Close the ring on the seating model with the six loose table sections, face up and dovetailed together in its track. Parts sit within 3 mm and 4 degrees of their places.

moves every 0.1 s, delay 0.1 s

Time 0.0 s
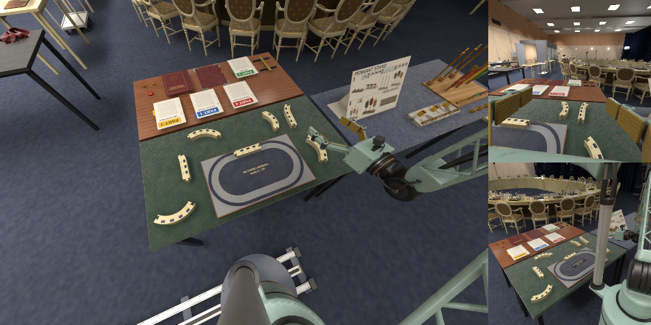C561 R586630373454516587588513545176e618499292 E568561

hold
B500500502
B502500509
B504500518
B506500528
B508500537
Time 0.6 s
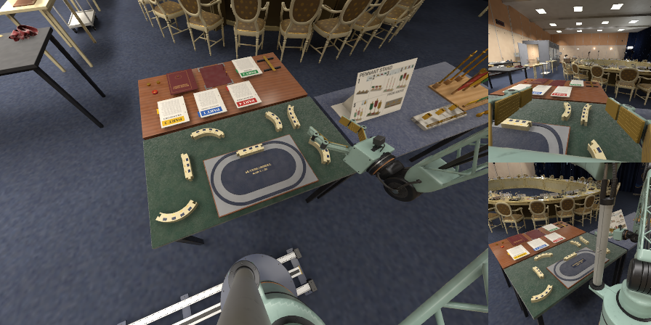C561 R586630373453516587588513545176e619499290 E568561

B510499545
B511499553
B513499560
B515498567
B517496573
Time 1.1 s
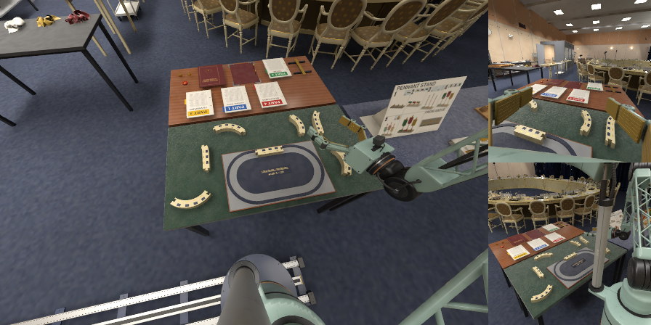C561 R586630373454516587588513545176e618499292 E568561

B518496577
B519495582
B519493585
B519491587
B519490588
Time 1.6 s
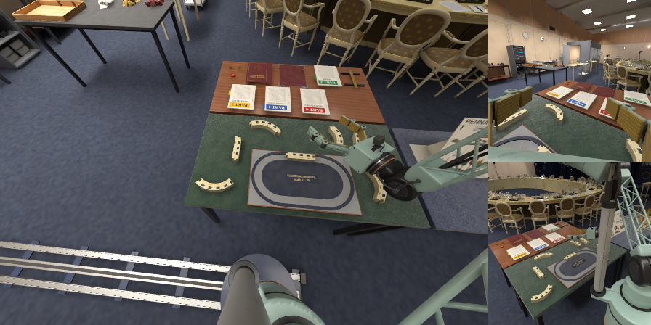C561 R586630373454516587588513545176e620499289 E568561

B518490588
B517489586
B515488584
B514487580
B513488576
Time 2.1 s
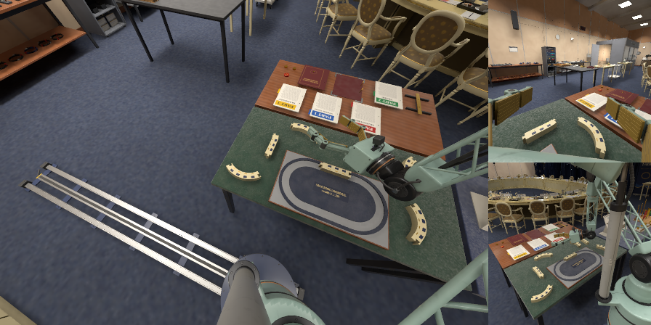C561 R586630373454516587589513545176e620499289 E568561

B511488572
B509488566
B508489559
B506491551
B504492543
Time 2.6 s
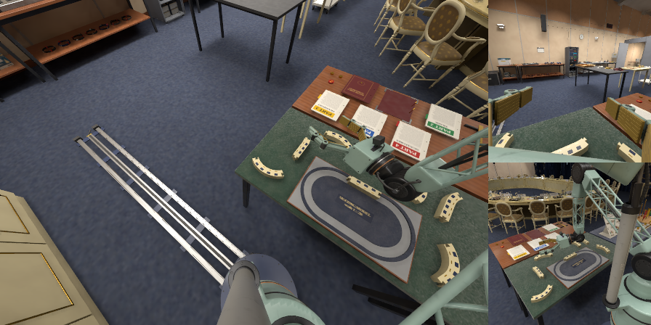C561 R586630373454516587589513545176e619499290 E568561

B503494534
B503496525
B502497516
hold
hold
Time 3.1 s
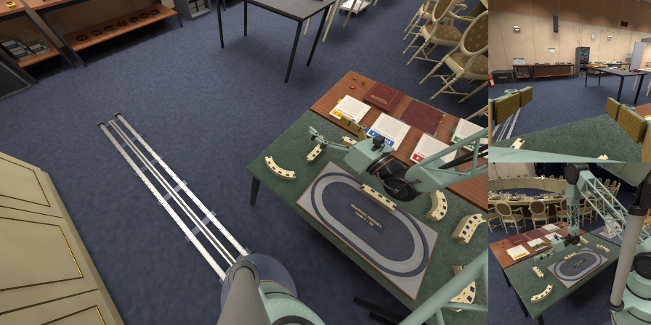C561 R586630373454516587589513545176e618499291 E568561

hold
hold
hold
E492497
E470490
E436478
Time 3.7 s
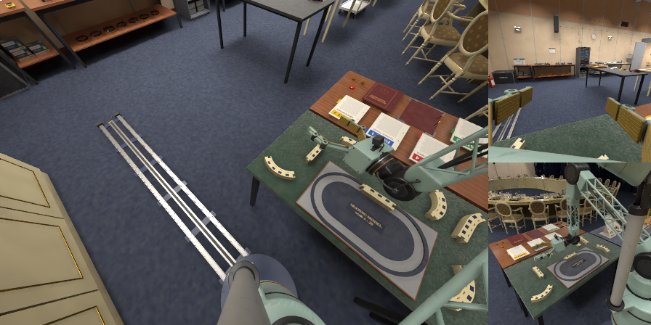C560 R584630374452516586588513546176e617499293 E568561

E401466
E375457
E363453
E368455
E389462
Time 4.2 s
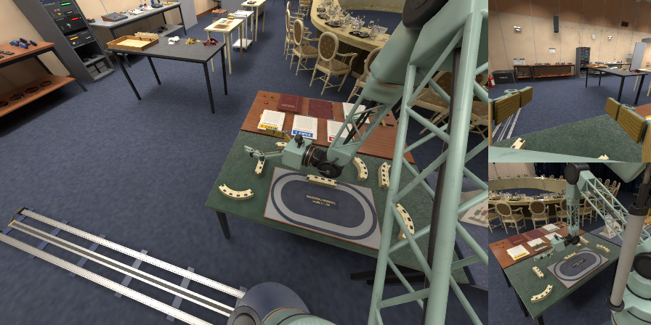C550 R502633395415516550552513584176e572502342 E537550

E424474
hold
hold
hold
hold
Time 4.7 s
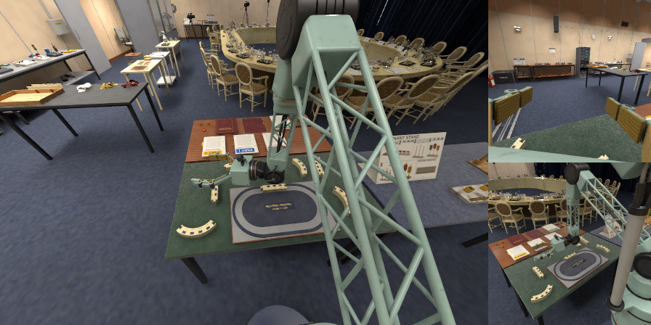C543 R449635385403516520522513597176e532504358 E518544

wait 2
R501500501500500500460
R503501506500500498460
R507503513499499495460
R514505523498498489460
R520506533497497485460
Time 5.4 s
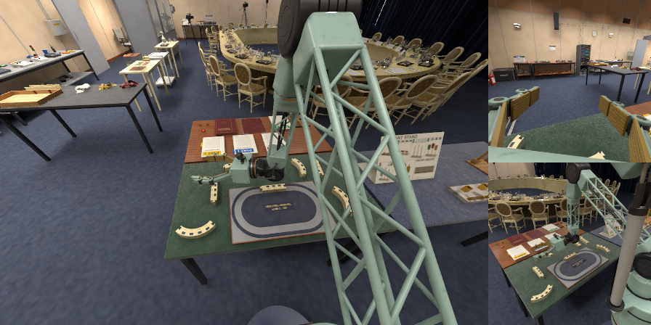C543 R450636388404520518521513597143e533503357 E518544

R524507540497497482460
R525507543498498480460
R526507543499499479460
R526506542499499479460
R525507543499499478468
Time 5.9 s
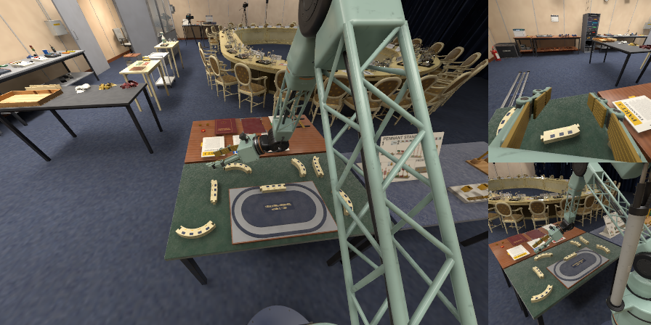C543 R464640411414551510518511598083e541492350 E518544

R524507543499499478500
R524506542500500479500
R524507542501500480500
R524507542501500480500
R523507541501499480500
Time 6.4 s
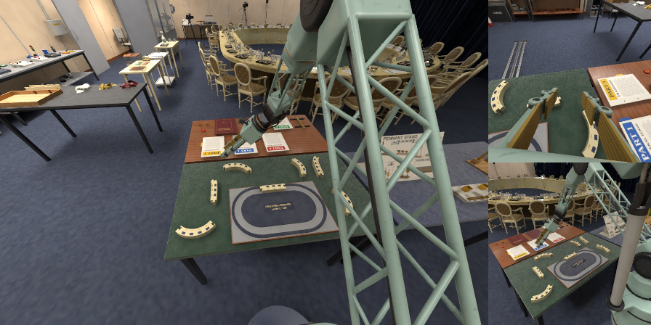C543 R476643430433574506517507598065e541491349 E518544

R522508540501499481500
R521507538502499482500
R519507533502500484500
R514505526502500487500
R509504517502500490500
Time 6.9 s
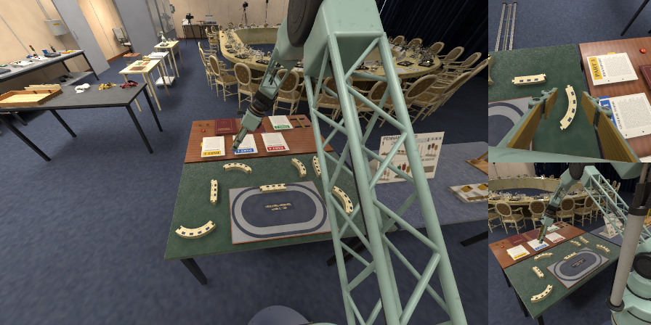C543 R487647449456590504515503599065e537497353 E518544

R505503510502500493500
R501502504
hold
hold
hold
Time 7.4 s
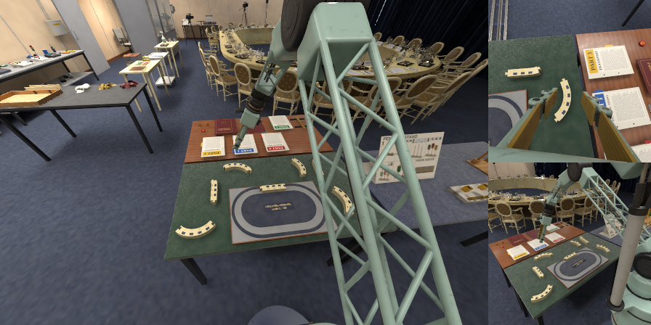C543 R489648454463593505515500599065e534499355 E518544

hold
R500501499
hold
R500500499
hold
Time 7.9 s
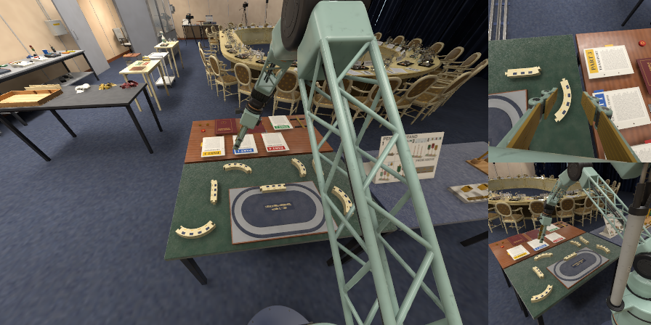C543 R489648453463593506515500599065e534499355 E518544

hold
hold
R500504500e500504500
R500510500e500511500
R500519500e500519500
R500524500e500524501
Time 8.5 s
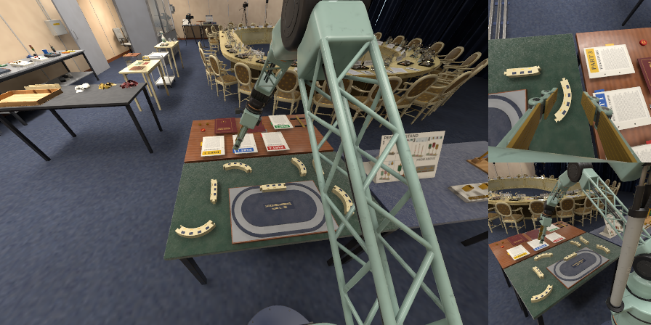C543 R489648453463593506515500599065e534498354 E518544

R500528500e500526502
R500528500e500525502
R500525500e500523501
R500521500e500521500
R500520500e500521499
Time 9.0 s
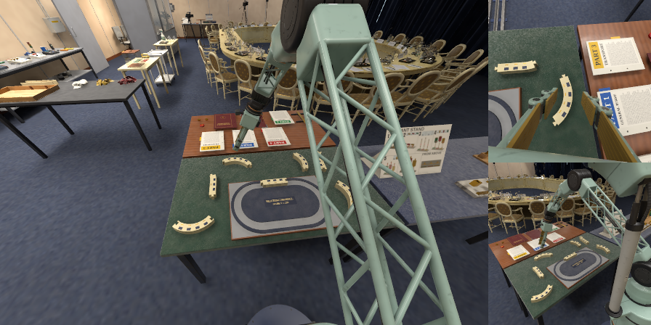C543 R489649453463593506515500599065e534499355 E518544

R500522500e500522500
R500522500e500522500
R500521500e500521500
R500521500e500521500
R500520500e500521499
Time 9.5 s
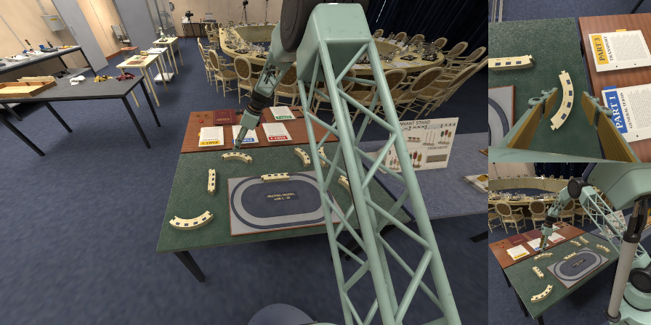C543 R489649453463593506515500599065e534499355 E518544

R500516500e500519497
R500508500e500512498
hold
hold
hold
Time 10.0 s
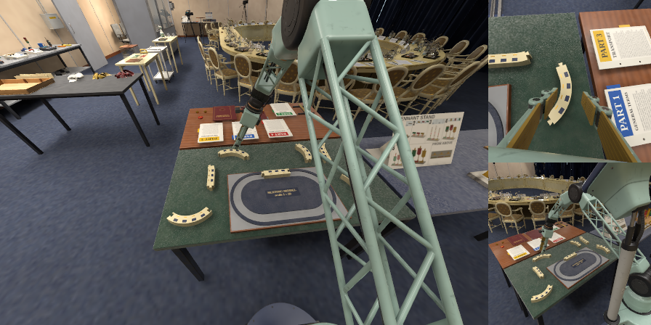C543 R489647453463593506515500599065e534499354 E518544

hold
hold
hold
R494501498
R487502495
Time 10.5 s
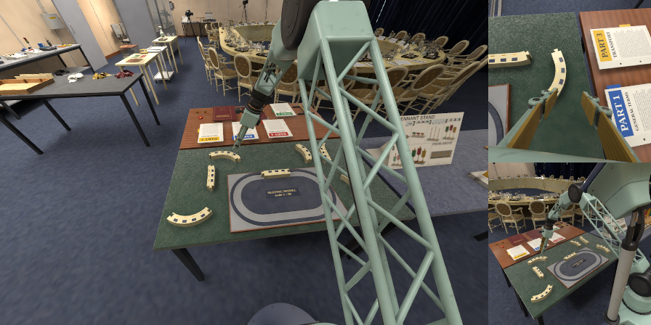C543 R489648453463593506515500599065e534499354 E518544

R476504490
R467506487500501500500
R463512485
R467517487
R480522492
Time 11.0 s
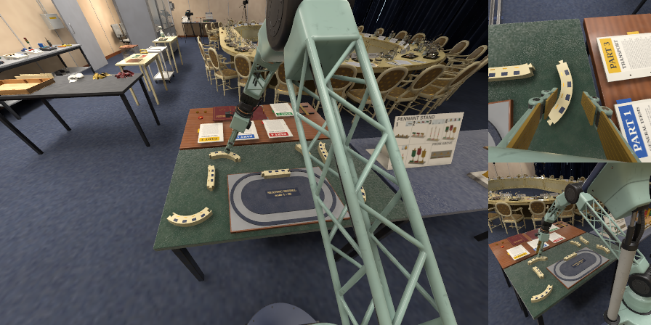C543 R475651447464593506516500599065e527498353 E518544

R492524497500500500500
R500520500
R501513500
hold
R500501500
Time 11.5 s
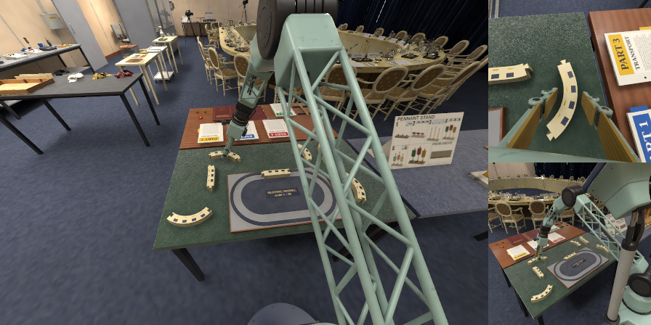C543 R471661446464593506516500599065e522503355 E518544

hold
R500500500
hold
hold
R500500501
R501500501
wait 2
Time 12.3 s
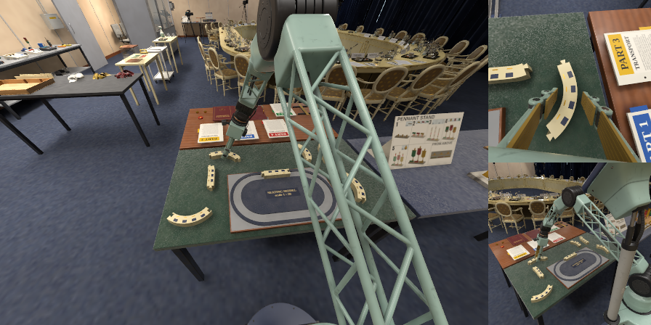C543 R471661446464593506516500599065e523503356 E518544

hold
R500500500500500500460
R500500500500500500460
R500500500500500500460
R500500500500500500460
R500500500500500500460
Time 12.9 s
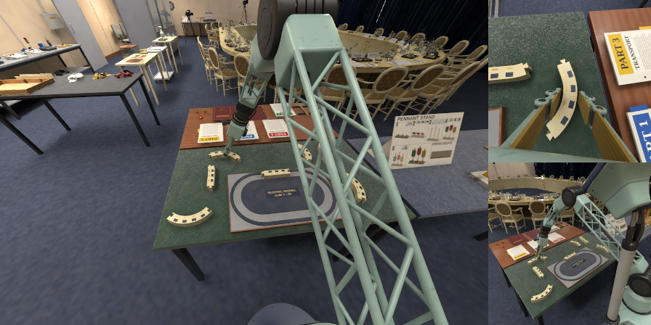C543 R471661446464593506516500599041e523503356 E518544

R500500500500500500465
R500499500
R500492500
R501483500501500500500
R510471496
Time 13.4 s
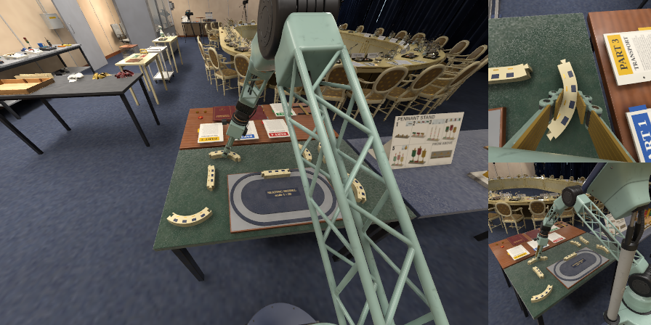C543 R472657446464593507516499599034e523501354 E518544

R522464491501501501500
R537466486500502501500
R547475482498502500500
R553485480497502500500
R555488479496502499500
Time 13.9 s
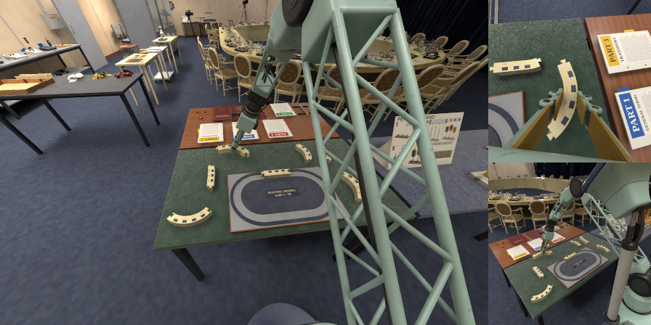C543 R487644440463592509519498598034e532489346 E518544

R556491479497502499500
R555494478497502499500
R556494478498502499500
R556495478499502498500
R556497479499502498500
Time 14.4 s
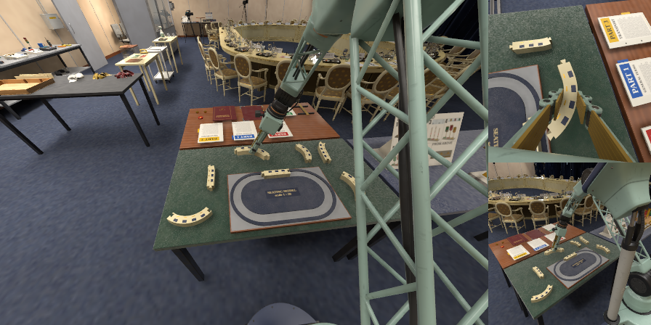C543 R516640430463592510524499597034e548480338 E518544

R556499479498503498500
R556499479498503499500
R556500478498502499500
R556501478499502499500
R556502478498503499500
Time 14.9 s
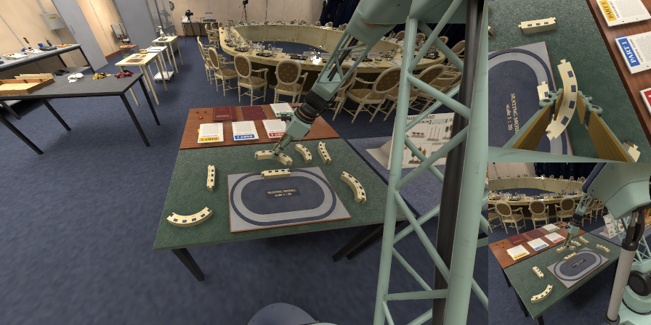C543 R544639419464592511528499596034e564474331 E518544

R556503478498503499500
R556505479499502498500
R555507479499502498500
R552509480499503498500
R545511484
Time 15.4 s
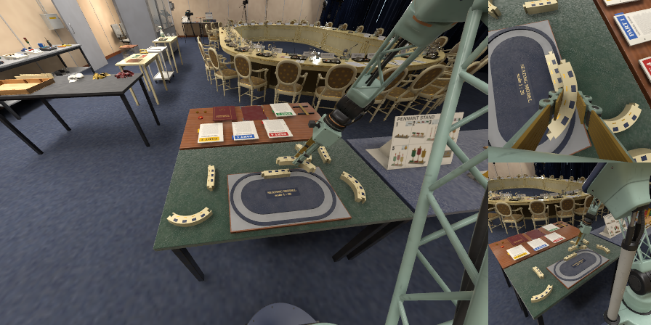C543 R572641408464592513533499594034e580471325 E518544

R535512487499501498500
R522512491499501498500
R511511495499501499500
R505507498
hold
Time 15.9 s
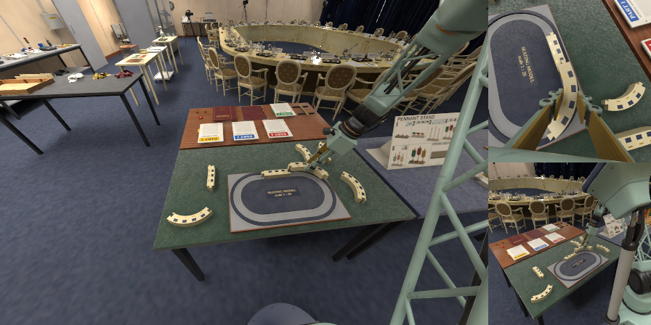C543 R585646403465593513535500594034e590473324 E518544

R500499500
hold
hold
hold
R501502500
R501504499
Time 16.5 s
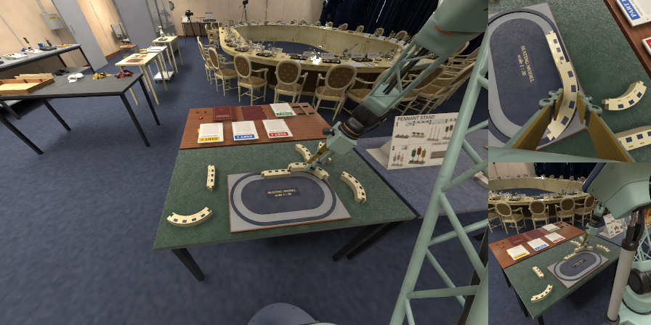C543 R585646403466593513535500594034e590474325 E518544

R501505499
R500505500500501500500
R500506500
R500508500
R500509500
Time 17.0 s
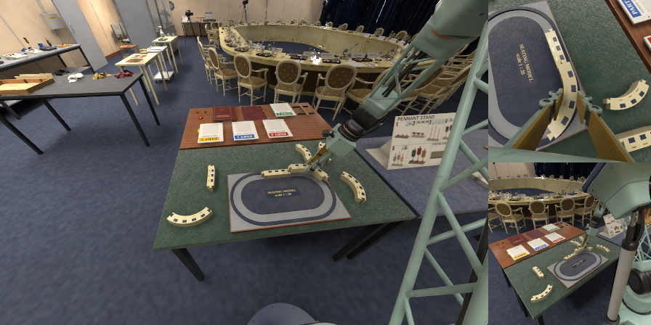C543 R585649403466593513536500593034e590475327 E518544

R500511501500499500500
R500512500
R500511500
R500508500
R500506500
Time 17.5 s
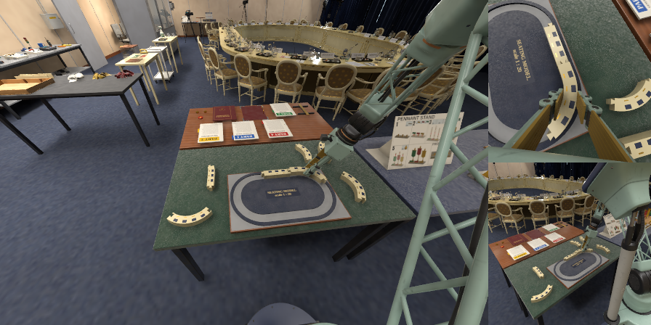C543 R585654403465593513535500594034e592478330 E518544

R499505500
R500503500
R500502500
hold
hold
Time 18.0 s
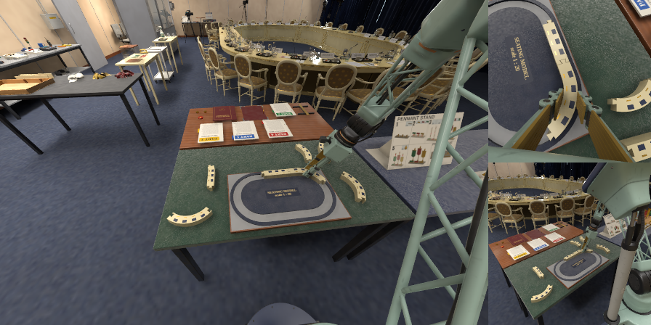C543 R585657403465593513535500594034e592479331 E518544

R500501500500500500523
hold
hold
hold
hold
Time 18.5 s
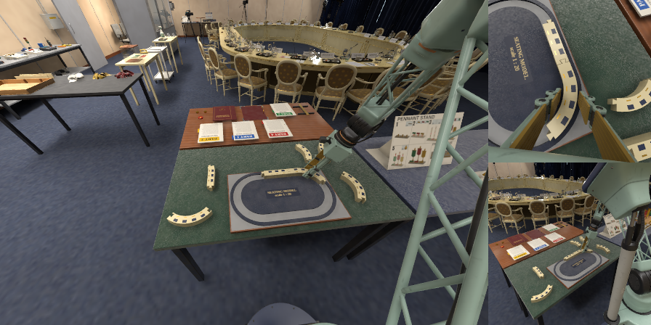C543 R585657403466593513535500594055e592479331 E518544

hold
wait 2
R500493500501500500507
R501484499501501499500
R509474496501505499500
R518470494501510499500
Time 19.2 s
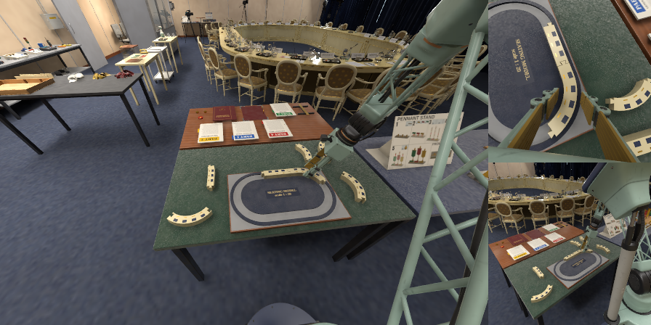C543 R586653403466593514536499593064e591477329 E518544

R528474491500514500500
R532481490498517501500
R535489489497518501500
R535492488498519500500
R535495489499519499500
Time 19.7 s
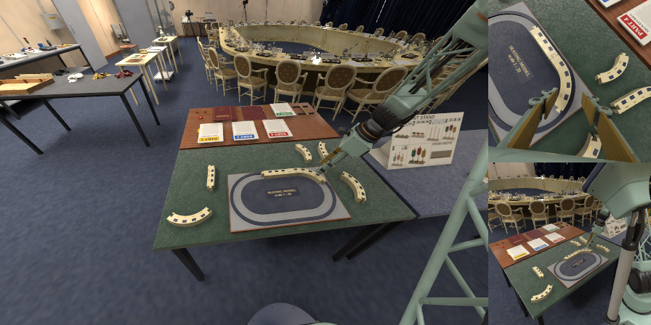C543 R601642398471593522560500580065e595469316 E518544

R536496489499519499500
R536497488499519499500
R536498488499519498500
R536500488499519498500
R535501489499519498500
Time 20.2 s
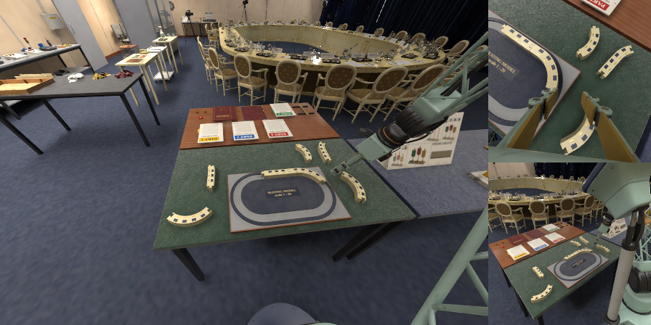C543 R619640392480593530584500555065e601466308 E518544

R536503488499519499500
R535504488499519499500
R535507489499518498500
R533509489499517498500
R528513491499515498500
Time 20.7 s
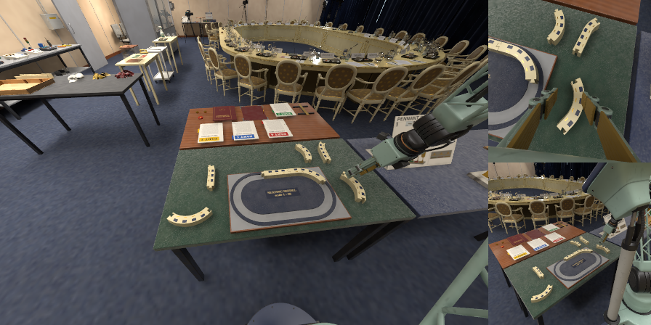C543 R637642386491594534597501525065e607465304 E518544

R522515492499513498500
R513514495499508498500
R507511497499504499500
R502506499
hold
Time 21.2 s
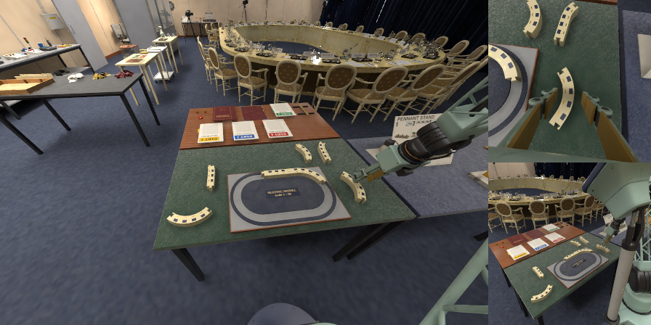C543 R646649383496594534600501509065e612468305 E518544

hold
hold
R500505500
R499511500
R499518500
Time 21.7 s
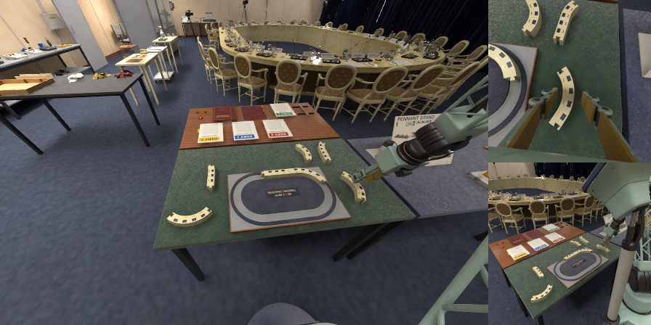C543 R646650383497594533600500509065e612469306 E518544

R499520500
R499519500
R500516500
R500511500
R500506500
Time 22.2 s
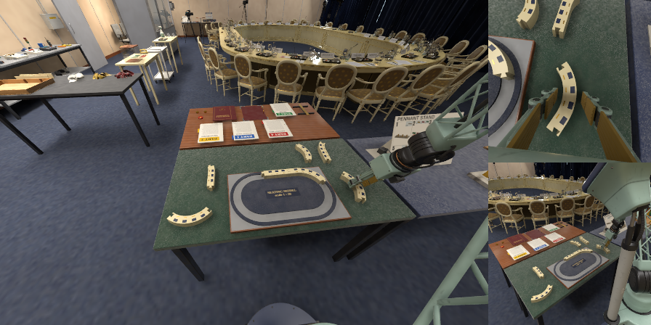C543 R645659383497594533600500509065e616474311 E518544

R500502500
R500501500
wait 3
R500500500500500500460
R500500500500500500460
R500500500500500500460
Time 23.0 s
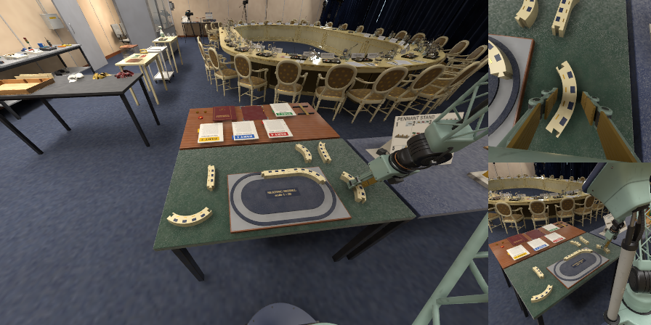C543 R645660383497594533600500509065e616475312 E518544

hold
R500500500500500500460
R500500500499500500461
hold
R500500500500500500500
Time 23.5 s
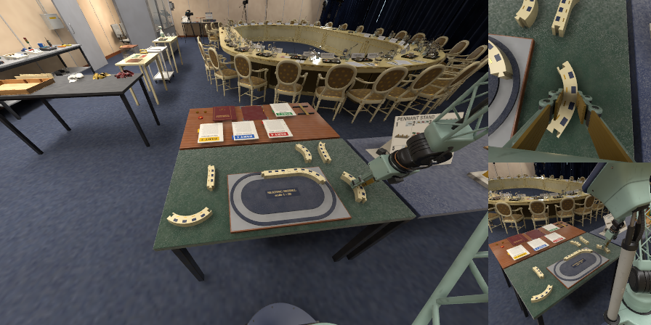C543 R645660383497594533600500509035e616475312 E518544

R500499500
R500493500501500499500
R498484500501500499500
R491471500503497498500
R482463501503493499500
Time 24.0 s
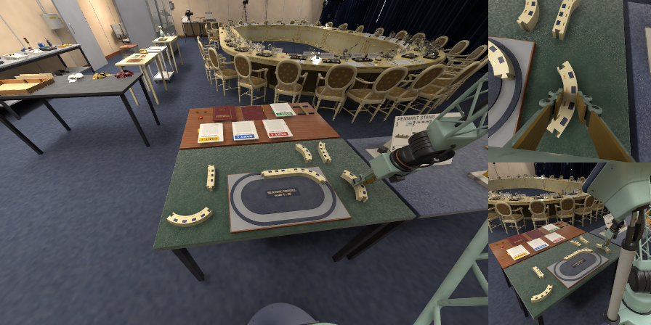C543 R645656383498594534600499509034e615473311 E518544

R470467503502487500500
R460477504500483501500
R455486505499481502500
R454488504499480502500
R455491504498480502500
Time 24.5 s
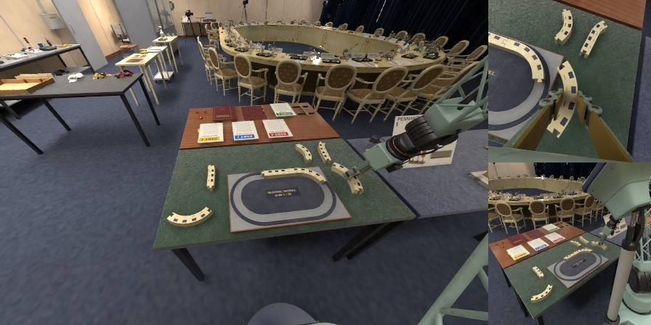C543 R627642385491593535594497534034e603463303 E518544

R454493504498480502500
R454493503498480502500
R454494504499480502500
R454495504499480502500
R454496504499480501500
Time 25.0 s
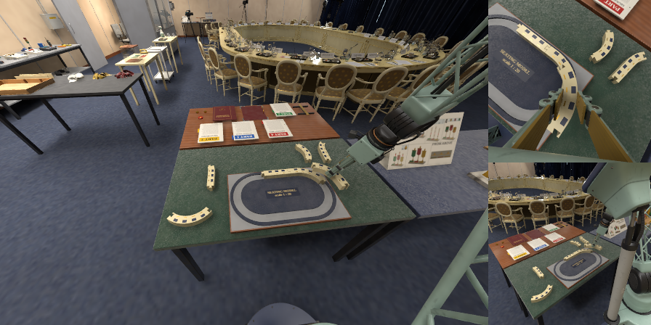C543 R604639386480594527577498564034e593461305 E518544

R454497505499480501500
R454498504499480501500
R454498504500480502500
R454498504500481502500
R454499504500481502500
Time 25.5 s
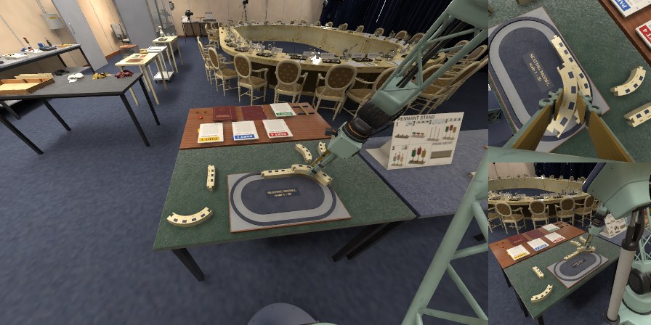C543 R580637388473595517550499586034e582461309 E518544

R454500504500480502500
R454500504500480502500
R454500504499481502500
R454501504500481502500
R454501504500480502500
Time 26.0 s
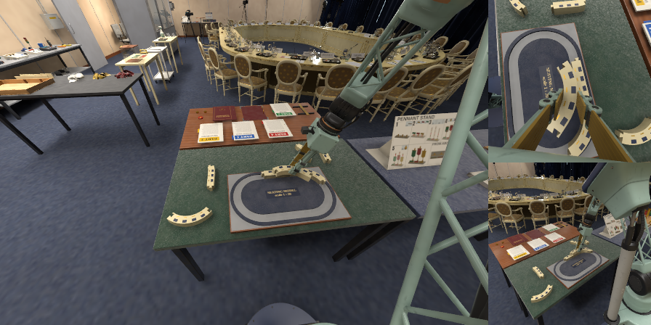C543 R557637390468595505518500598034e572463315 E518544

R454502504500481502500
R455502504500481501500
R455503504500481501500
R455503504501481501500
R454506504500481502500
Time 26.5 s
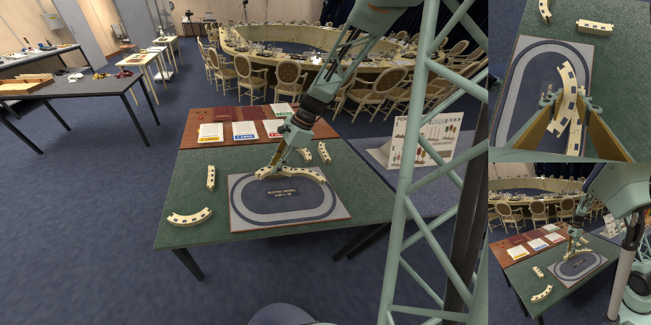C543 R534638392468595494483501599034e559466322 E518544

R455506504500481502500
R456507504501481502500
R458509503501482501500
R463511503501485501500
R471512502500489501500
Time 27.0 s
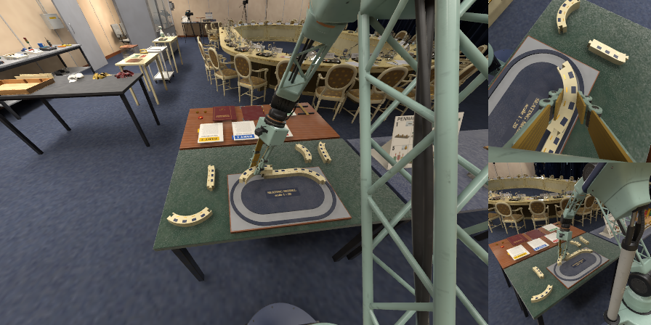C543 R511642394472595484452501588034e544472330 E518544

R482511501500493502500
R491509501500497502500
R497505501500499501500
hold
R500499500
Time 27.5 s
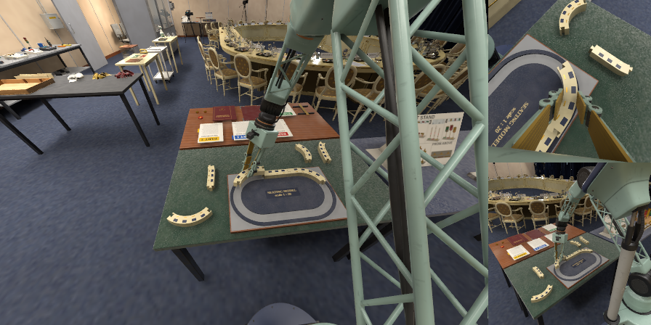C543 R504647394473594480443501582034e538477335 E518544

hold
hold
R501501499500499500500
R501502498
R500504499
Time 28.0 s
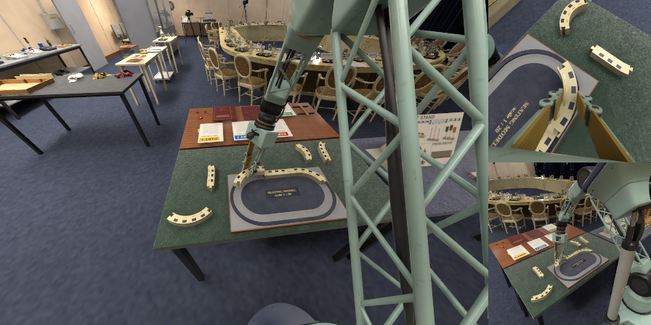C543 R505647394473594480443501582034e538477335 E518544

R500505500
R500507500
R500507500
R500509500
R501511500
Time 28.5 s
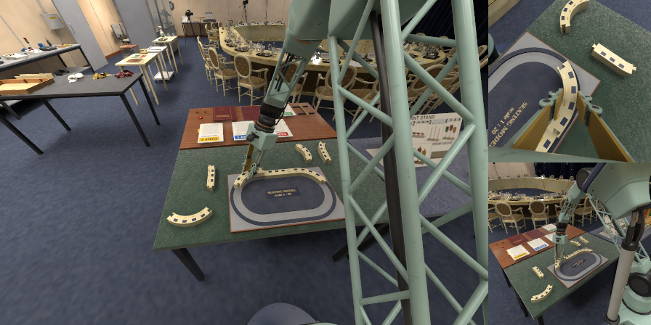C543 R504650394473594480443501582034e538479336 E518544

R501512500
R501510500
R500508500
R500506500
R500505500
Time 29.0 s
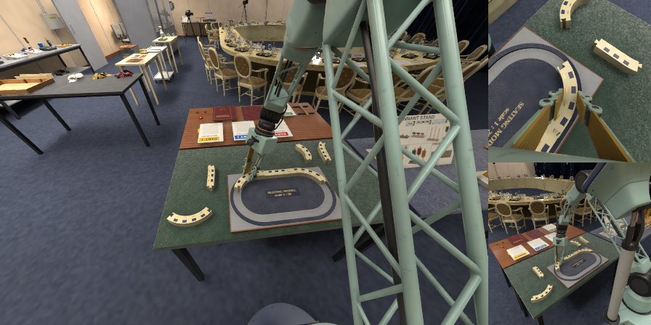C543 R505655394473594480443501582034e538482339 E518544

R500504500
hold
hold
R500502500500500500523
hold
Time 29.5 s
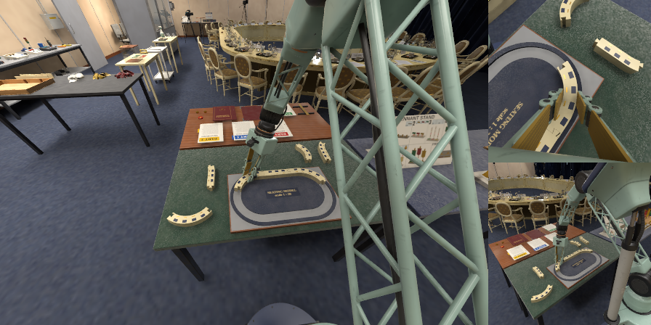C543 R505656394473594480443500582034e538482340 E518544

hold
hold
R500500500
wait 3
R500492500501500500507
R498483499502501500500
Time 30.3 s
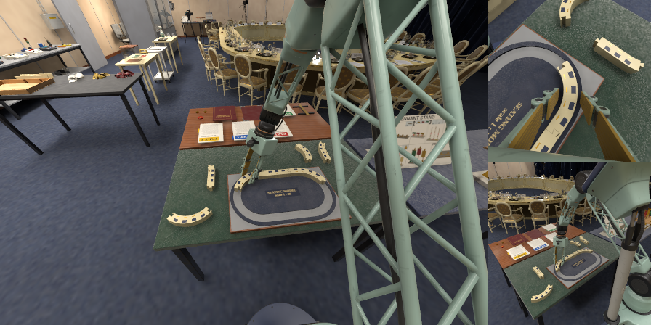C543 R505657394473594481443500582058e538483340 E518544

R490473490502502501500
R479470481500504501500
R468474471499506501500
R460481465497507500500
R457488462497507501500
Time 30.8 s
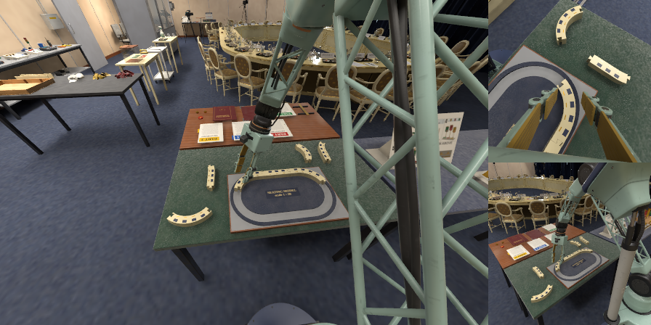C543 R495644385471594484449498586065e535473329 E518544

R456492461498508501500
R457495460499508502500
R455496461499508502500
R456498461499508502500
R456500461499508502500
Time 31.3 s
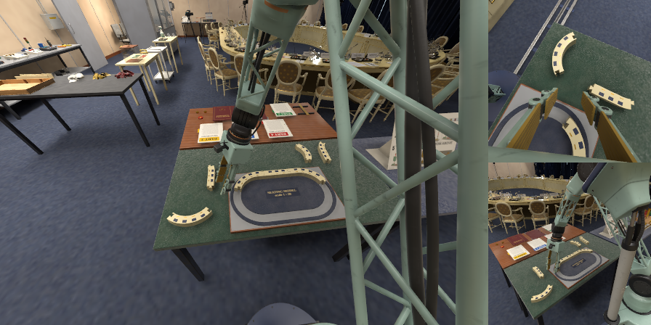C543 R473641365468594488462499592065e523464314 E518544

R456502460499508503500
R456504461499507503500
R458506462499507503500
R460509464499507503500
R466513469499506502500
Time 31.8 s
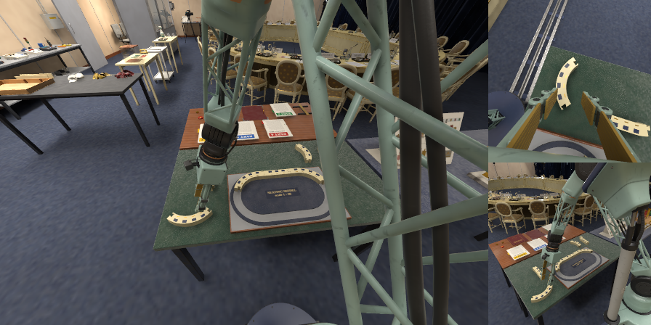C543 R451643345465593492475499597065e511461303 E518544

R474515477499505501500
R484514487498503501500
R492511493
hold
R499502499
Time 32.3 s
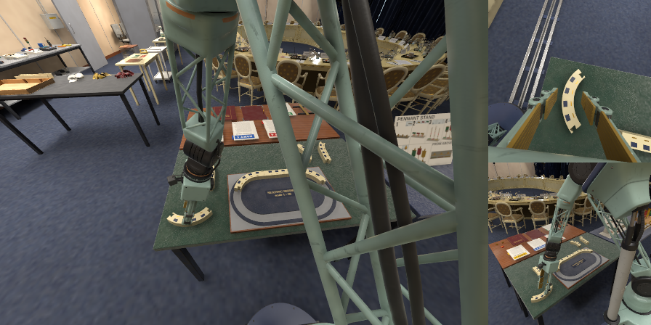C543 R441649337465593494481500598065e501463301 E518544

hold
hold
hold
R500500501
hold
R500500501
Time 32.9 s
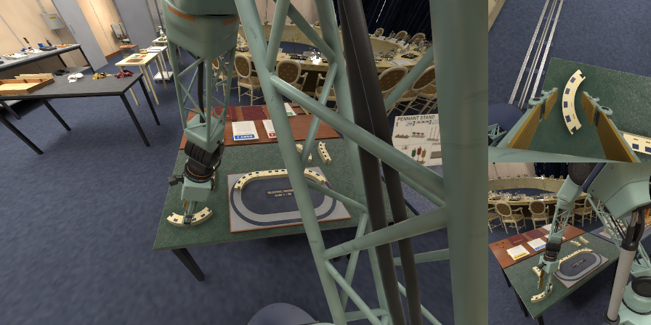C543 R441649337464593493481500598065e501464302 E518544

hold
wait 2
R500505500
R501511500
R501517500
R501520500
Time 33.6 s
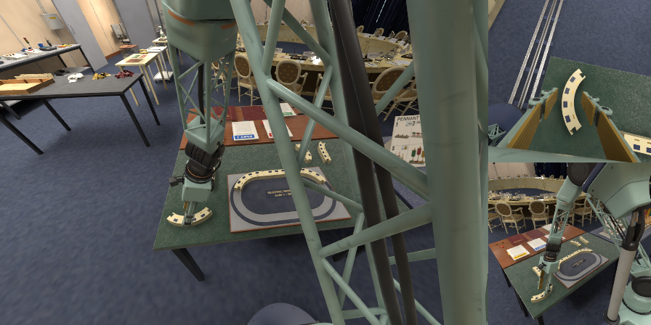C543 R441651337464593493481500598065e500465303 E518544

R500519500
R500516500
R500510499
R500507500
hold
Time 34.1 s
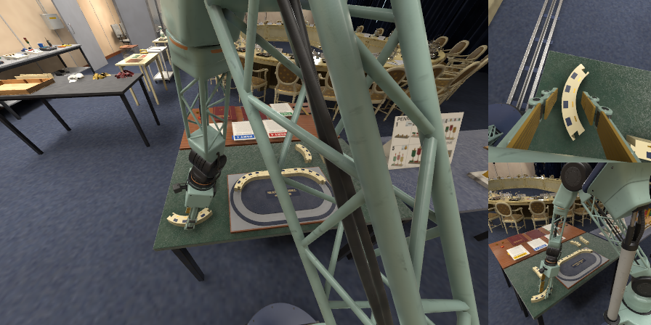C543 R441660337464593493481500598065e495471310 E518544

hold
hold
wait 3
R500500499
hold
hold
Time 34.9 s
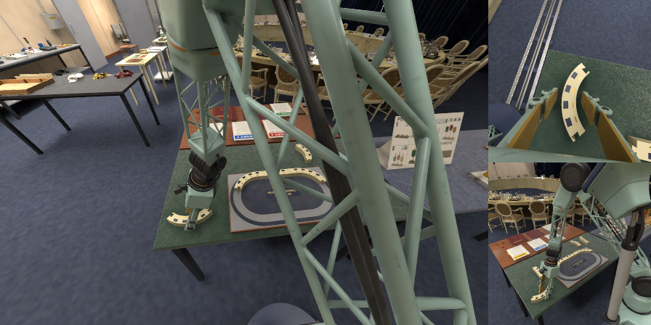C543 R441661337464593493481500598065e495471310 E518544

hold
R500500500500500500460
R500500500500500500460
R500500500500500500460
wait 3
R500500500500500500460
R500500500500500500460
R500500500500500500464
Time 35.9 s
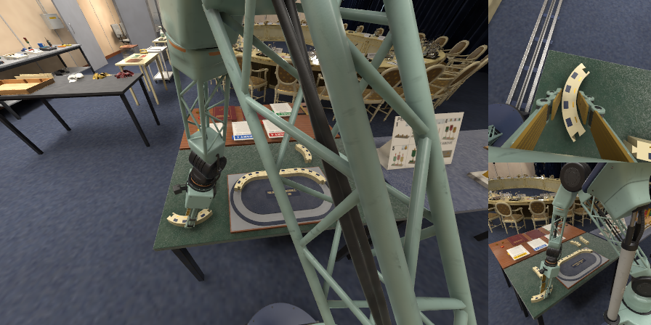C543 R441661337464593493481500598036e495471310 E518544

hold
R500496500
R500489500501500501500
R506478501502499502500
R516469503503497502500
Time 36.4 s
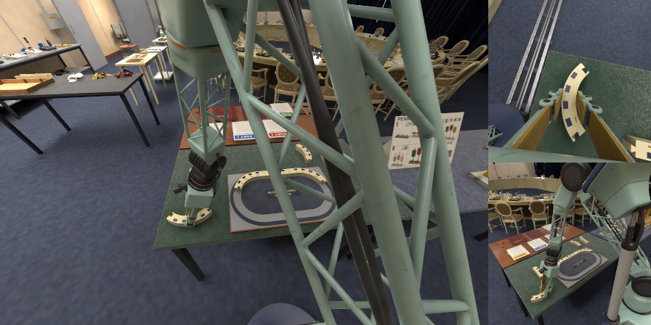C543 R441659336464593493481500598034e496470308 E518544

R531468506502494502500
R543475508500492501500
R551484509498491500500
R554489509497490499500
R556492510498490498500
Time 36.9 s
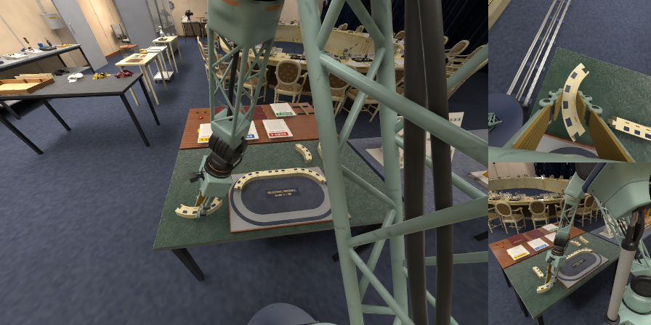C543 R458645340461592493471495596034e514460303 E518544

R556493510498490497500
R557494509499489496500
R556495510499489496500
R556497510499489496500
R556497510499489496500
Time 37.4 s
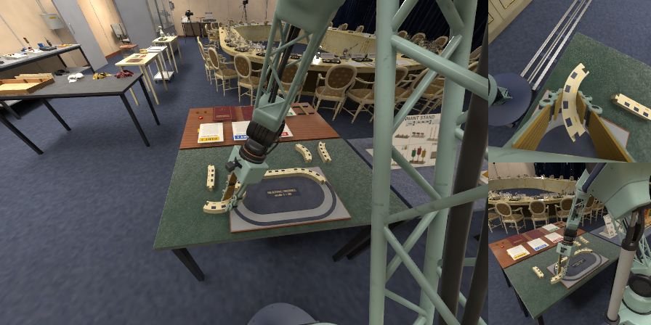C543 R486641345463592484454497589034e531458306 E518544

R557498510500489496500
R557498510500489496500
R556499510500489497500
R556500510499489497500
R557500511499489497500
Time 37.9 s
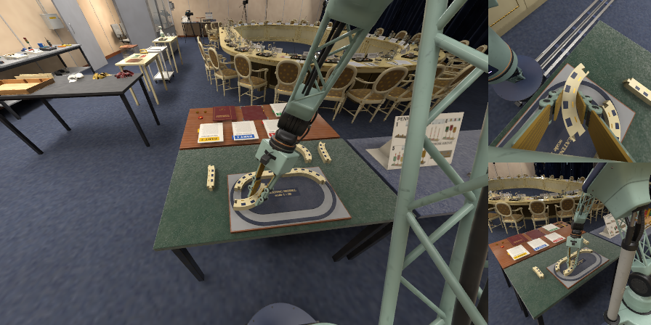C543 R515639350468592478439498579034e546459310 E518544

R557500511499489497500
R557500510500490497500
R556501510500489497500
R556502510500489497500
R557503511499489497500
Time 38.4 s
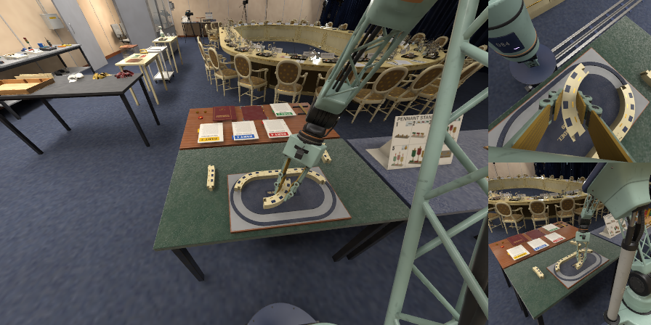C543 R543639356473593473426497567034e561461314 E518544

R557503511499489497500
R557503511500489497500
R556504510500489497500
R557505510501489497500
R556507510501489497500
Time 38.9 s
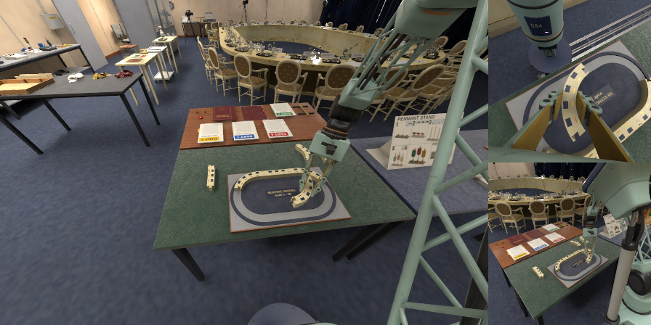C543 R572640361479593469415498552034e574466319 E518544

R555508510500489497500
R549509510500491497500
R541510508500492497500
R529510505500494498500
R517510503500496498500
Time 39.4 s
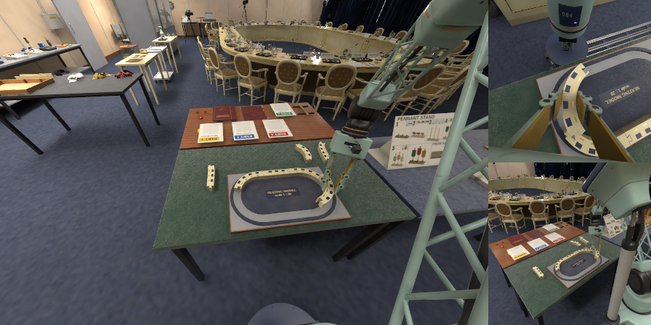C543 R597643365485593466407498538034e586472324 E518544

R508509502
R503504501500499498500
hold
hold
R499501501
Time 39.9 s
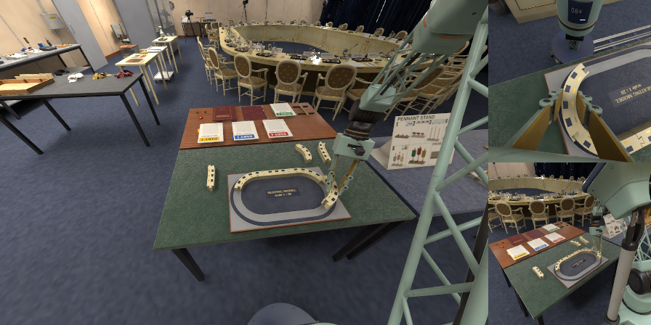C543 R602647366488593465406500534034e589475327 E518544

R499503501
R499505501
R499505500
R500506500
R500508500
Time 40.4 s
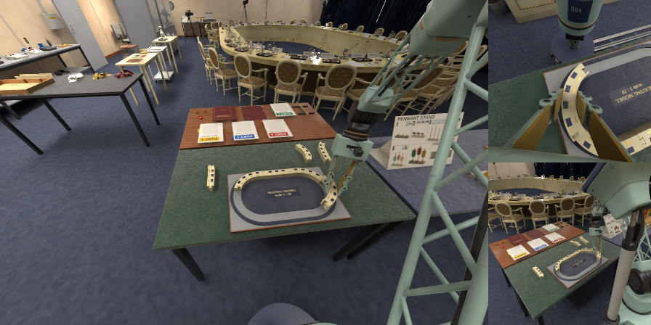C543 R602648367488593465406500534034e589476328 E518544

R500510500
R500511500
R500511500
R500510500
R500508500
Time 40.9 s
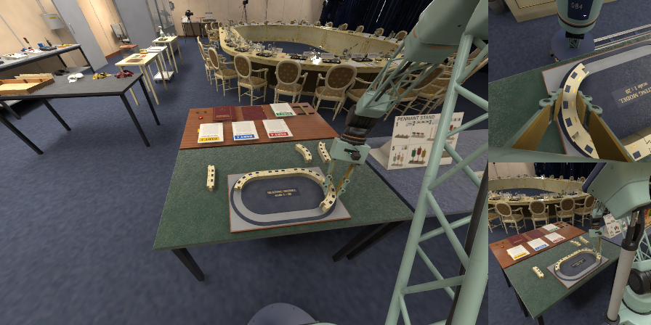C543 R602653367488593465406500534034e590479331 E518544

R500506500
R500505500
R500504500
hold
hold
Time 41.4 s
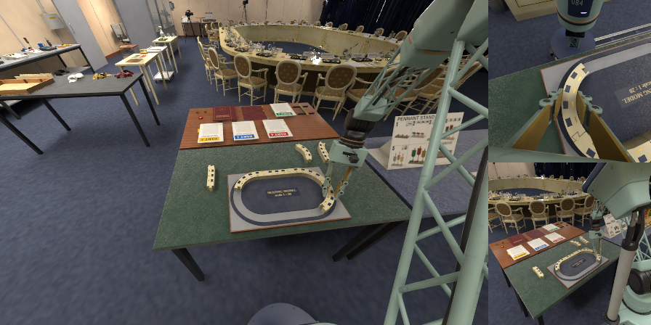C543 R602657367488593465406500534034e590480333 E518544

R500501500500500500523
hold
hold
hold
hold
hold
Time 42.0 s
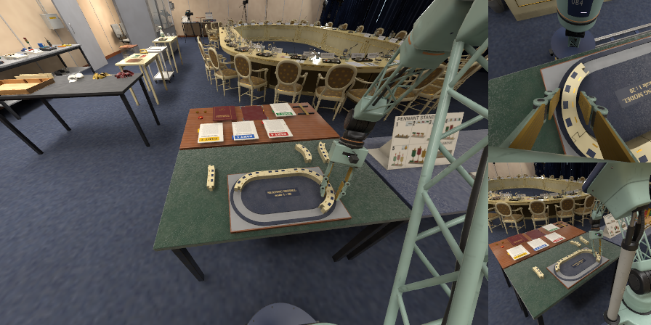C543 R602657367488593465406500534058e590481333 E518544

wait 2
R500492500501500500507
R500484501502501500500
R499474506503506499500
R499472513502511499500
R499476519501516500500
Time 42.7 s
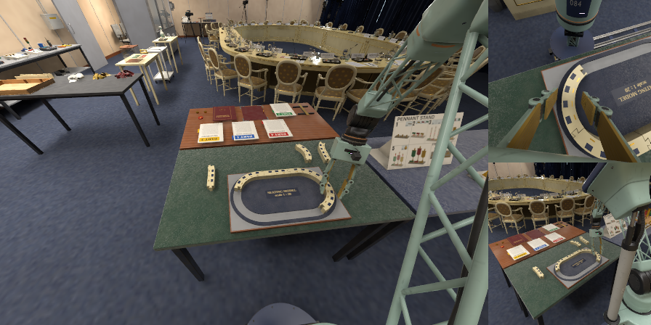C543 R602651367487594468407500537065e589476328 E518544

R499485522499519501500
R499491524498520501500
R499492524498521502500
R499494524499521502500
R499496524500521502500
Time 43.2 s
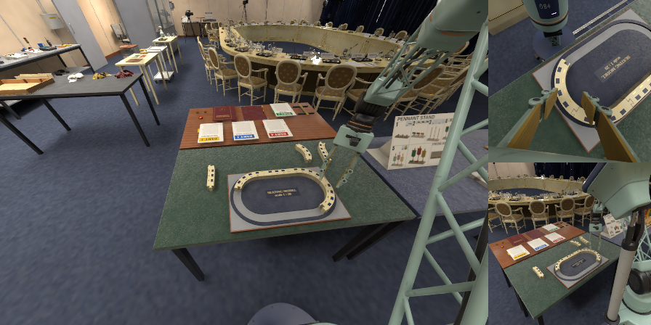C543 R601642378478594473424501565065e591476327 E518544

R498496524500520502500
R498496524500520501500
R499497524501521501500
R498498524501521501500
R499498524501521500500
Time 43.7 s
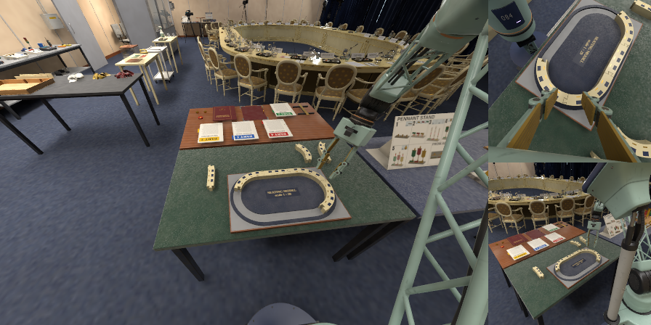C543 R600640391469593481452502587065e595478329 E518544

R499498524501521500500
R499498523502521500500
R499499524502521500500
R498500524502521500500
R498500524502520500500
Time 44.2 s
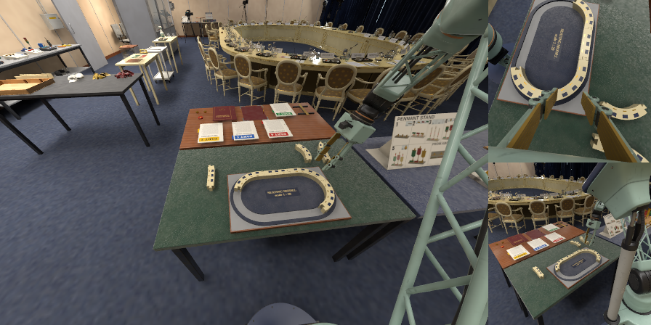C543 R599639403464593494487501599065e596479329 E518544

R499499523502520499500
R499500524501521499500
R498500523501521500500
R499501523501520500500
R499501524501521499500
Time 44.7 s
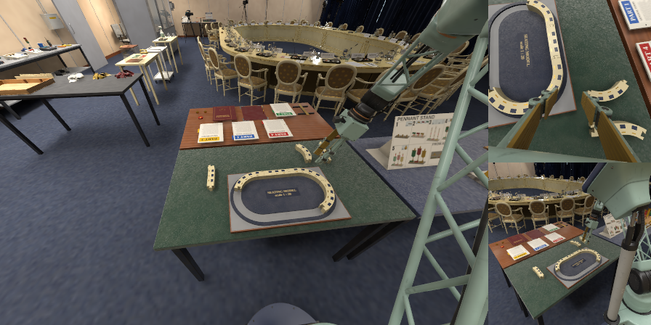C543 R599639415465594507523502597065e595479329 E518544

R499502524501521499500
R498502524501521499500
R499502523501520499500
R498502524501520499500
R499503524501520499500
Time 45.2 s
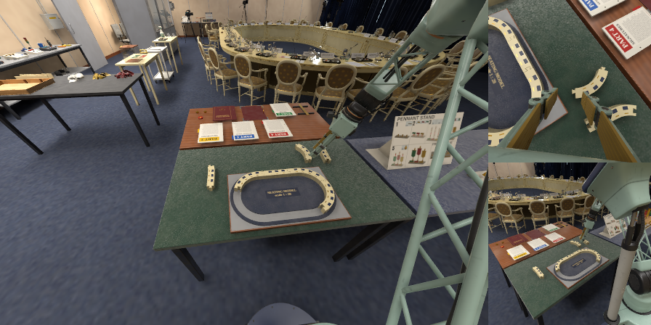C543 R598640428472594519559502581065e592480332 E518544

R499504524502521499500
R499504523502521499500
R498504523502521499500
R498506524502520499500
R498508523502520499500
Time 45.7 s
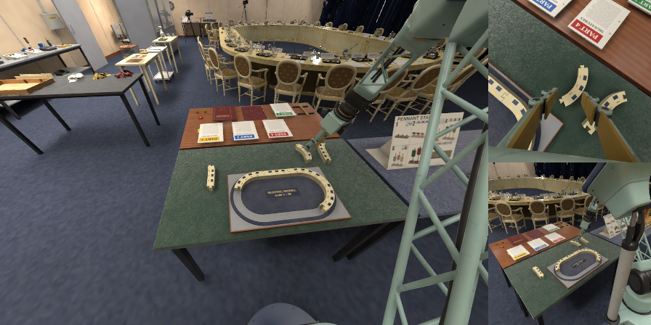C543 R598642439480594527582501557065e588481335 E518544

R499509522503519499500
R499511519503516500500
R499512516502513500500
R499511511502509500500
R499509506501505499500
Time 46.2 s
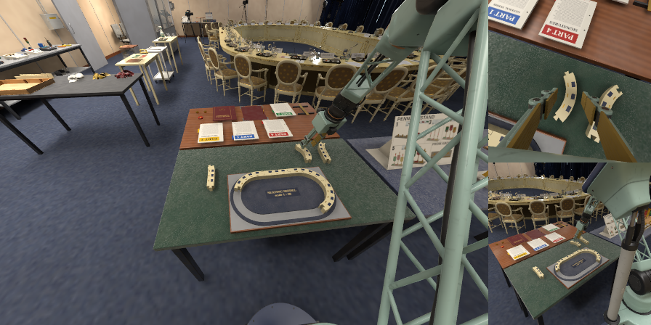C543 R597647450489593534596501529065e584485340 E518544

R501506501
hold
hold
hold
R501505499
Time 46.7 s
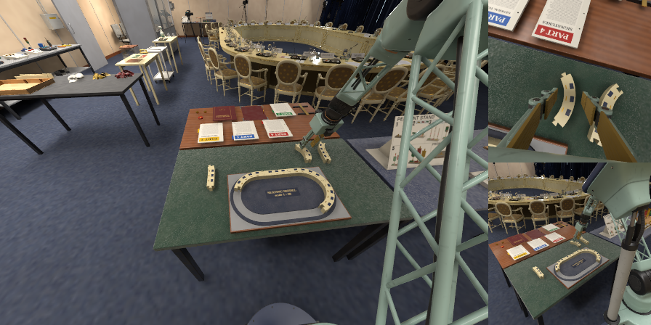C543 R597649451491593535597500525065e583487341 E518544

R502510498
R502517499
R501520499
R501519499
R500516499
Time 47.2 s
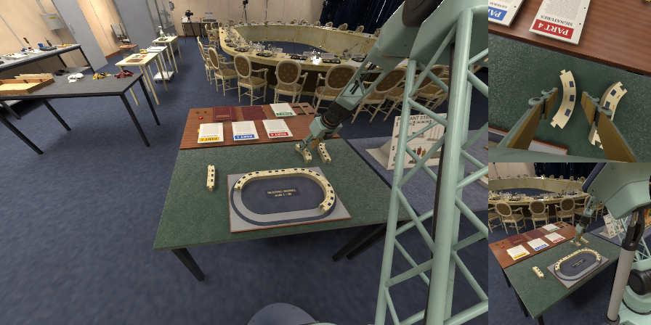C543 R597655451491593535597500525065e584490344 E518544

R500511500
R500507500
hold
hold
hold
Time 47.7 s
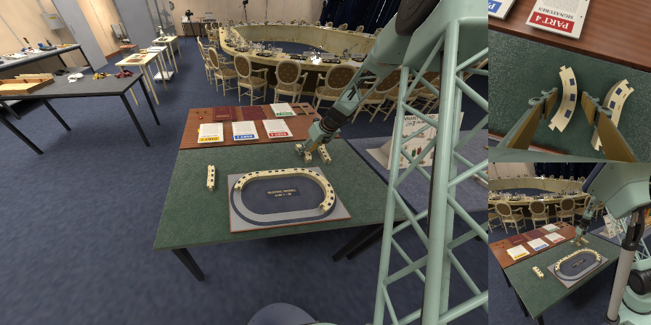C543 R598661451491593535597500525065e585492346 E518544

R500500500500501500460
R500500500500501500460
R500500500500500500460
R500500500500500500460
R500500500500500500460
R500500500500500500490
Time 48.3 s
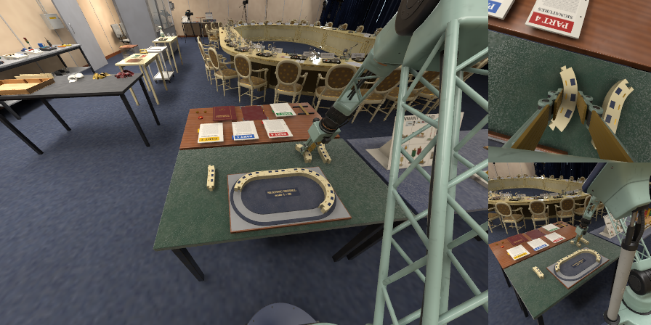C543 R598661451491593535597500525037e585492346 E518544

R500496500501500500490
R500489500501500500490
R497479497501497500500
R491471493501492499500
R485471487500487499500
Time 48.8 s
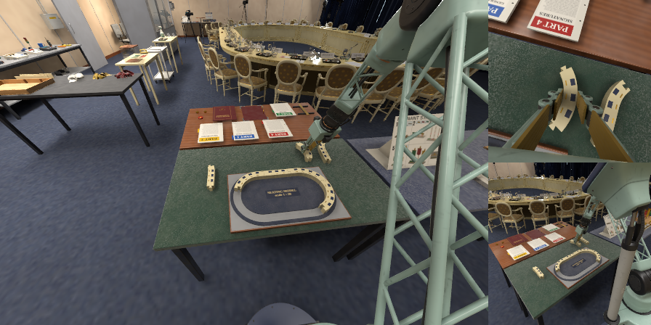C543 R597656450491593536597499526037e584489344 E518544

R481477483499483499500
R479486481497481500500
R477490481497480501500
R477493481497480501500
R477494481497479502500
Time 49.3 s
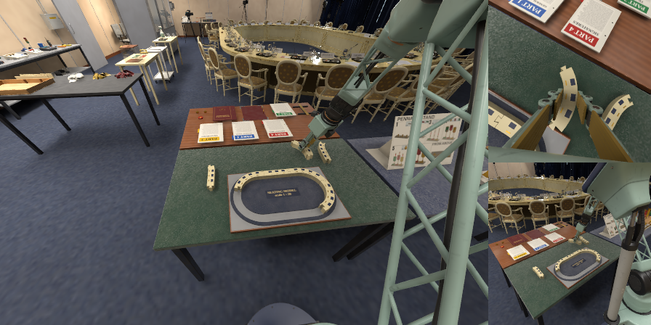C543 R588646442484593532585497552037e581481336 E518544

R477494480498479502500
R477495480498479502500
R477496480498480501500
R477497480498480501500
R477496480498480501500
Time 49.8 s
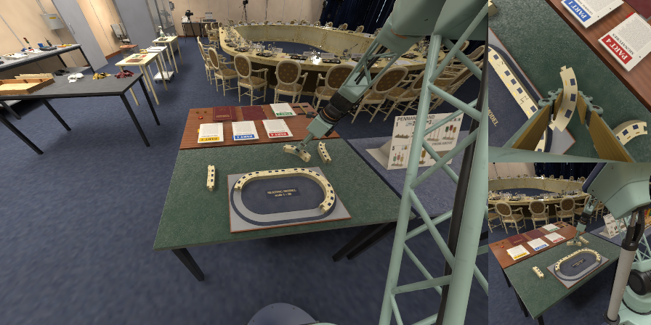C543 R576643432473594522562499579037e579478334 E518544

R478496481499479502500
R478497481499479502500
R478498481499480501500
R477498480499480501500
R477497480499480501500
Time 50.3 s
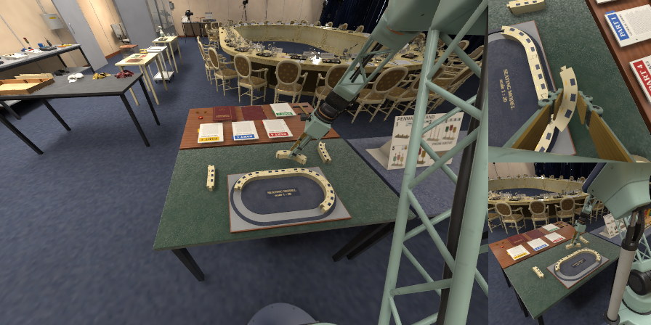C543 R565641422467594511530500595037e576477333 E518544

R478498480499480501500
R478498480499480501500
R478499481499479501500
R478499480499479500500
R478499481499480500500
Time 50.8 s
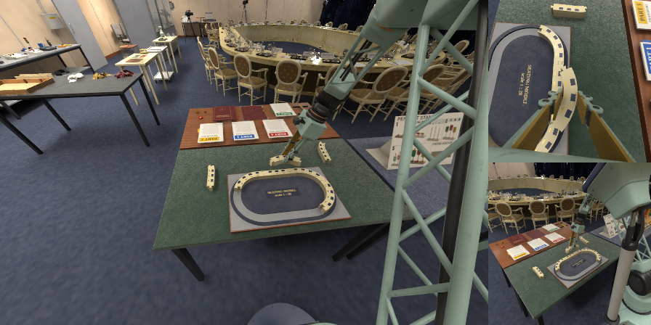C543 R554640412465594499495499600037e570475332 E518544

R478499481499480500500
R478499481499480501500
R478499480499480501500
R479499481499481501500
R479499481499480500500
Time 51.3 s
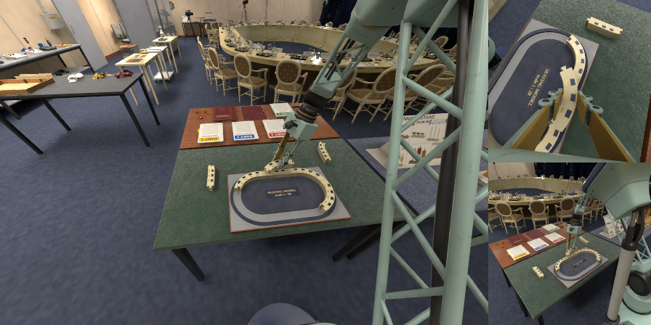C543 R542639402467594487460499592037e563475332 E518544

R478499481499480500500
R478499480499480500500
R478500480499480500500
R478500481499480501500
R478500481498480501500
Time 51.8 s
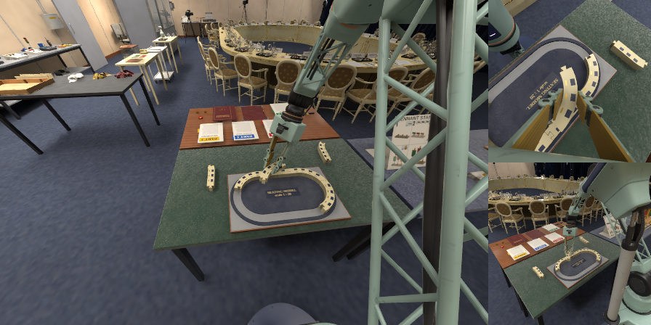C543 R531639392475594476431500572037e553474332 E518544

R478500481498481500500
R478501481499481500500
R478501480499480500500
R478501480500480500500
R478501481500480500500
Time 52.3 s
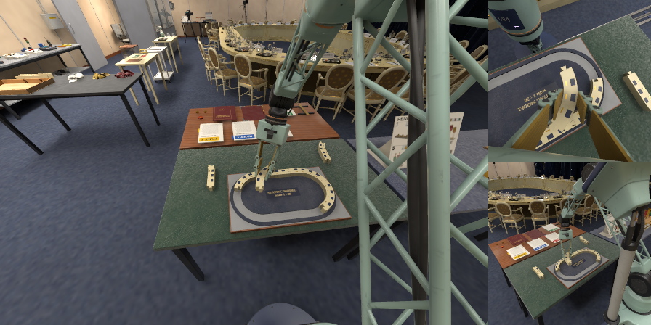C543 R520639382485593468410500543037e542473330 E518544

R478501481499480500500
R478502481499481500500
R479503481499481500500
R479503480500481501500
R478503481500480501500
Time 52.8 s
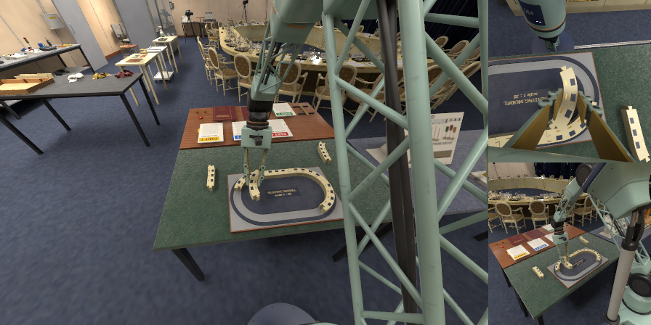C543 R509640372497593464400501509037e529472327 E518544

R478503480500480501500
R478504481500481500500
R479505482500481500500
R481506484500483500500
R484507486499486500500
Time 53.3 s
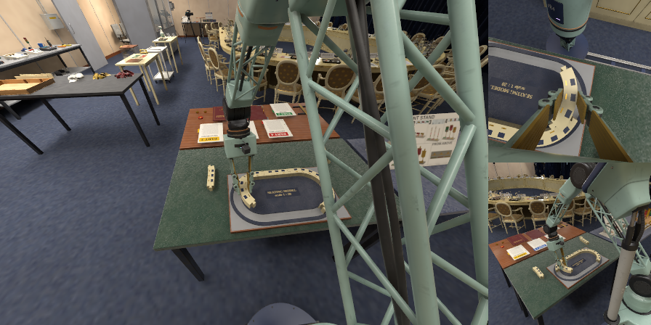C543 R498643362510594466403500474037e517471322 E518544

R489507490499490500500
R493508494498494501500
R496506497499497501500
hold
hold
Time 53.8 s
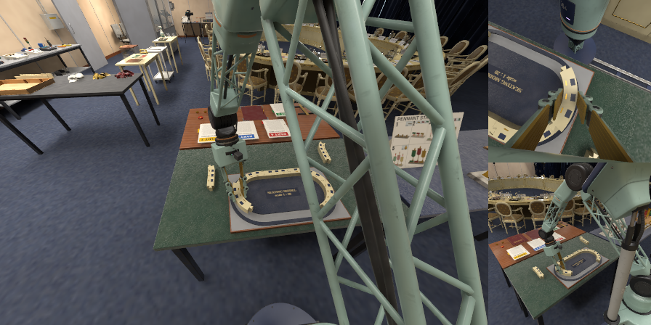C543 R493646357515593467409500458037e510473321 E518544

hold
hold
R502502500
R503503500500499500500
R502505500
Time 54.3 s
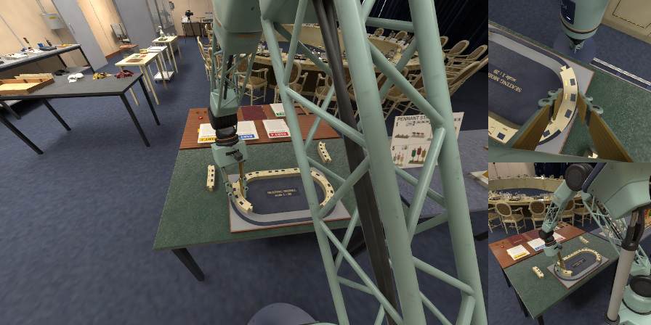C543 R493647357515593467409500458037e510473321 E518544

R500505500
R500506500
R500507499
R500510500
R500511500
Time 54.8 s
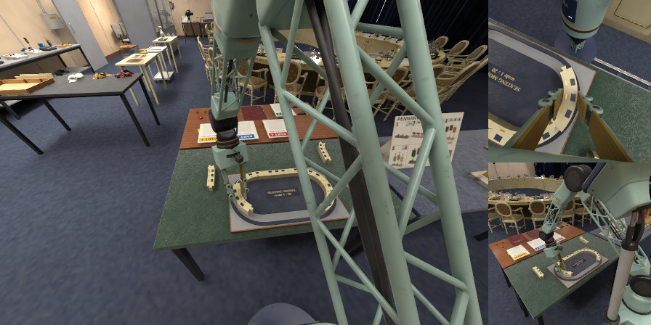C543 R493650357515593467410500457037e509475323 E518544

R500511500
R500510500
R500509500
R500507500
R500505500
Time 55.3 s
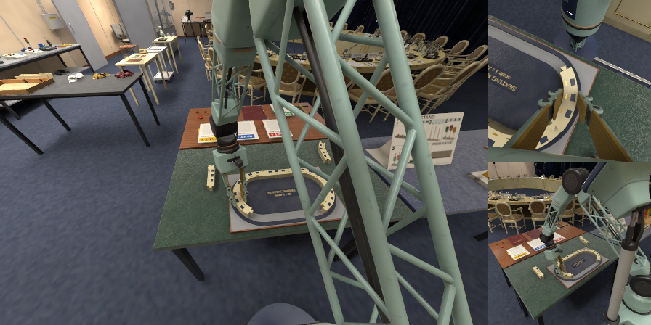C543 R493655357516593467410500457037e507478326 E518544

R500503500
R500502500
hold
hold
R500502500500500499521
hold
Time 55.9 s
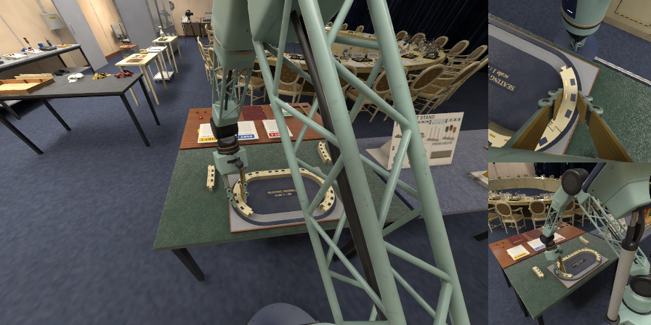C543 R493657357515593467410499457037e507479327 E518544

hold
hold
hold
hold
hold
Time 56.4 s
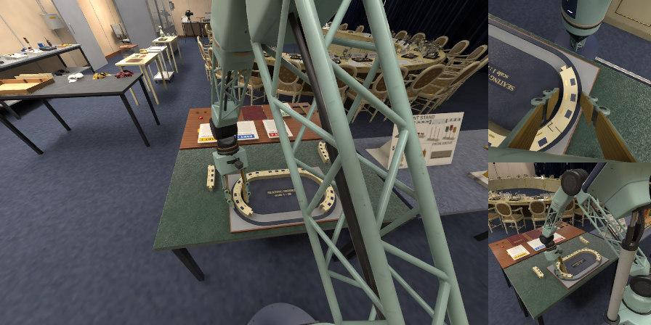C543 R493657357516593467410500457058e507479328 E518544

hold
R500493500501500501507
R499484502503500502500
R493473508505502502500
R485467516507504503500
R475471525510506504500
R470479531512508504500
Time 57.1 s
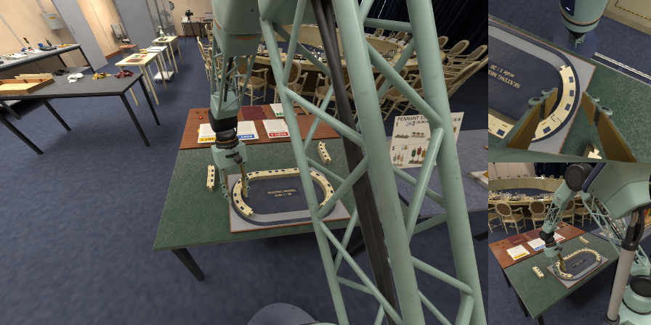C543 R490648361512595473409500459065e510472320 E518544

R467489534513508504500
R468493534515508505500
R469496533516508505500
R469498532517508505500
R468501533518509504500
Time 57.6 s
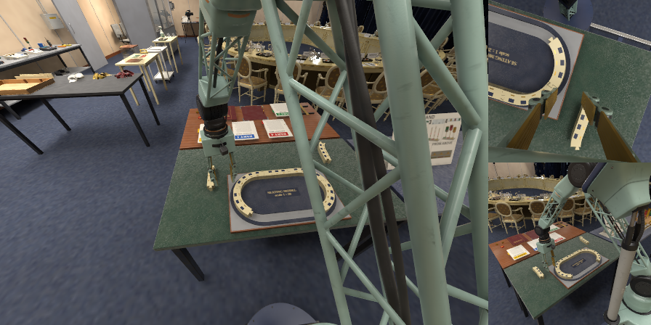C543 R475641377504600494404502473065e508468313 E518544

R469503533518508503500
R469506532517508503500
R472509530516507504500
R476513525514505504500
R482516519510503504500
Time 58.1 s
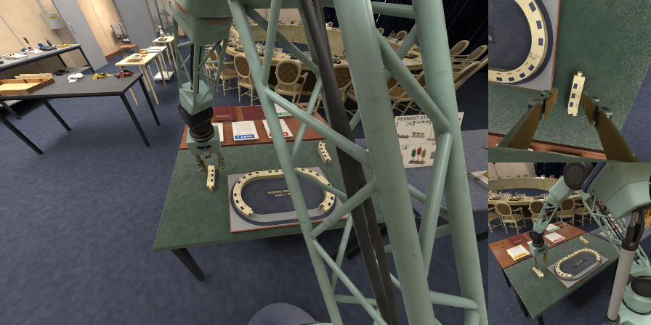C543 R459643393500598520401503488065e500470312 E518544

R489515511506502503500
R495511505
R499507502
hold
hold
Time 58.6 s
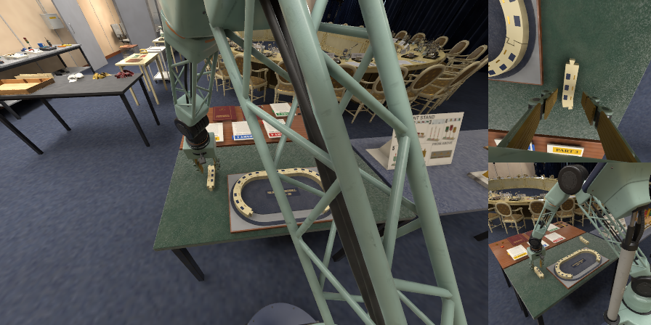C543 R454649399498596528400500491065e495474315 E518544

hold
R500505499
R501510499
R501517499
R501520500
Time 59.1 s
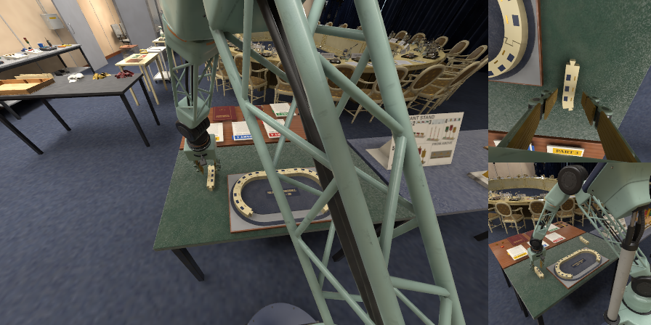C543 R454651398497596529400500491065e495475316 E518544

R500520500
R500516500
R500510499
R500507500
hold
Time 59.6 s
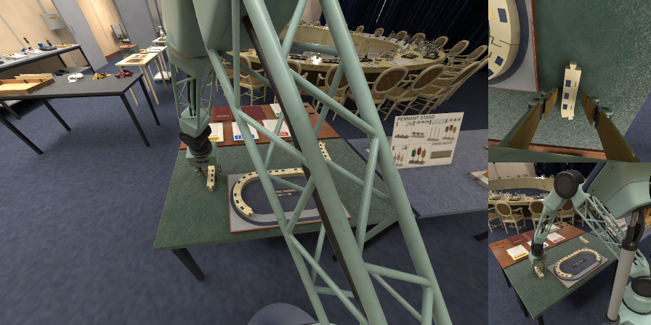C543 R454660398497596529400500491065e492480320 E518544

hold
hold
R500500500501500500460
R500500500501500500460
R500500500500500500460
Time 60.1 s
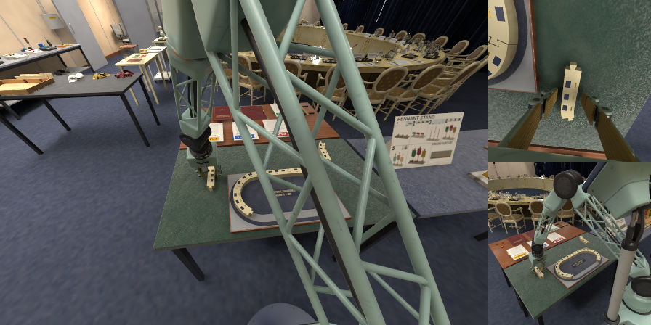C543 R454660398497596529400500491065e492480320 E518544

R500500500500500500460
R500500500500500500460
R500500499500500500490
R500499500500500500490
R500493500500500500490
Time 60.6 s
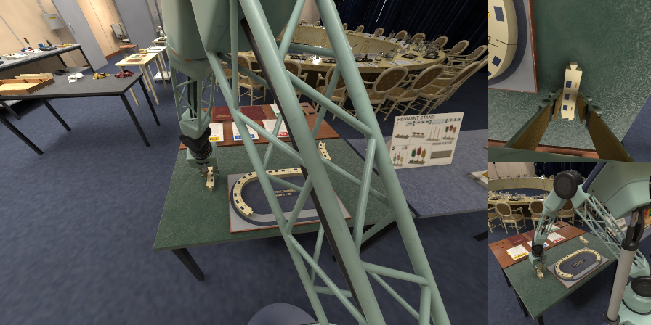C543 R454660398497595530400500491035e492480320 E518544

R502484500501500501500
R509473496502503501500
R518466491502507501500
R530469485500512500500
R540477481498515499500
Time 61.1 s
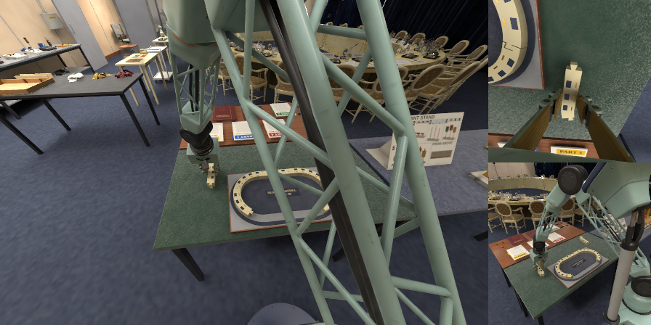C543 R458651397497595532400498496035e497473314 E518544

R544485480497517499500
R545488478497518498500
R546492478498518497500
R546494478498519497500
R546494478498519498500
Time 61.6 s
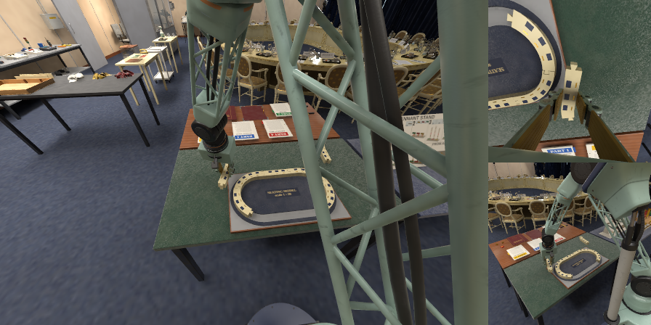C543 R479642386506595530403498524035e508463305 E518544

R547495478498519498500
R547496478498518499500
R546497479499518499500
R546497478499518499500
R546499478499519498500
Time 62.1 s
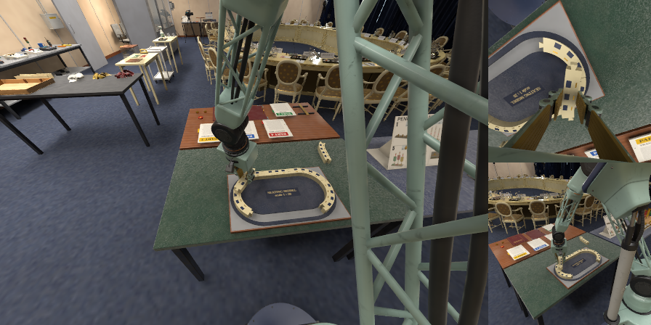C543 R503639375514596525415498553035e518457300 E518544

R547499478499519498500
R547500478499519498500
R547500478499518498500
R546501478499518497500
R547502478499518497500
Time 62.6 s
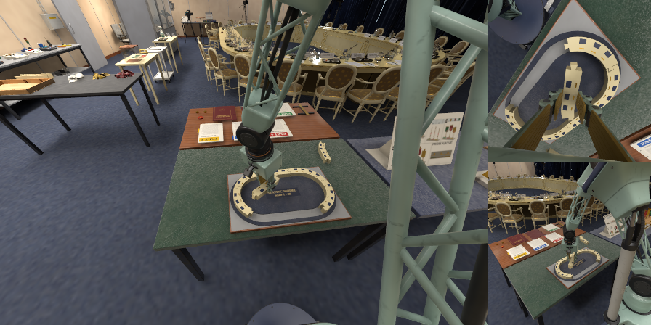C543 R526639364521596519436498577035e528453296 E518544

R546503477500519498500
R547503478500519498500
R546504478500518498500
R545506479499517498500
R543508479500517498500
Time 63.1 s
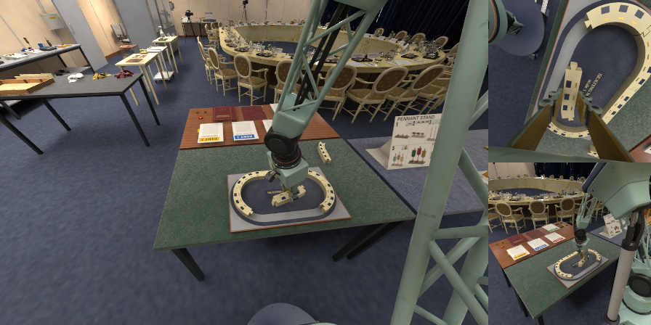C543 R550640353526596512464498593035e538452295 E518544

R537510482500515498500
R529510486499512498500
R519510491498508498500
R510509495498505498500
R503506498
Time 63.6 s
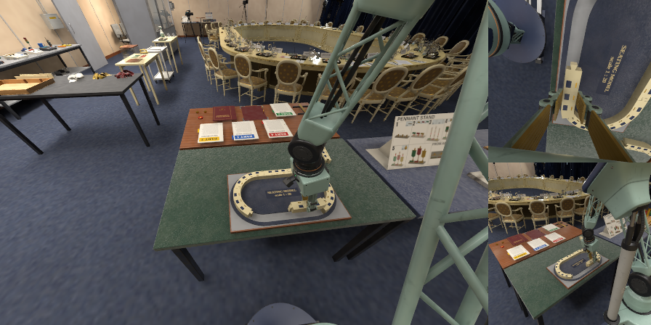C543 R567645345528596505486499599035e547453300 E518544

hold
hold
hold
R501501500500500501500
R502502500
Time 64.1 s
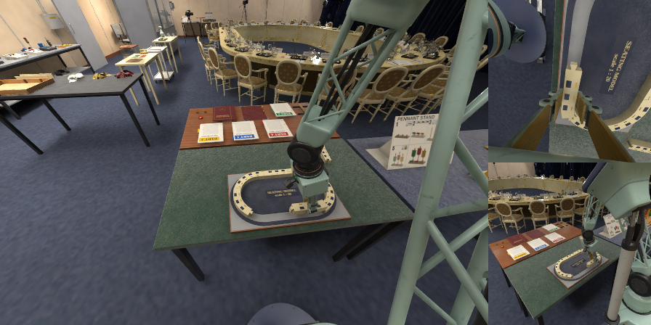C543 R568647345530595504488500599035e546454302 E518544

R501504500
R500505500
R500507500
R500508500
R500510500
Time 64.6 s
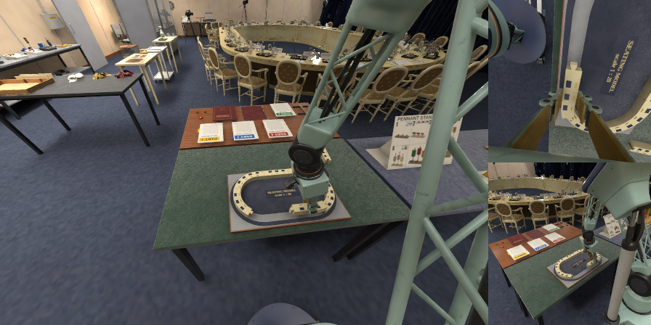C543 R568649345529596504488500599035e547456305 E518544

R500510500
R500511501
R500510500
R500508500
R500506500
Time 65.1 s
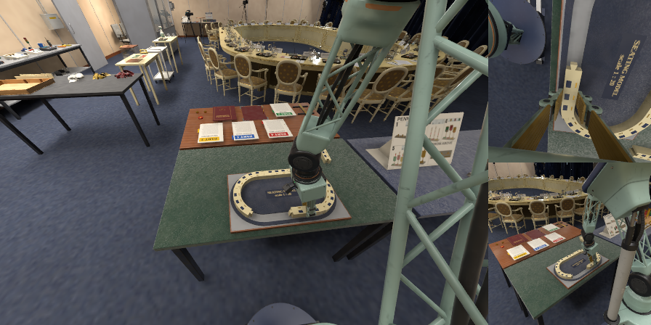C543 R568654345529596504488500599035e546459311 E518544

R500505501
R500504500
R500502500
R500501500500499500500
hold
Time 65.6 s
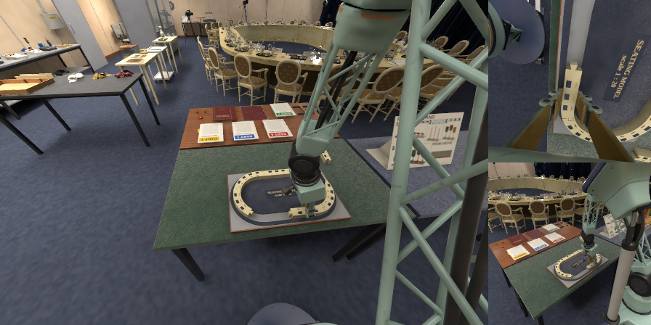C543 R568656345529596504488500599035e546461314 E518544

hold
R500501500500500500523
hold
hold
R500501500
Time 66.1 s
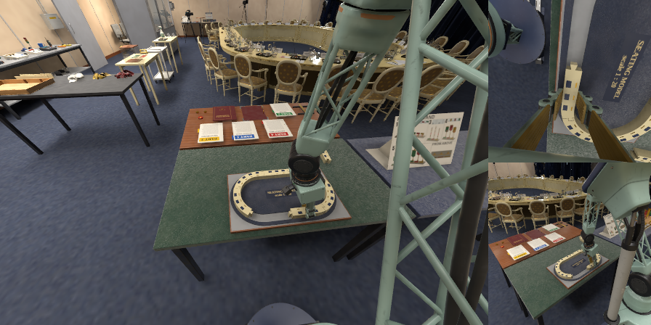C543 R568656345529596504487500599041e546461314 E518544

hold
hold
hold
hold
R500492500502500500507
R501483502503501500500
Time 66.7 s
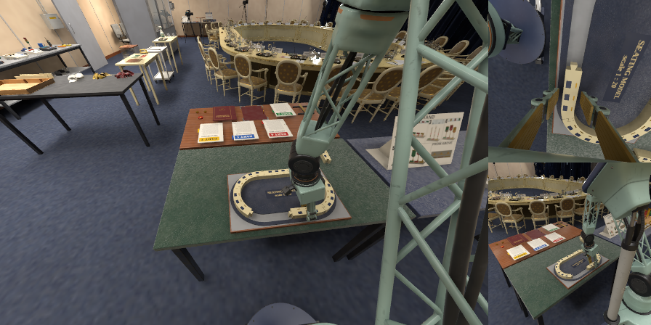C543 R568657345529596504487500599058e546461314 E518544

R505473508504504501500
R510471519504508501500
R516475528503512501500
R518483534501515502500
R519490537499517504500
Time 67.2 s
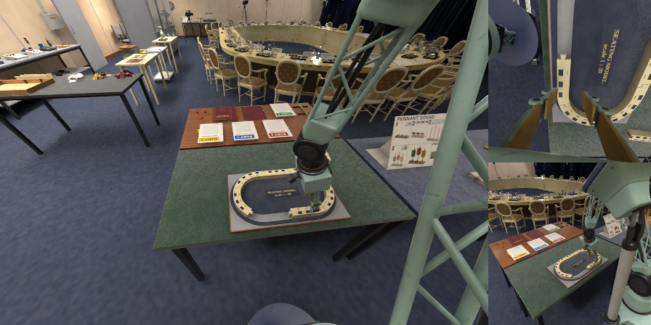C543 R572645352528596507498493600065e550454303 E518544

R520492537499517506500
R520494538501517507500
R520495538502517507500
R521495539503518508500
R521496539503518508500
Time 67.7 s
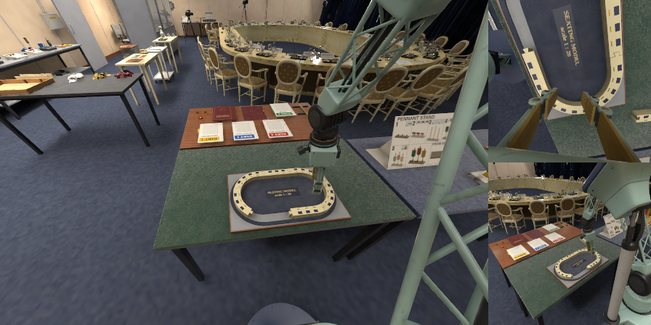C543 R581641370518598498529496596065e560458309 E518544

R522497539504517508500
R521498540504517507500
R522499541505518507500
R522499541506518506500
R522500540506518506500
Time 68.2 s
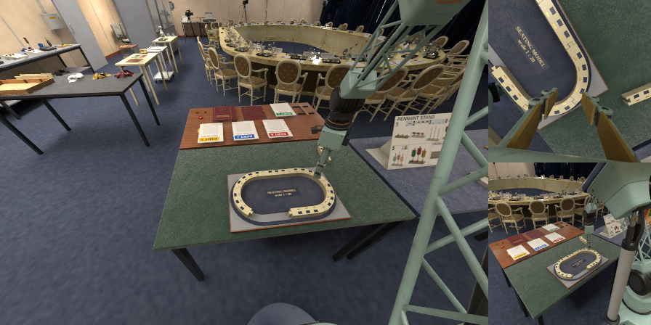C543 R593639393502600499561499579065e575466319 E518544

R522501540507518505500
R522502541508518505500
R522502541508518505500
R521502541508518504500
R522503541509519503500
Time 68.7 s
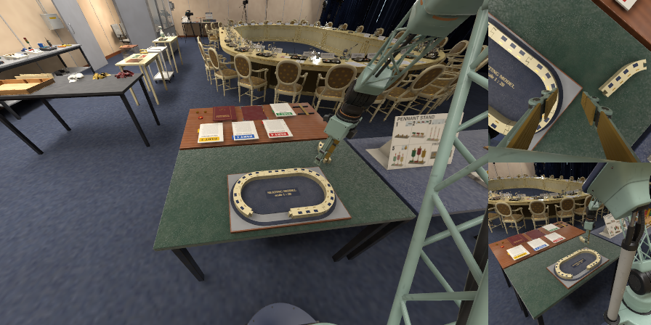C543 R603639412494600508581500559065e583472325 E518544

R521503540510519503500
R522504540510519502500
R522506540510518502500
R521507541510518501500
R521509540510518501500
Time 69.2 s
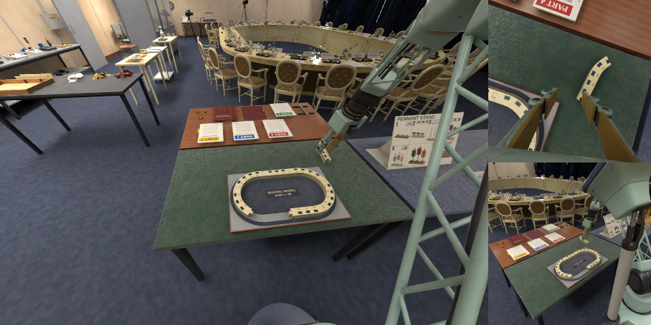C543 R614641433493597522596500529065e591479331 E518544

R520510539510517500500
R517513532509515500500
R513515526507512500500
R508514516505507499500
R504511509503504499500
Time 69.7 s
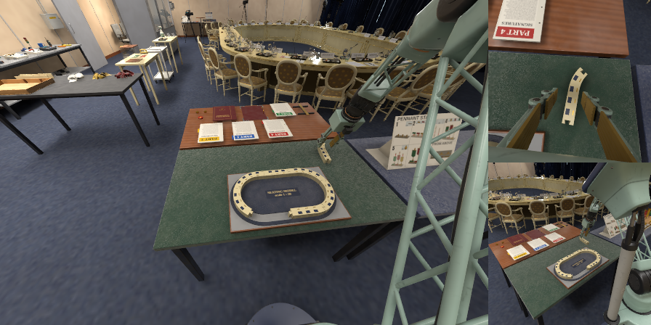C543 R624647450498594534600501502065e595488339 E518544

R501506502
hold
hold
hold
R501505499
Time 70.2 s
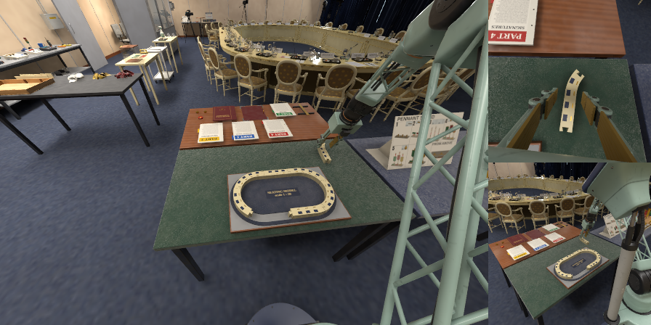C543 R625649453500593537600500499065e595490341 E518544

R502510499
R502517499
R502520499
R501519499
R500516500
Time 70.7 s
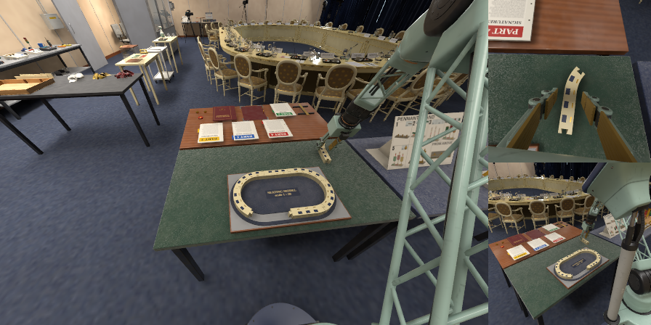C543 R625655452500593537600500499065e596493343 E518544

R500511499
R500507500
R500502500
hold
hold
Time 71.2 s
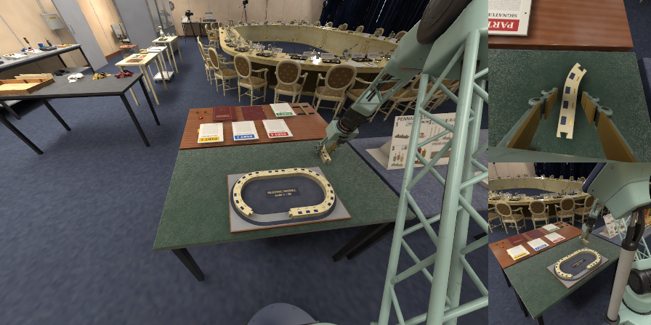C543 R626661452500593537600500499065e597496345 E518544

hold
R500500500500501500460
R500500500500501500460
R500500500500500500460
R500500500500500500460
R500500500500500500460
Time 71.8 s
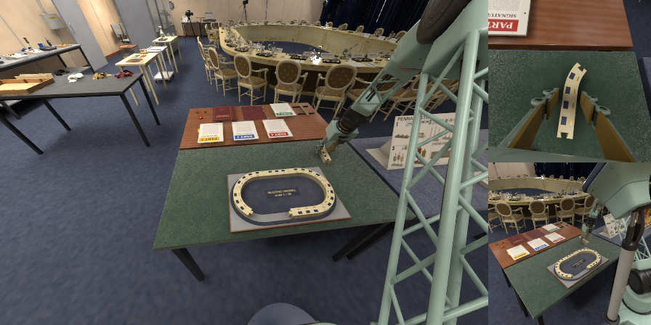C543 R626661452501593537600500498052e597496346 E518544

R500500500500500500462
hold
hold
R500496500
R500489500501500499500
R496477495502498499500
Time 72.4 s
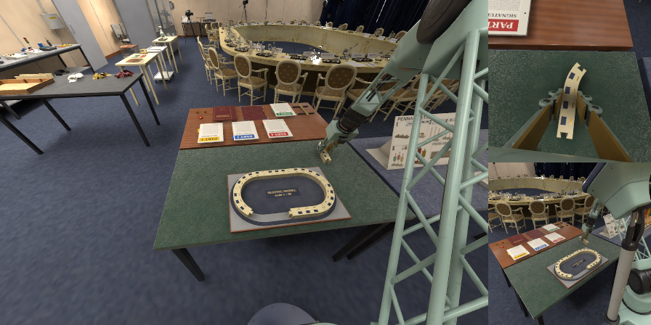C543 R626660452500593537600500498035e597495345 E518544

R489468486501494499500
R480466476500490499500
R471474467498486500500
R466483461497483501500
R464488459496481502500
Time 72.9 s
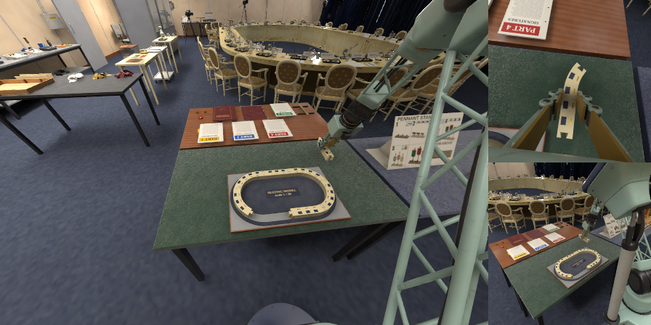C543 R618647444498592539599497510035e592483335 E518544

R463490459496481502500
R463492459496481502500
R463494459497481502500
R463495458497481502500
R463496458498481502500
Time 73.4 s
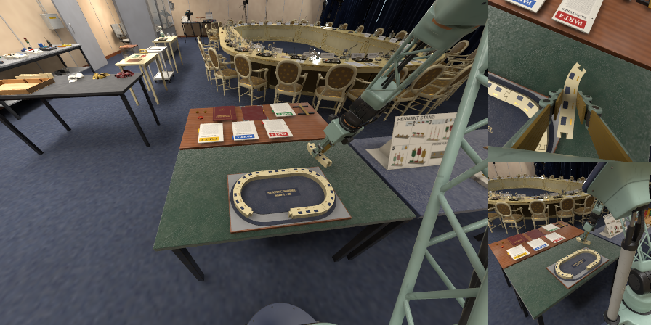C543 R600642422487593534591498541035e587471323 E518544

R463496458498480502500
R463497458498480502500
R463498458498481501500
R463499458498481501500
R463499458498480502500
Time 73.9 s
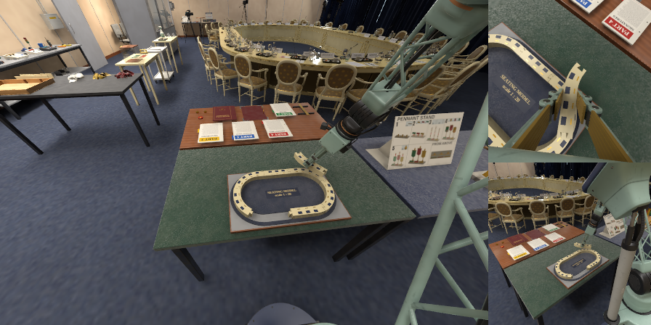C543 R582640401477593527573498568035e581464314 E518544

R463499458498480502500
R464499458498480502500
R463500458498481502500
R463502458499481502500
R463502458499481502500
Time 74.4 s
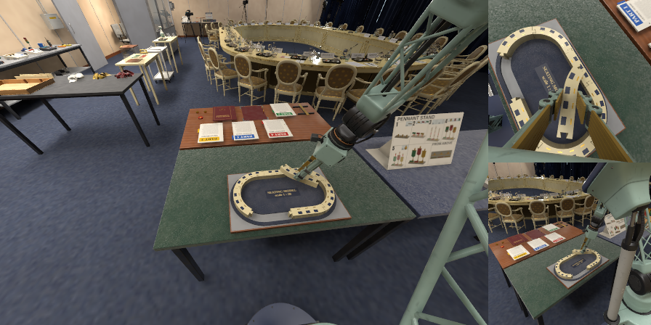C543 R564639380469593518547499588035e574458307 E518544

R463503458499481502500
R463503457498481502500
R463504457499481501500
R463506458499481501500
R464507459499481501500
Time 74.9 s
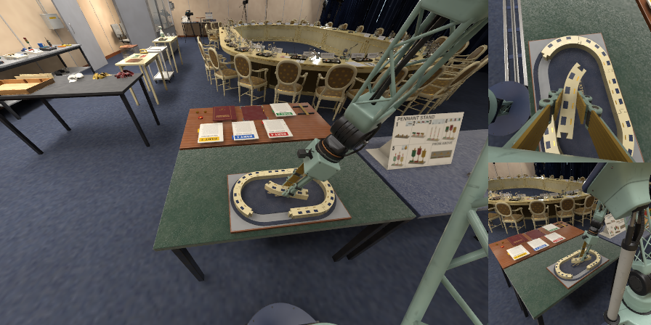C543 R545640358464593508517498599035e566455302 E518544

R469509464499483501500
R474509470499486501500
R481510478498490502500
R488510487497493502500
R495507494
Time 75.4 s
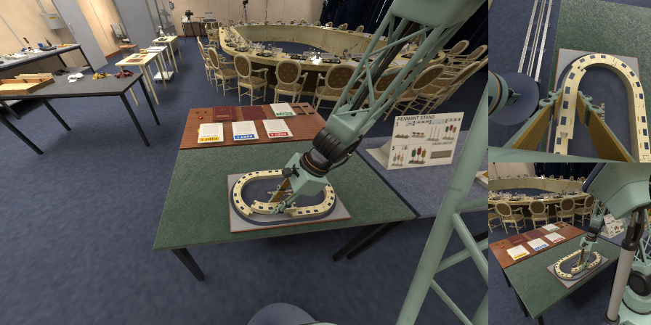C543 R531645341464593499491498600035e559455303 E518544

R498504498
hold
hold
R500501500500500499500
R499503501
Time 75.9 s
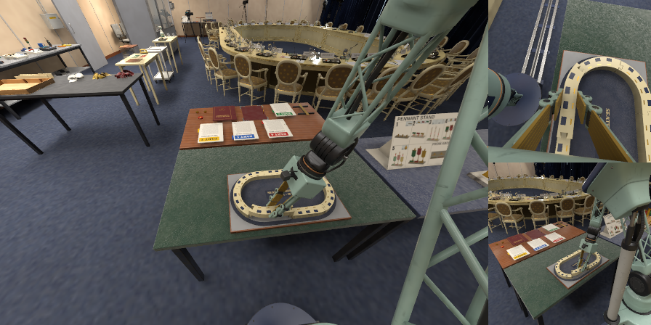C543 R529647340463593496488500599035e558456306 E518544

R499504501
R500505500
R500506500
R500508500500500500500
R500510500
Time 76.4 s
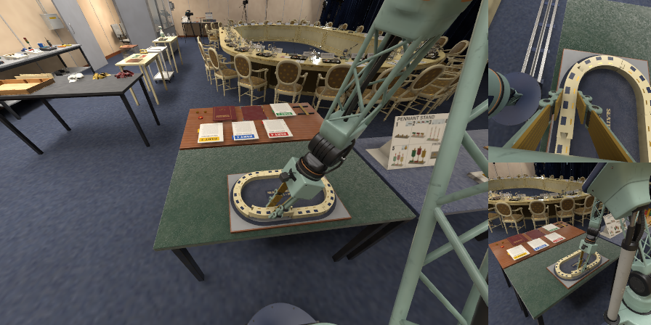C543 R529649340463593496488500599035e558458309 E518544

R500511499
R500511500
R500510500
R500508500
R500506499
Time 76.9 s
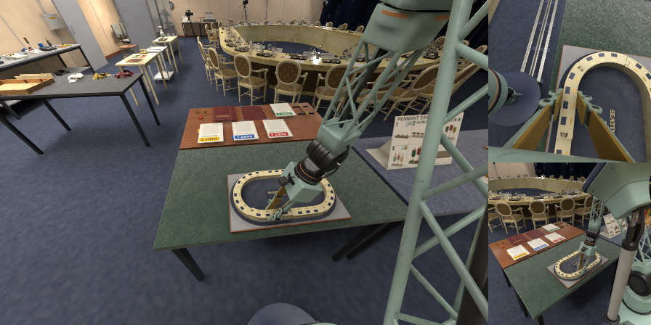C543 R529655340464593495488500599035e558462315 E518544

R500504500
R500504500
hold
hold
R500502500500500500523
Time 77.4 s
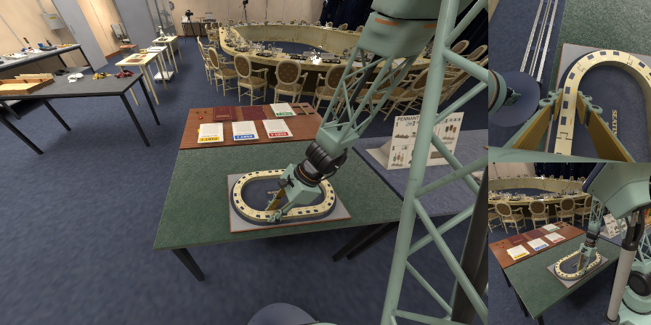C543 R529657340463593496488500599035e558463317 E518544

hold
hold
hold
hold
hold
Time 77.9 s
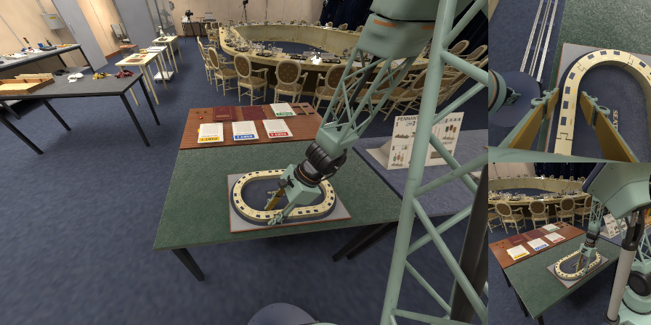C543 R529657340463593495488500599058e559463318 E518544

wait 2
R500492500500500500522
R501483500
R502468503
R504457508
R508450514
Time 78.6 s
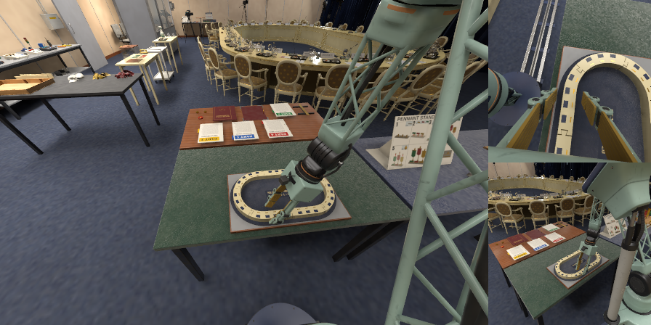C543 R529650340463593496488500599074e558459310 E518544

R512450521
R514453525
R513456525
R511461521
R507467514
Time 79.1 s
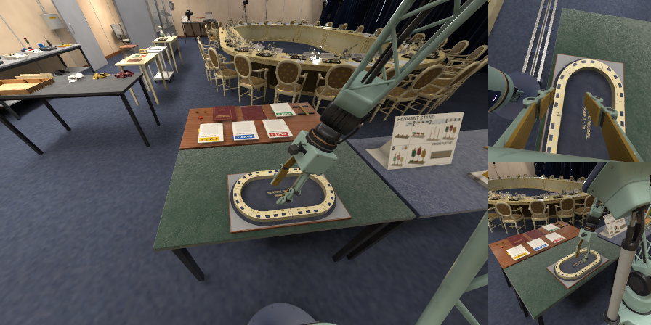C543 R535624351464593496488500599080e559447287 E518544

R504476508
R502485504
hold
R500498501
hold
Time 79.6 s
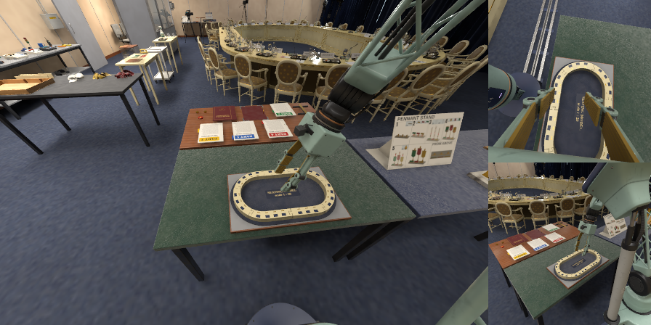C543 R537615354464593496488500599080e559446282 E518544

hold
hold
hold
hold
hold
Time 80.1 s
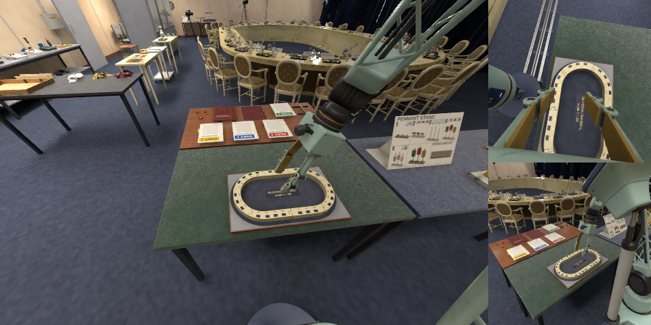C543 R537615354463593495488500599080e560446282 E518544

hold
hold
hold
hold
hold
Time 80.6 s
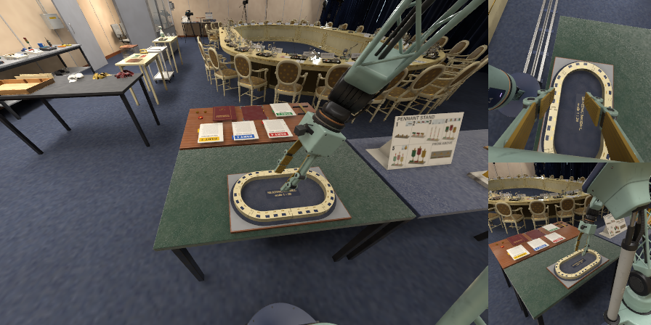C543 R537615354463593495488500599080e560446282 E518544

done
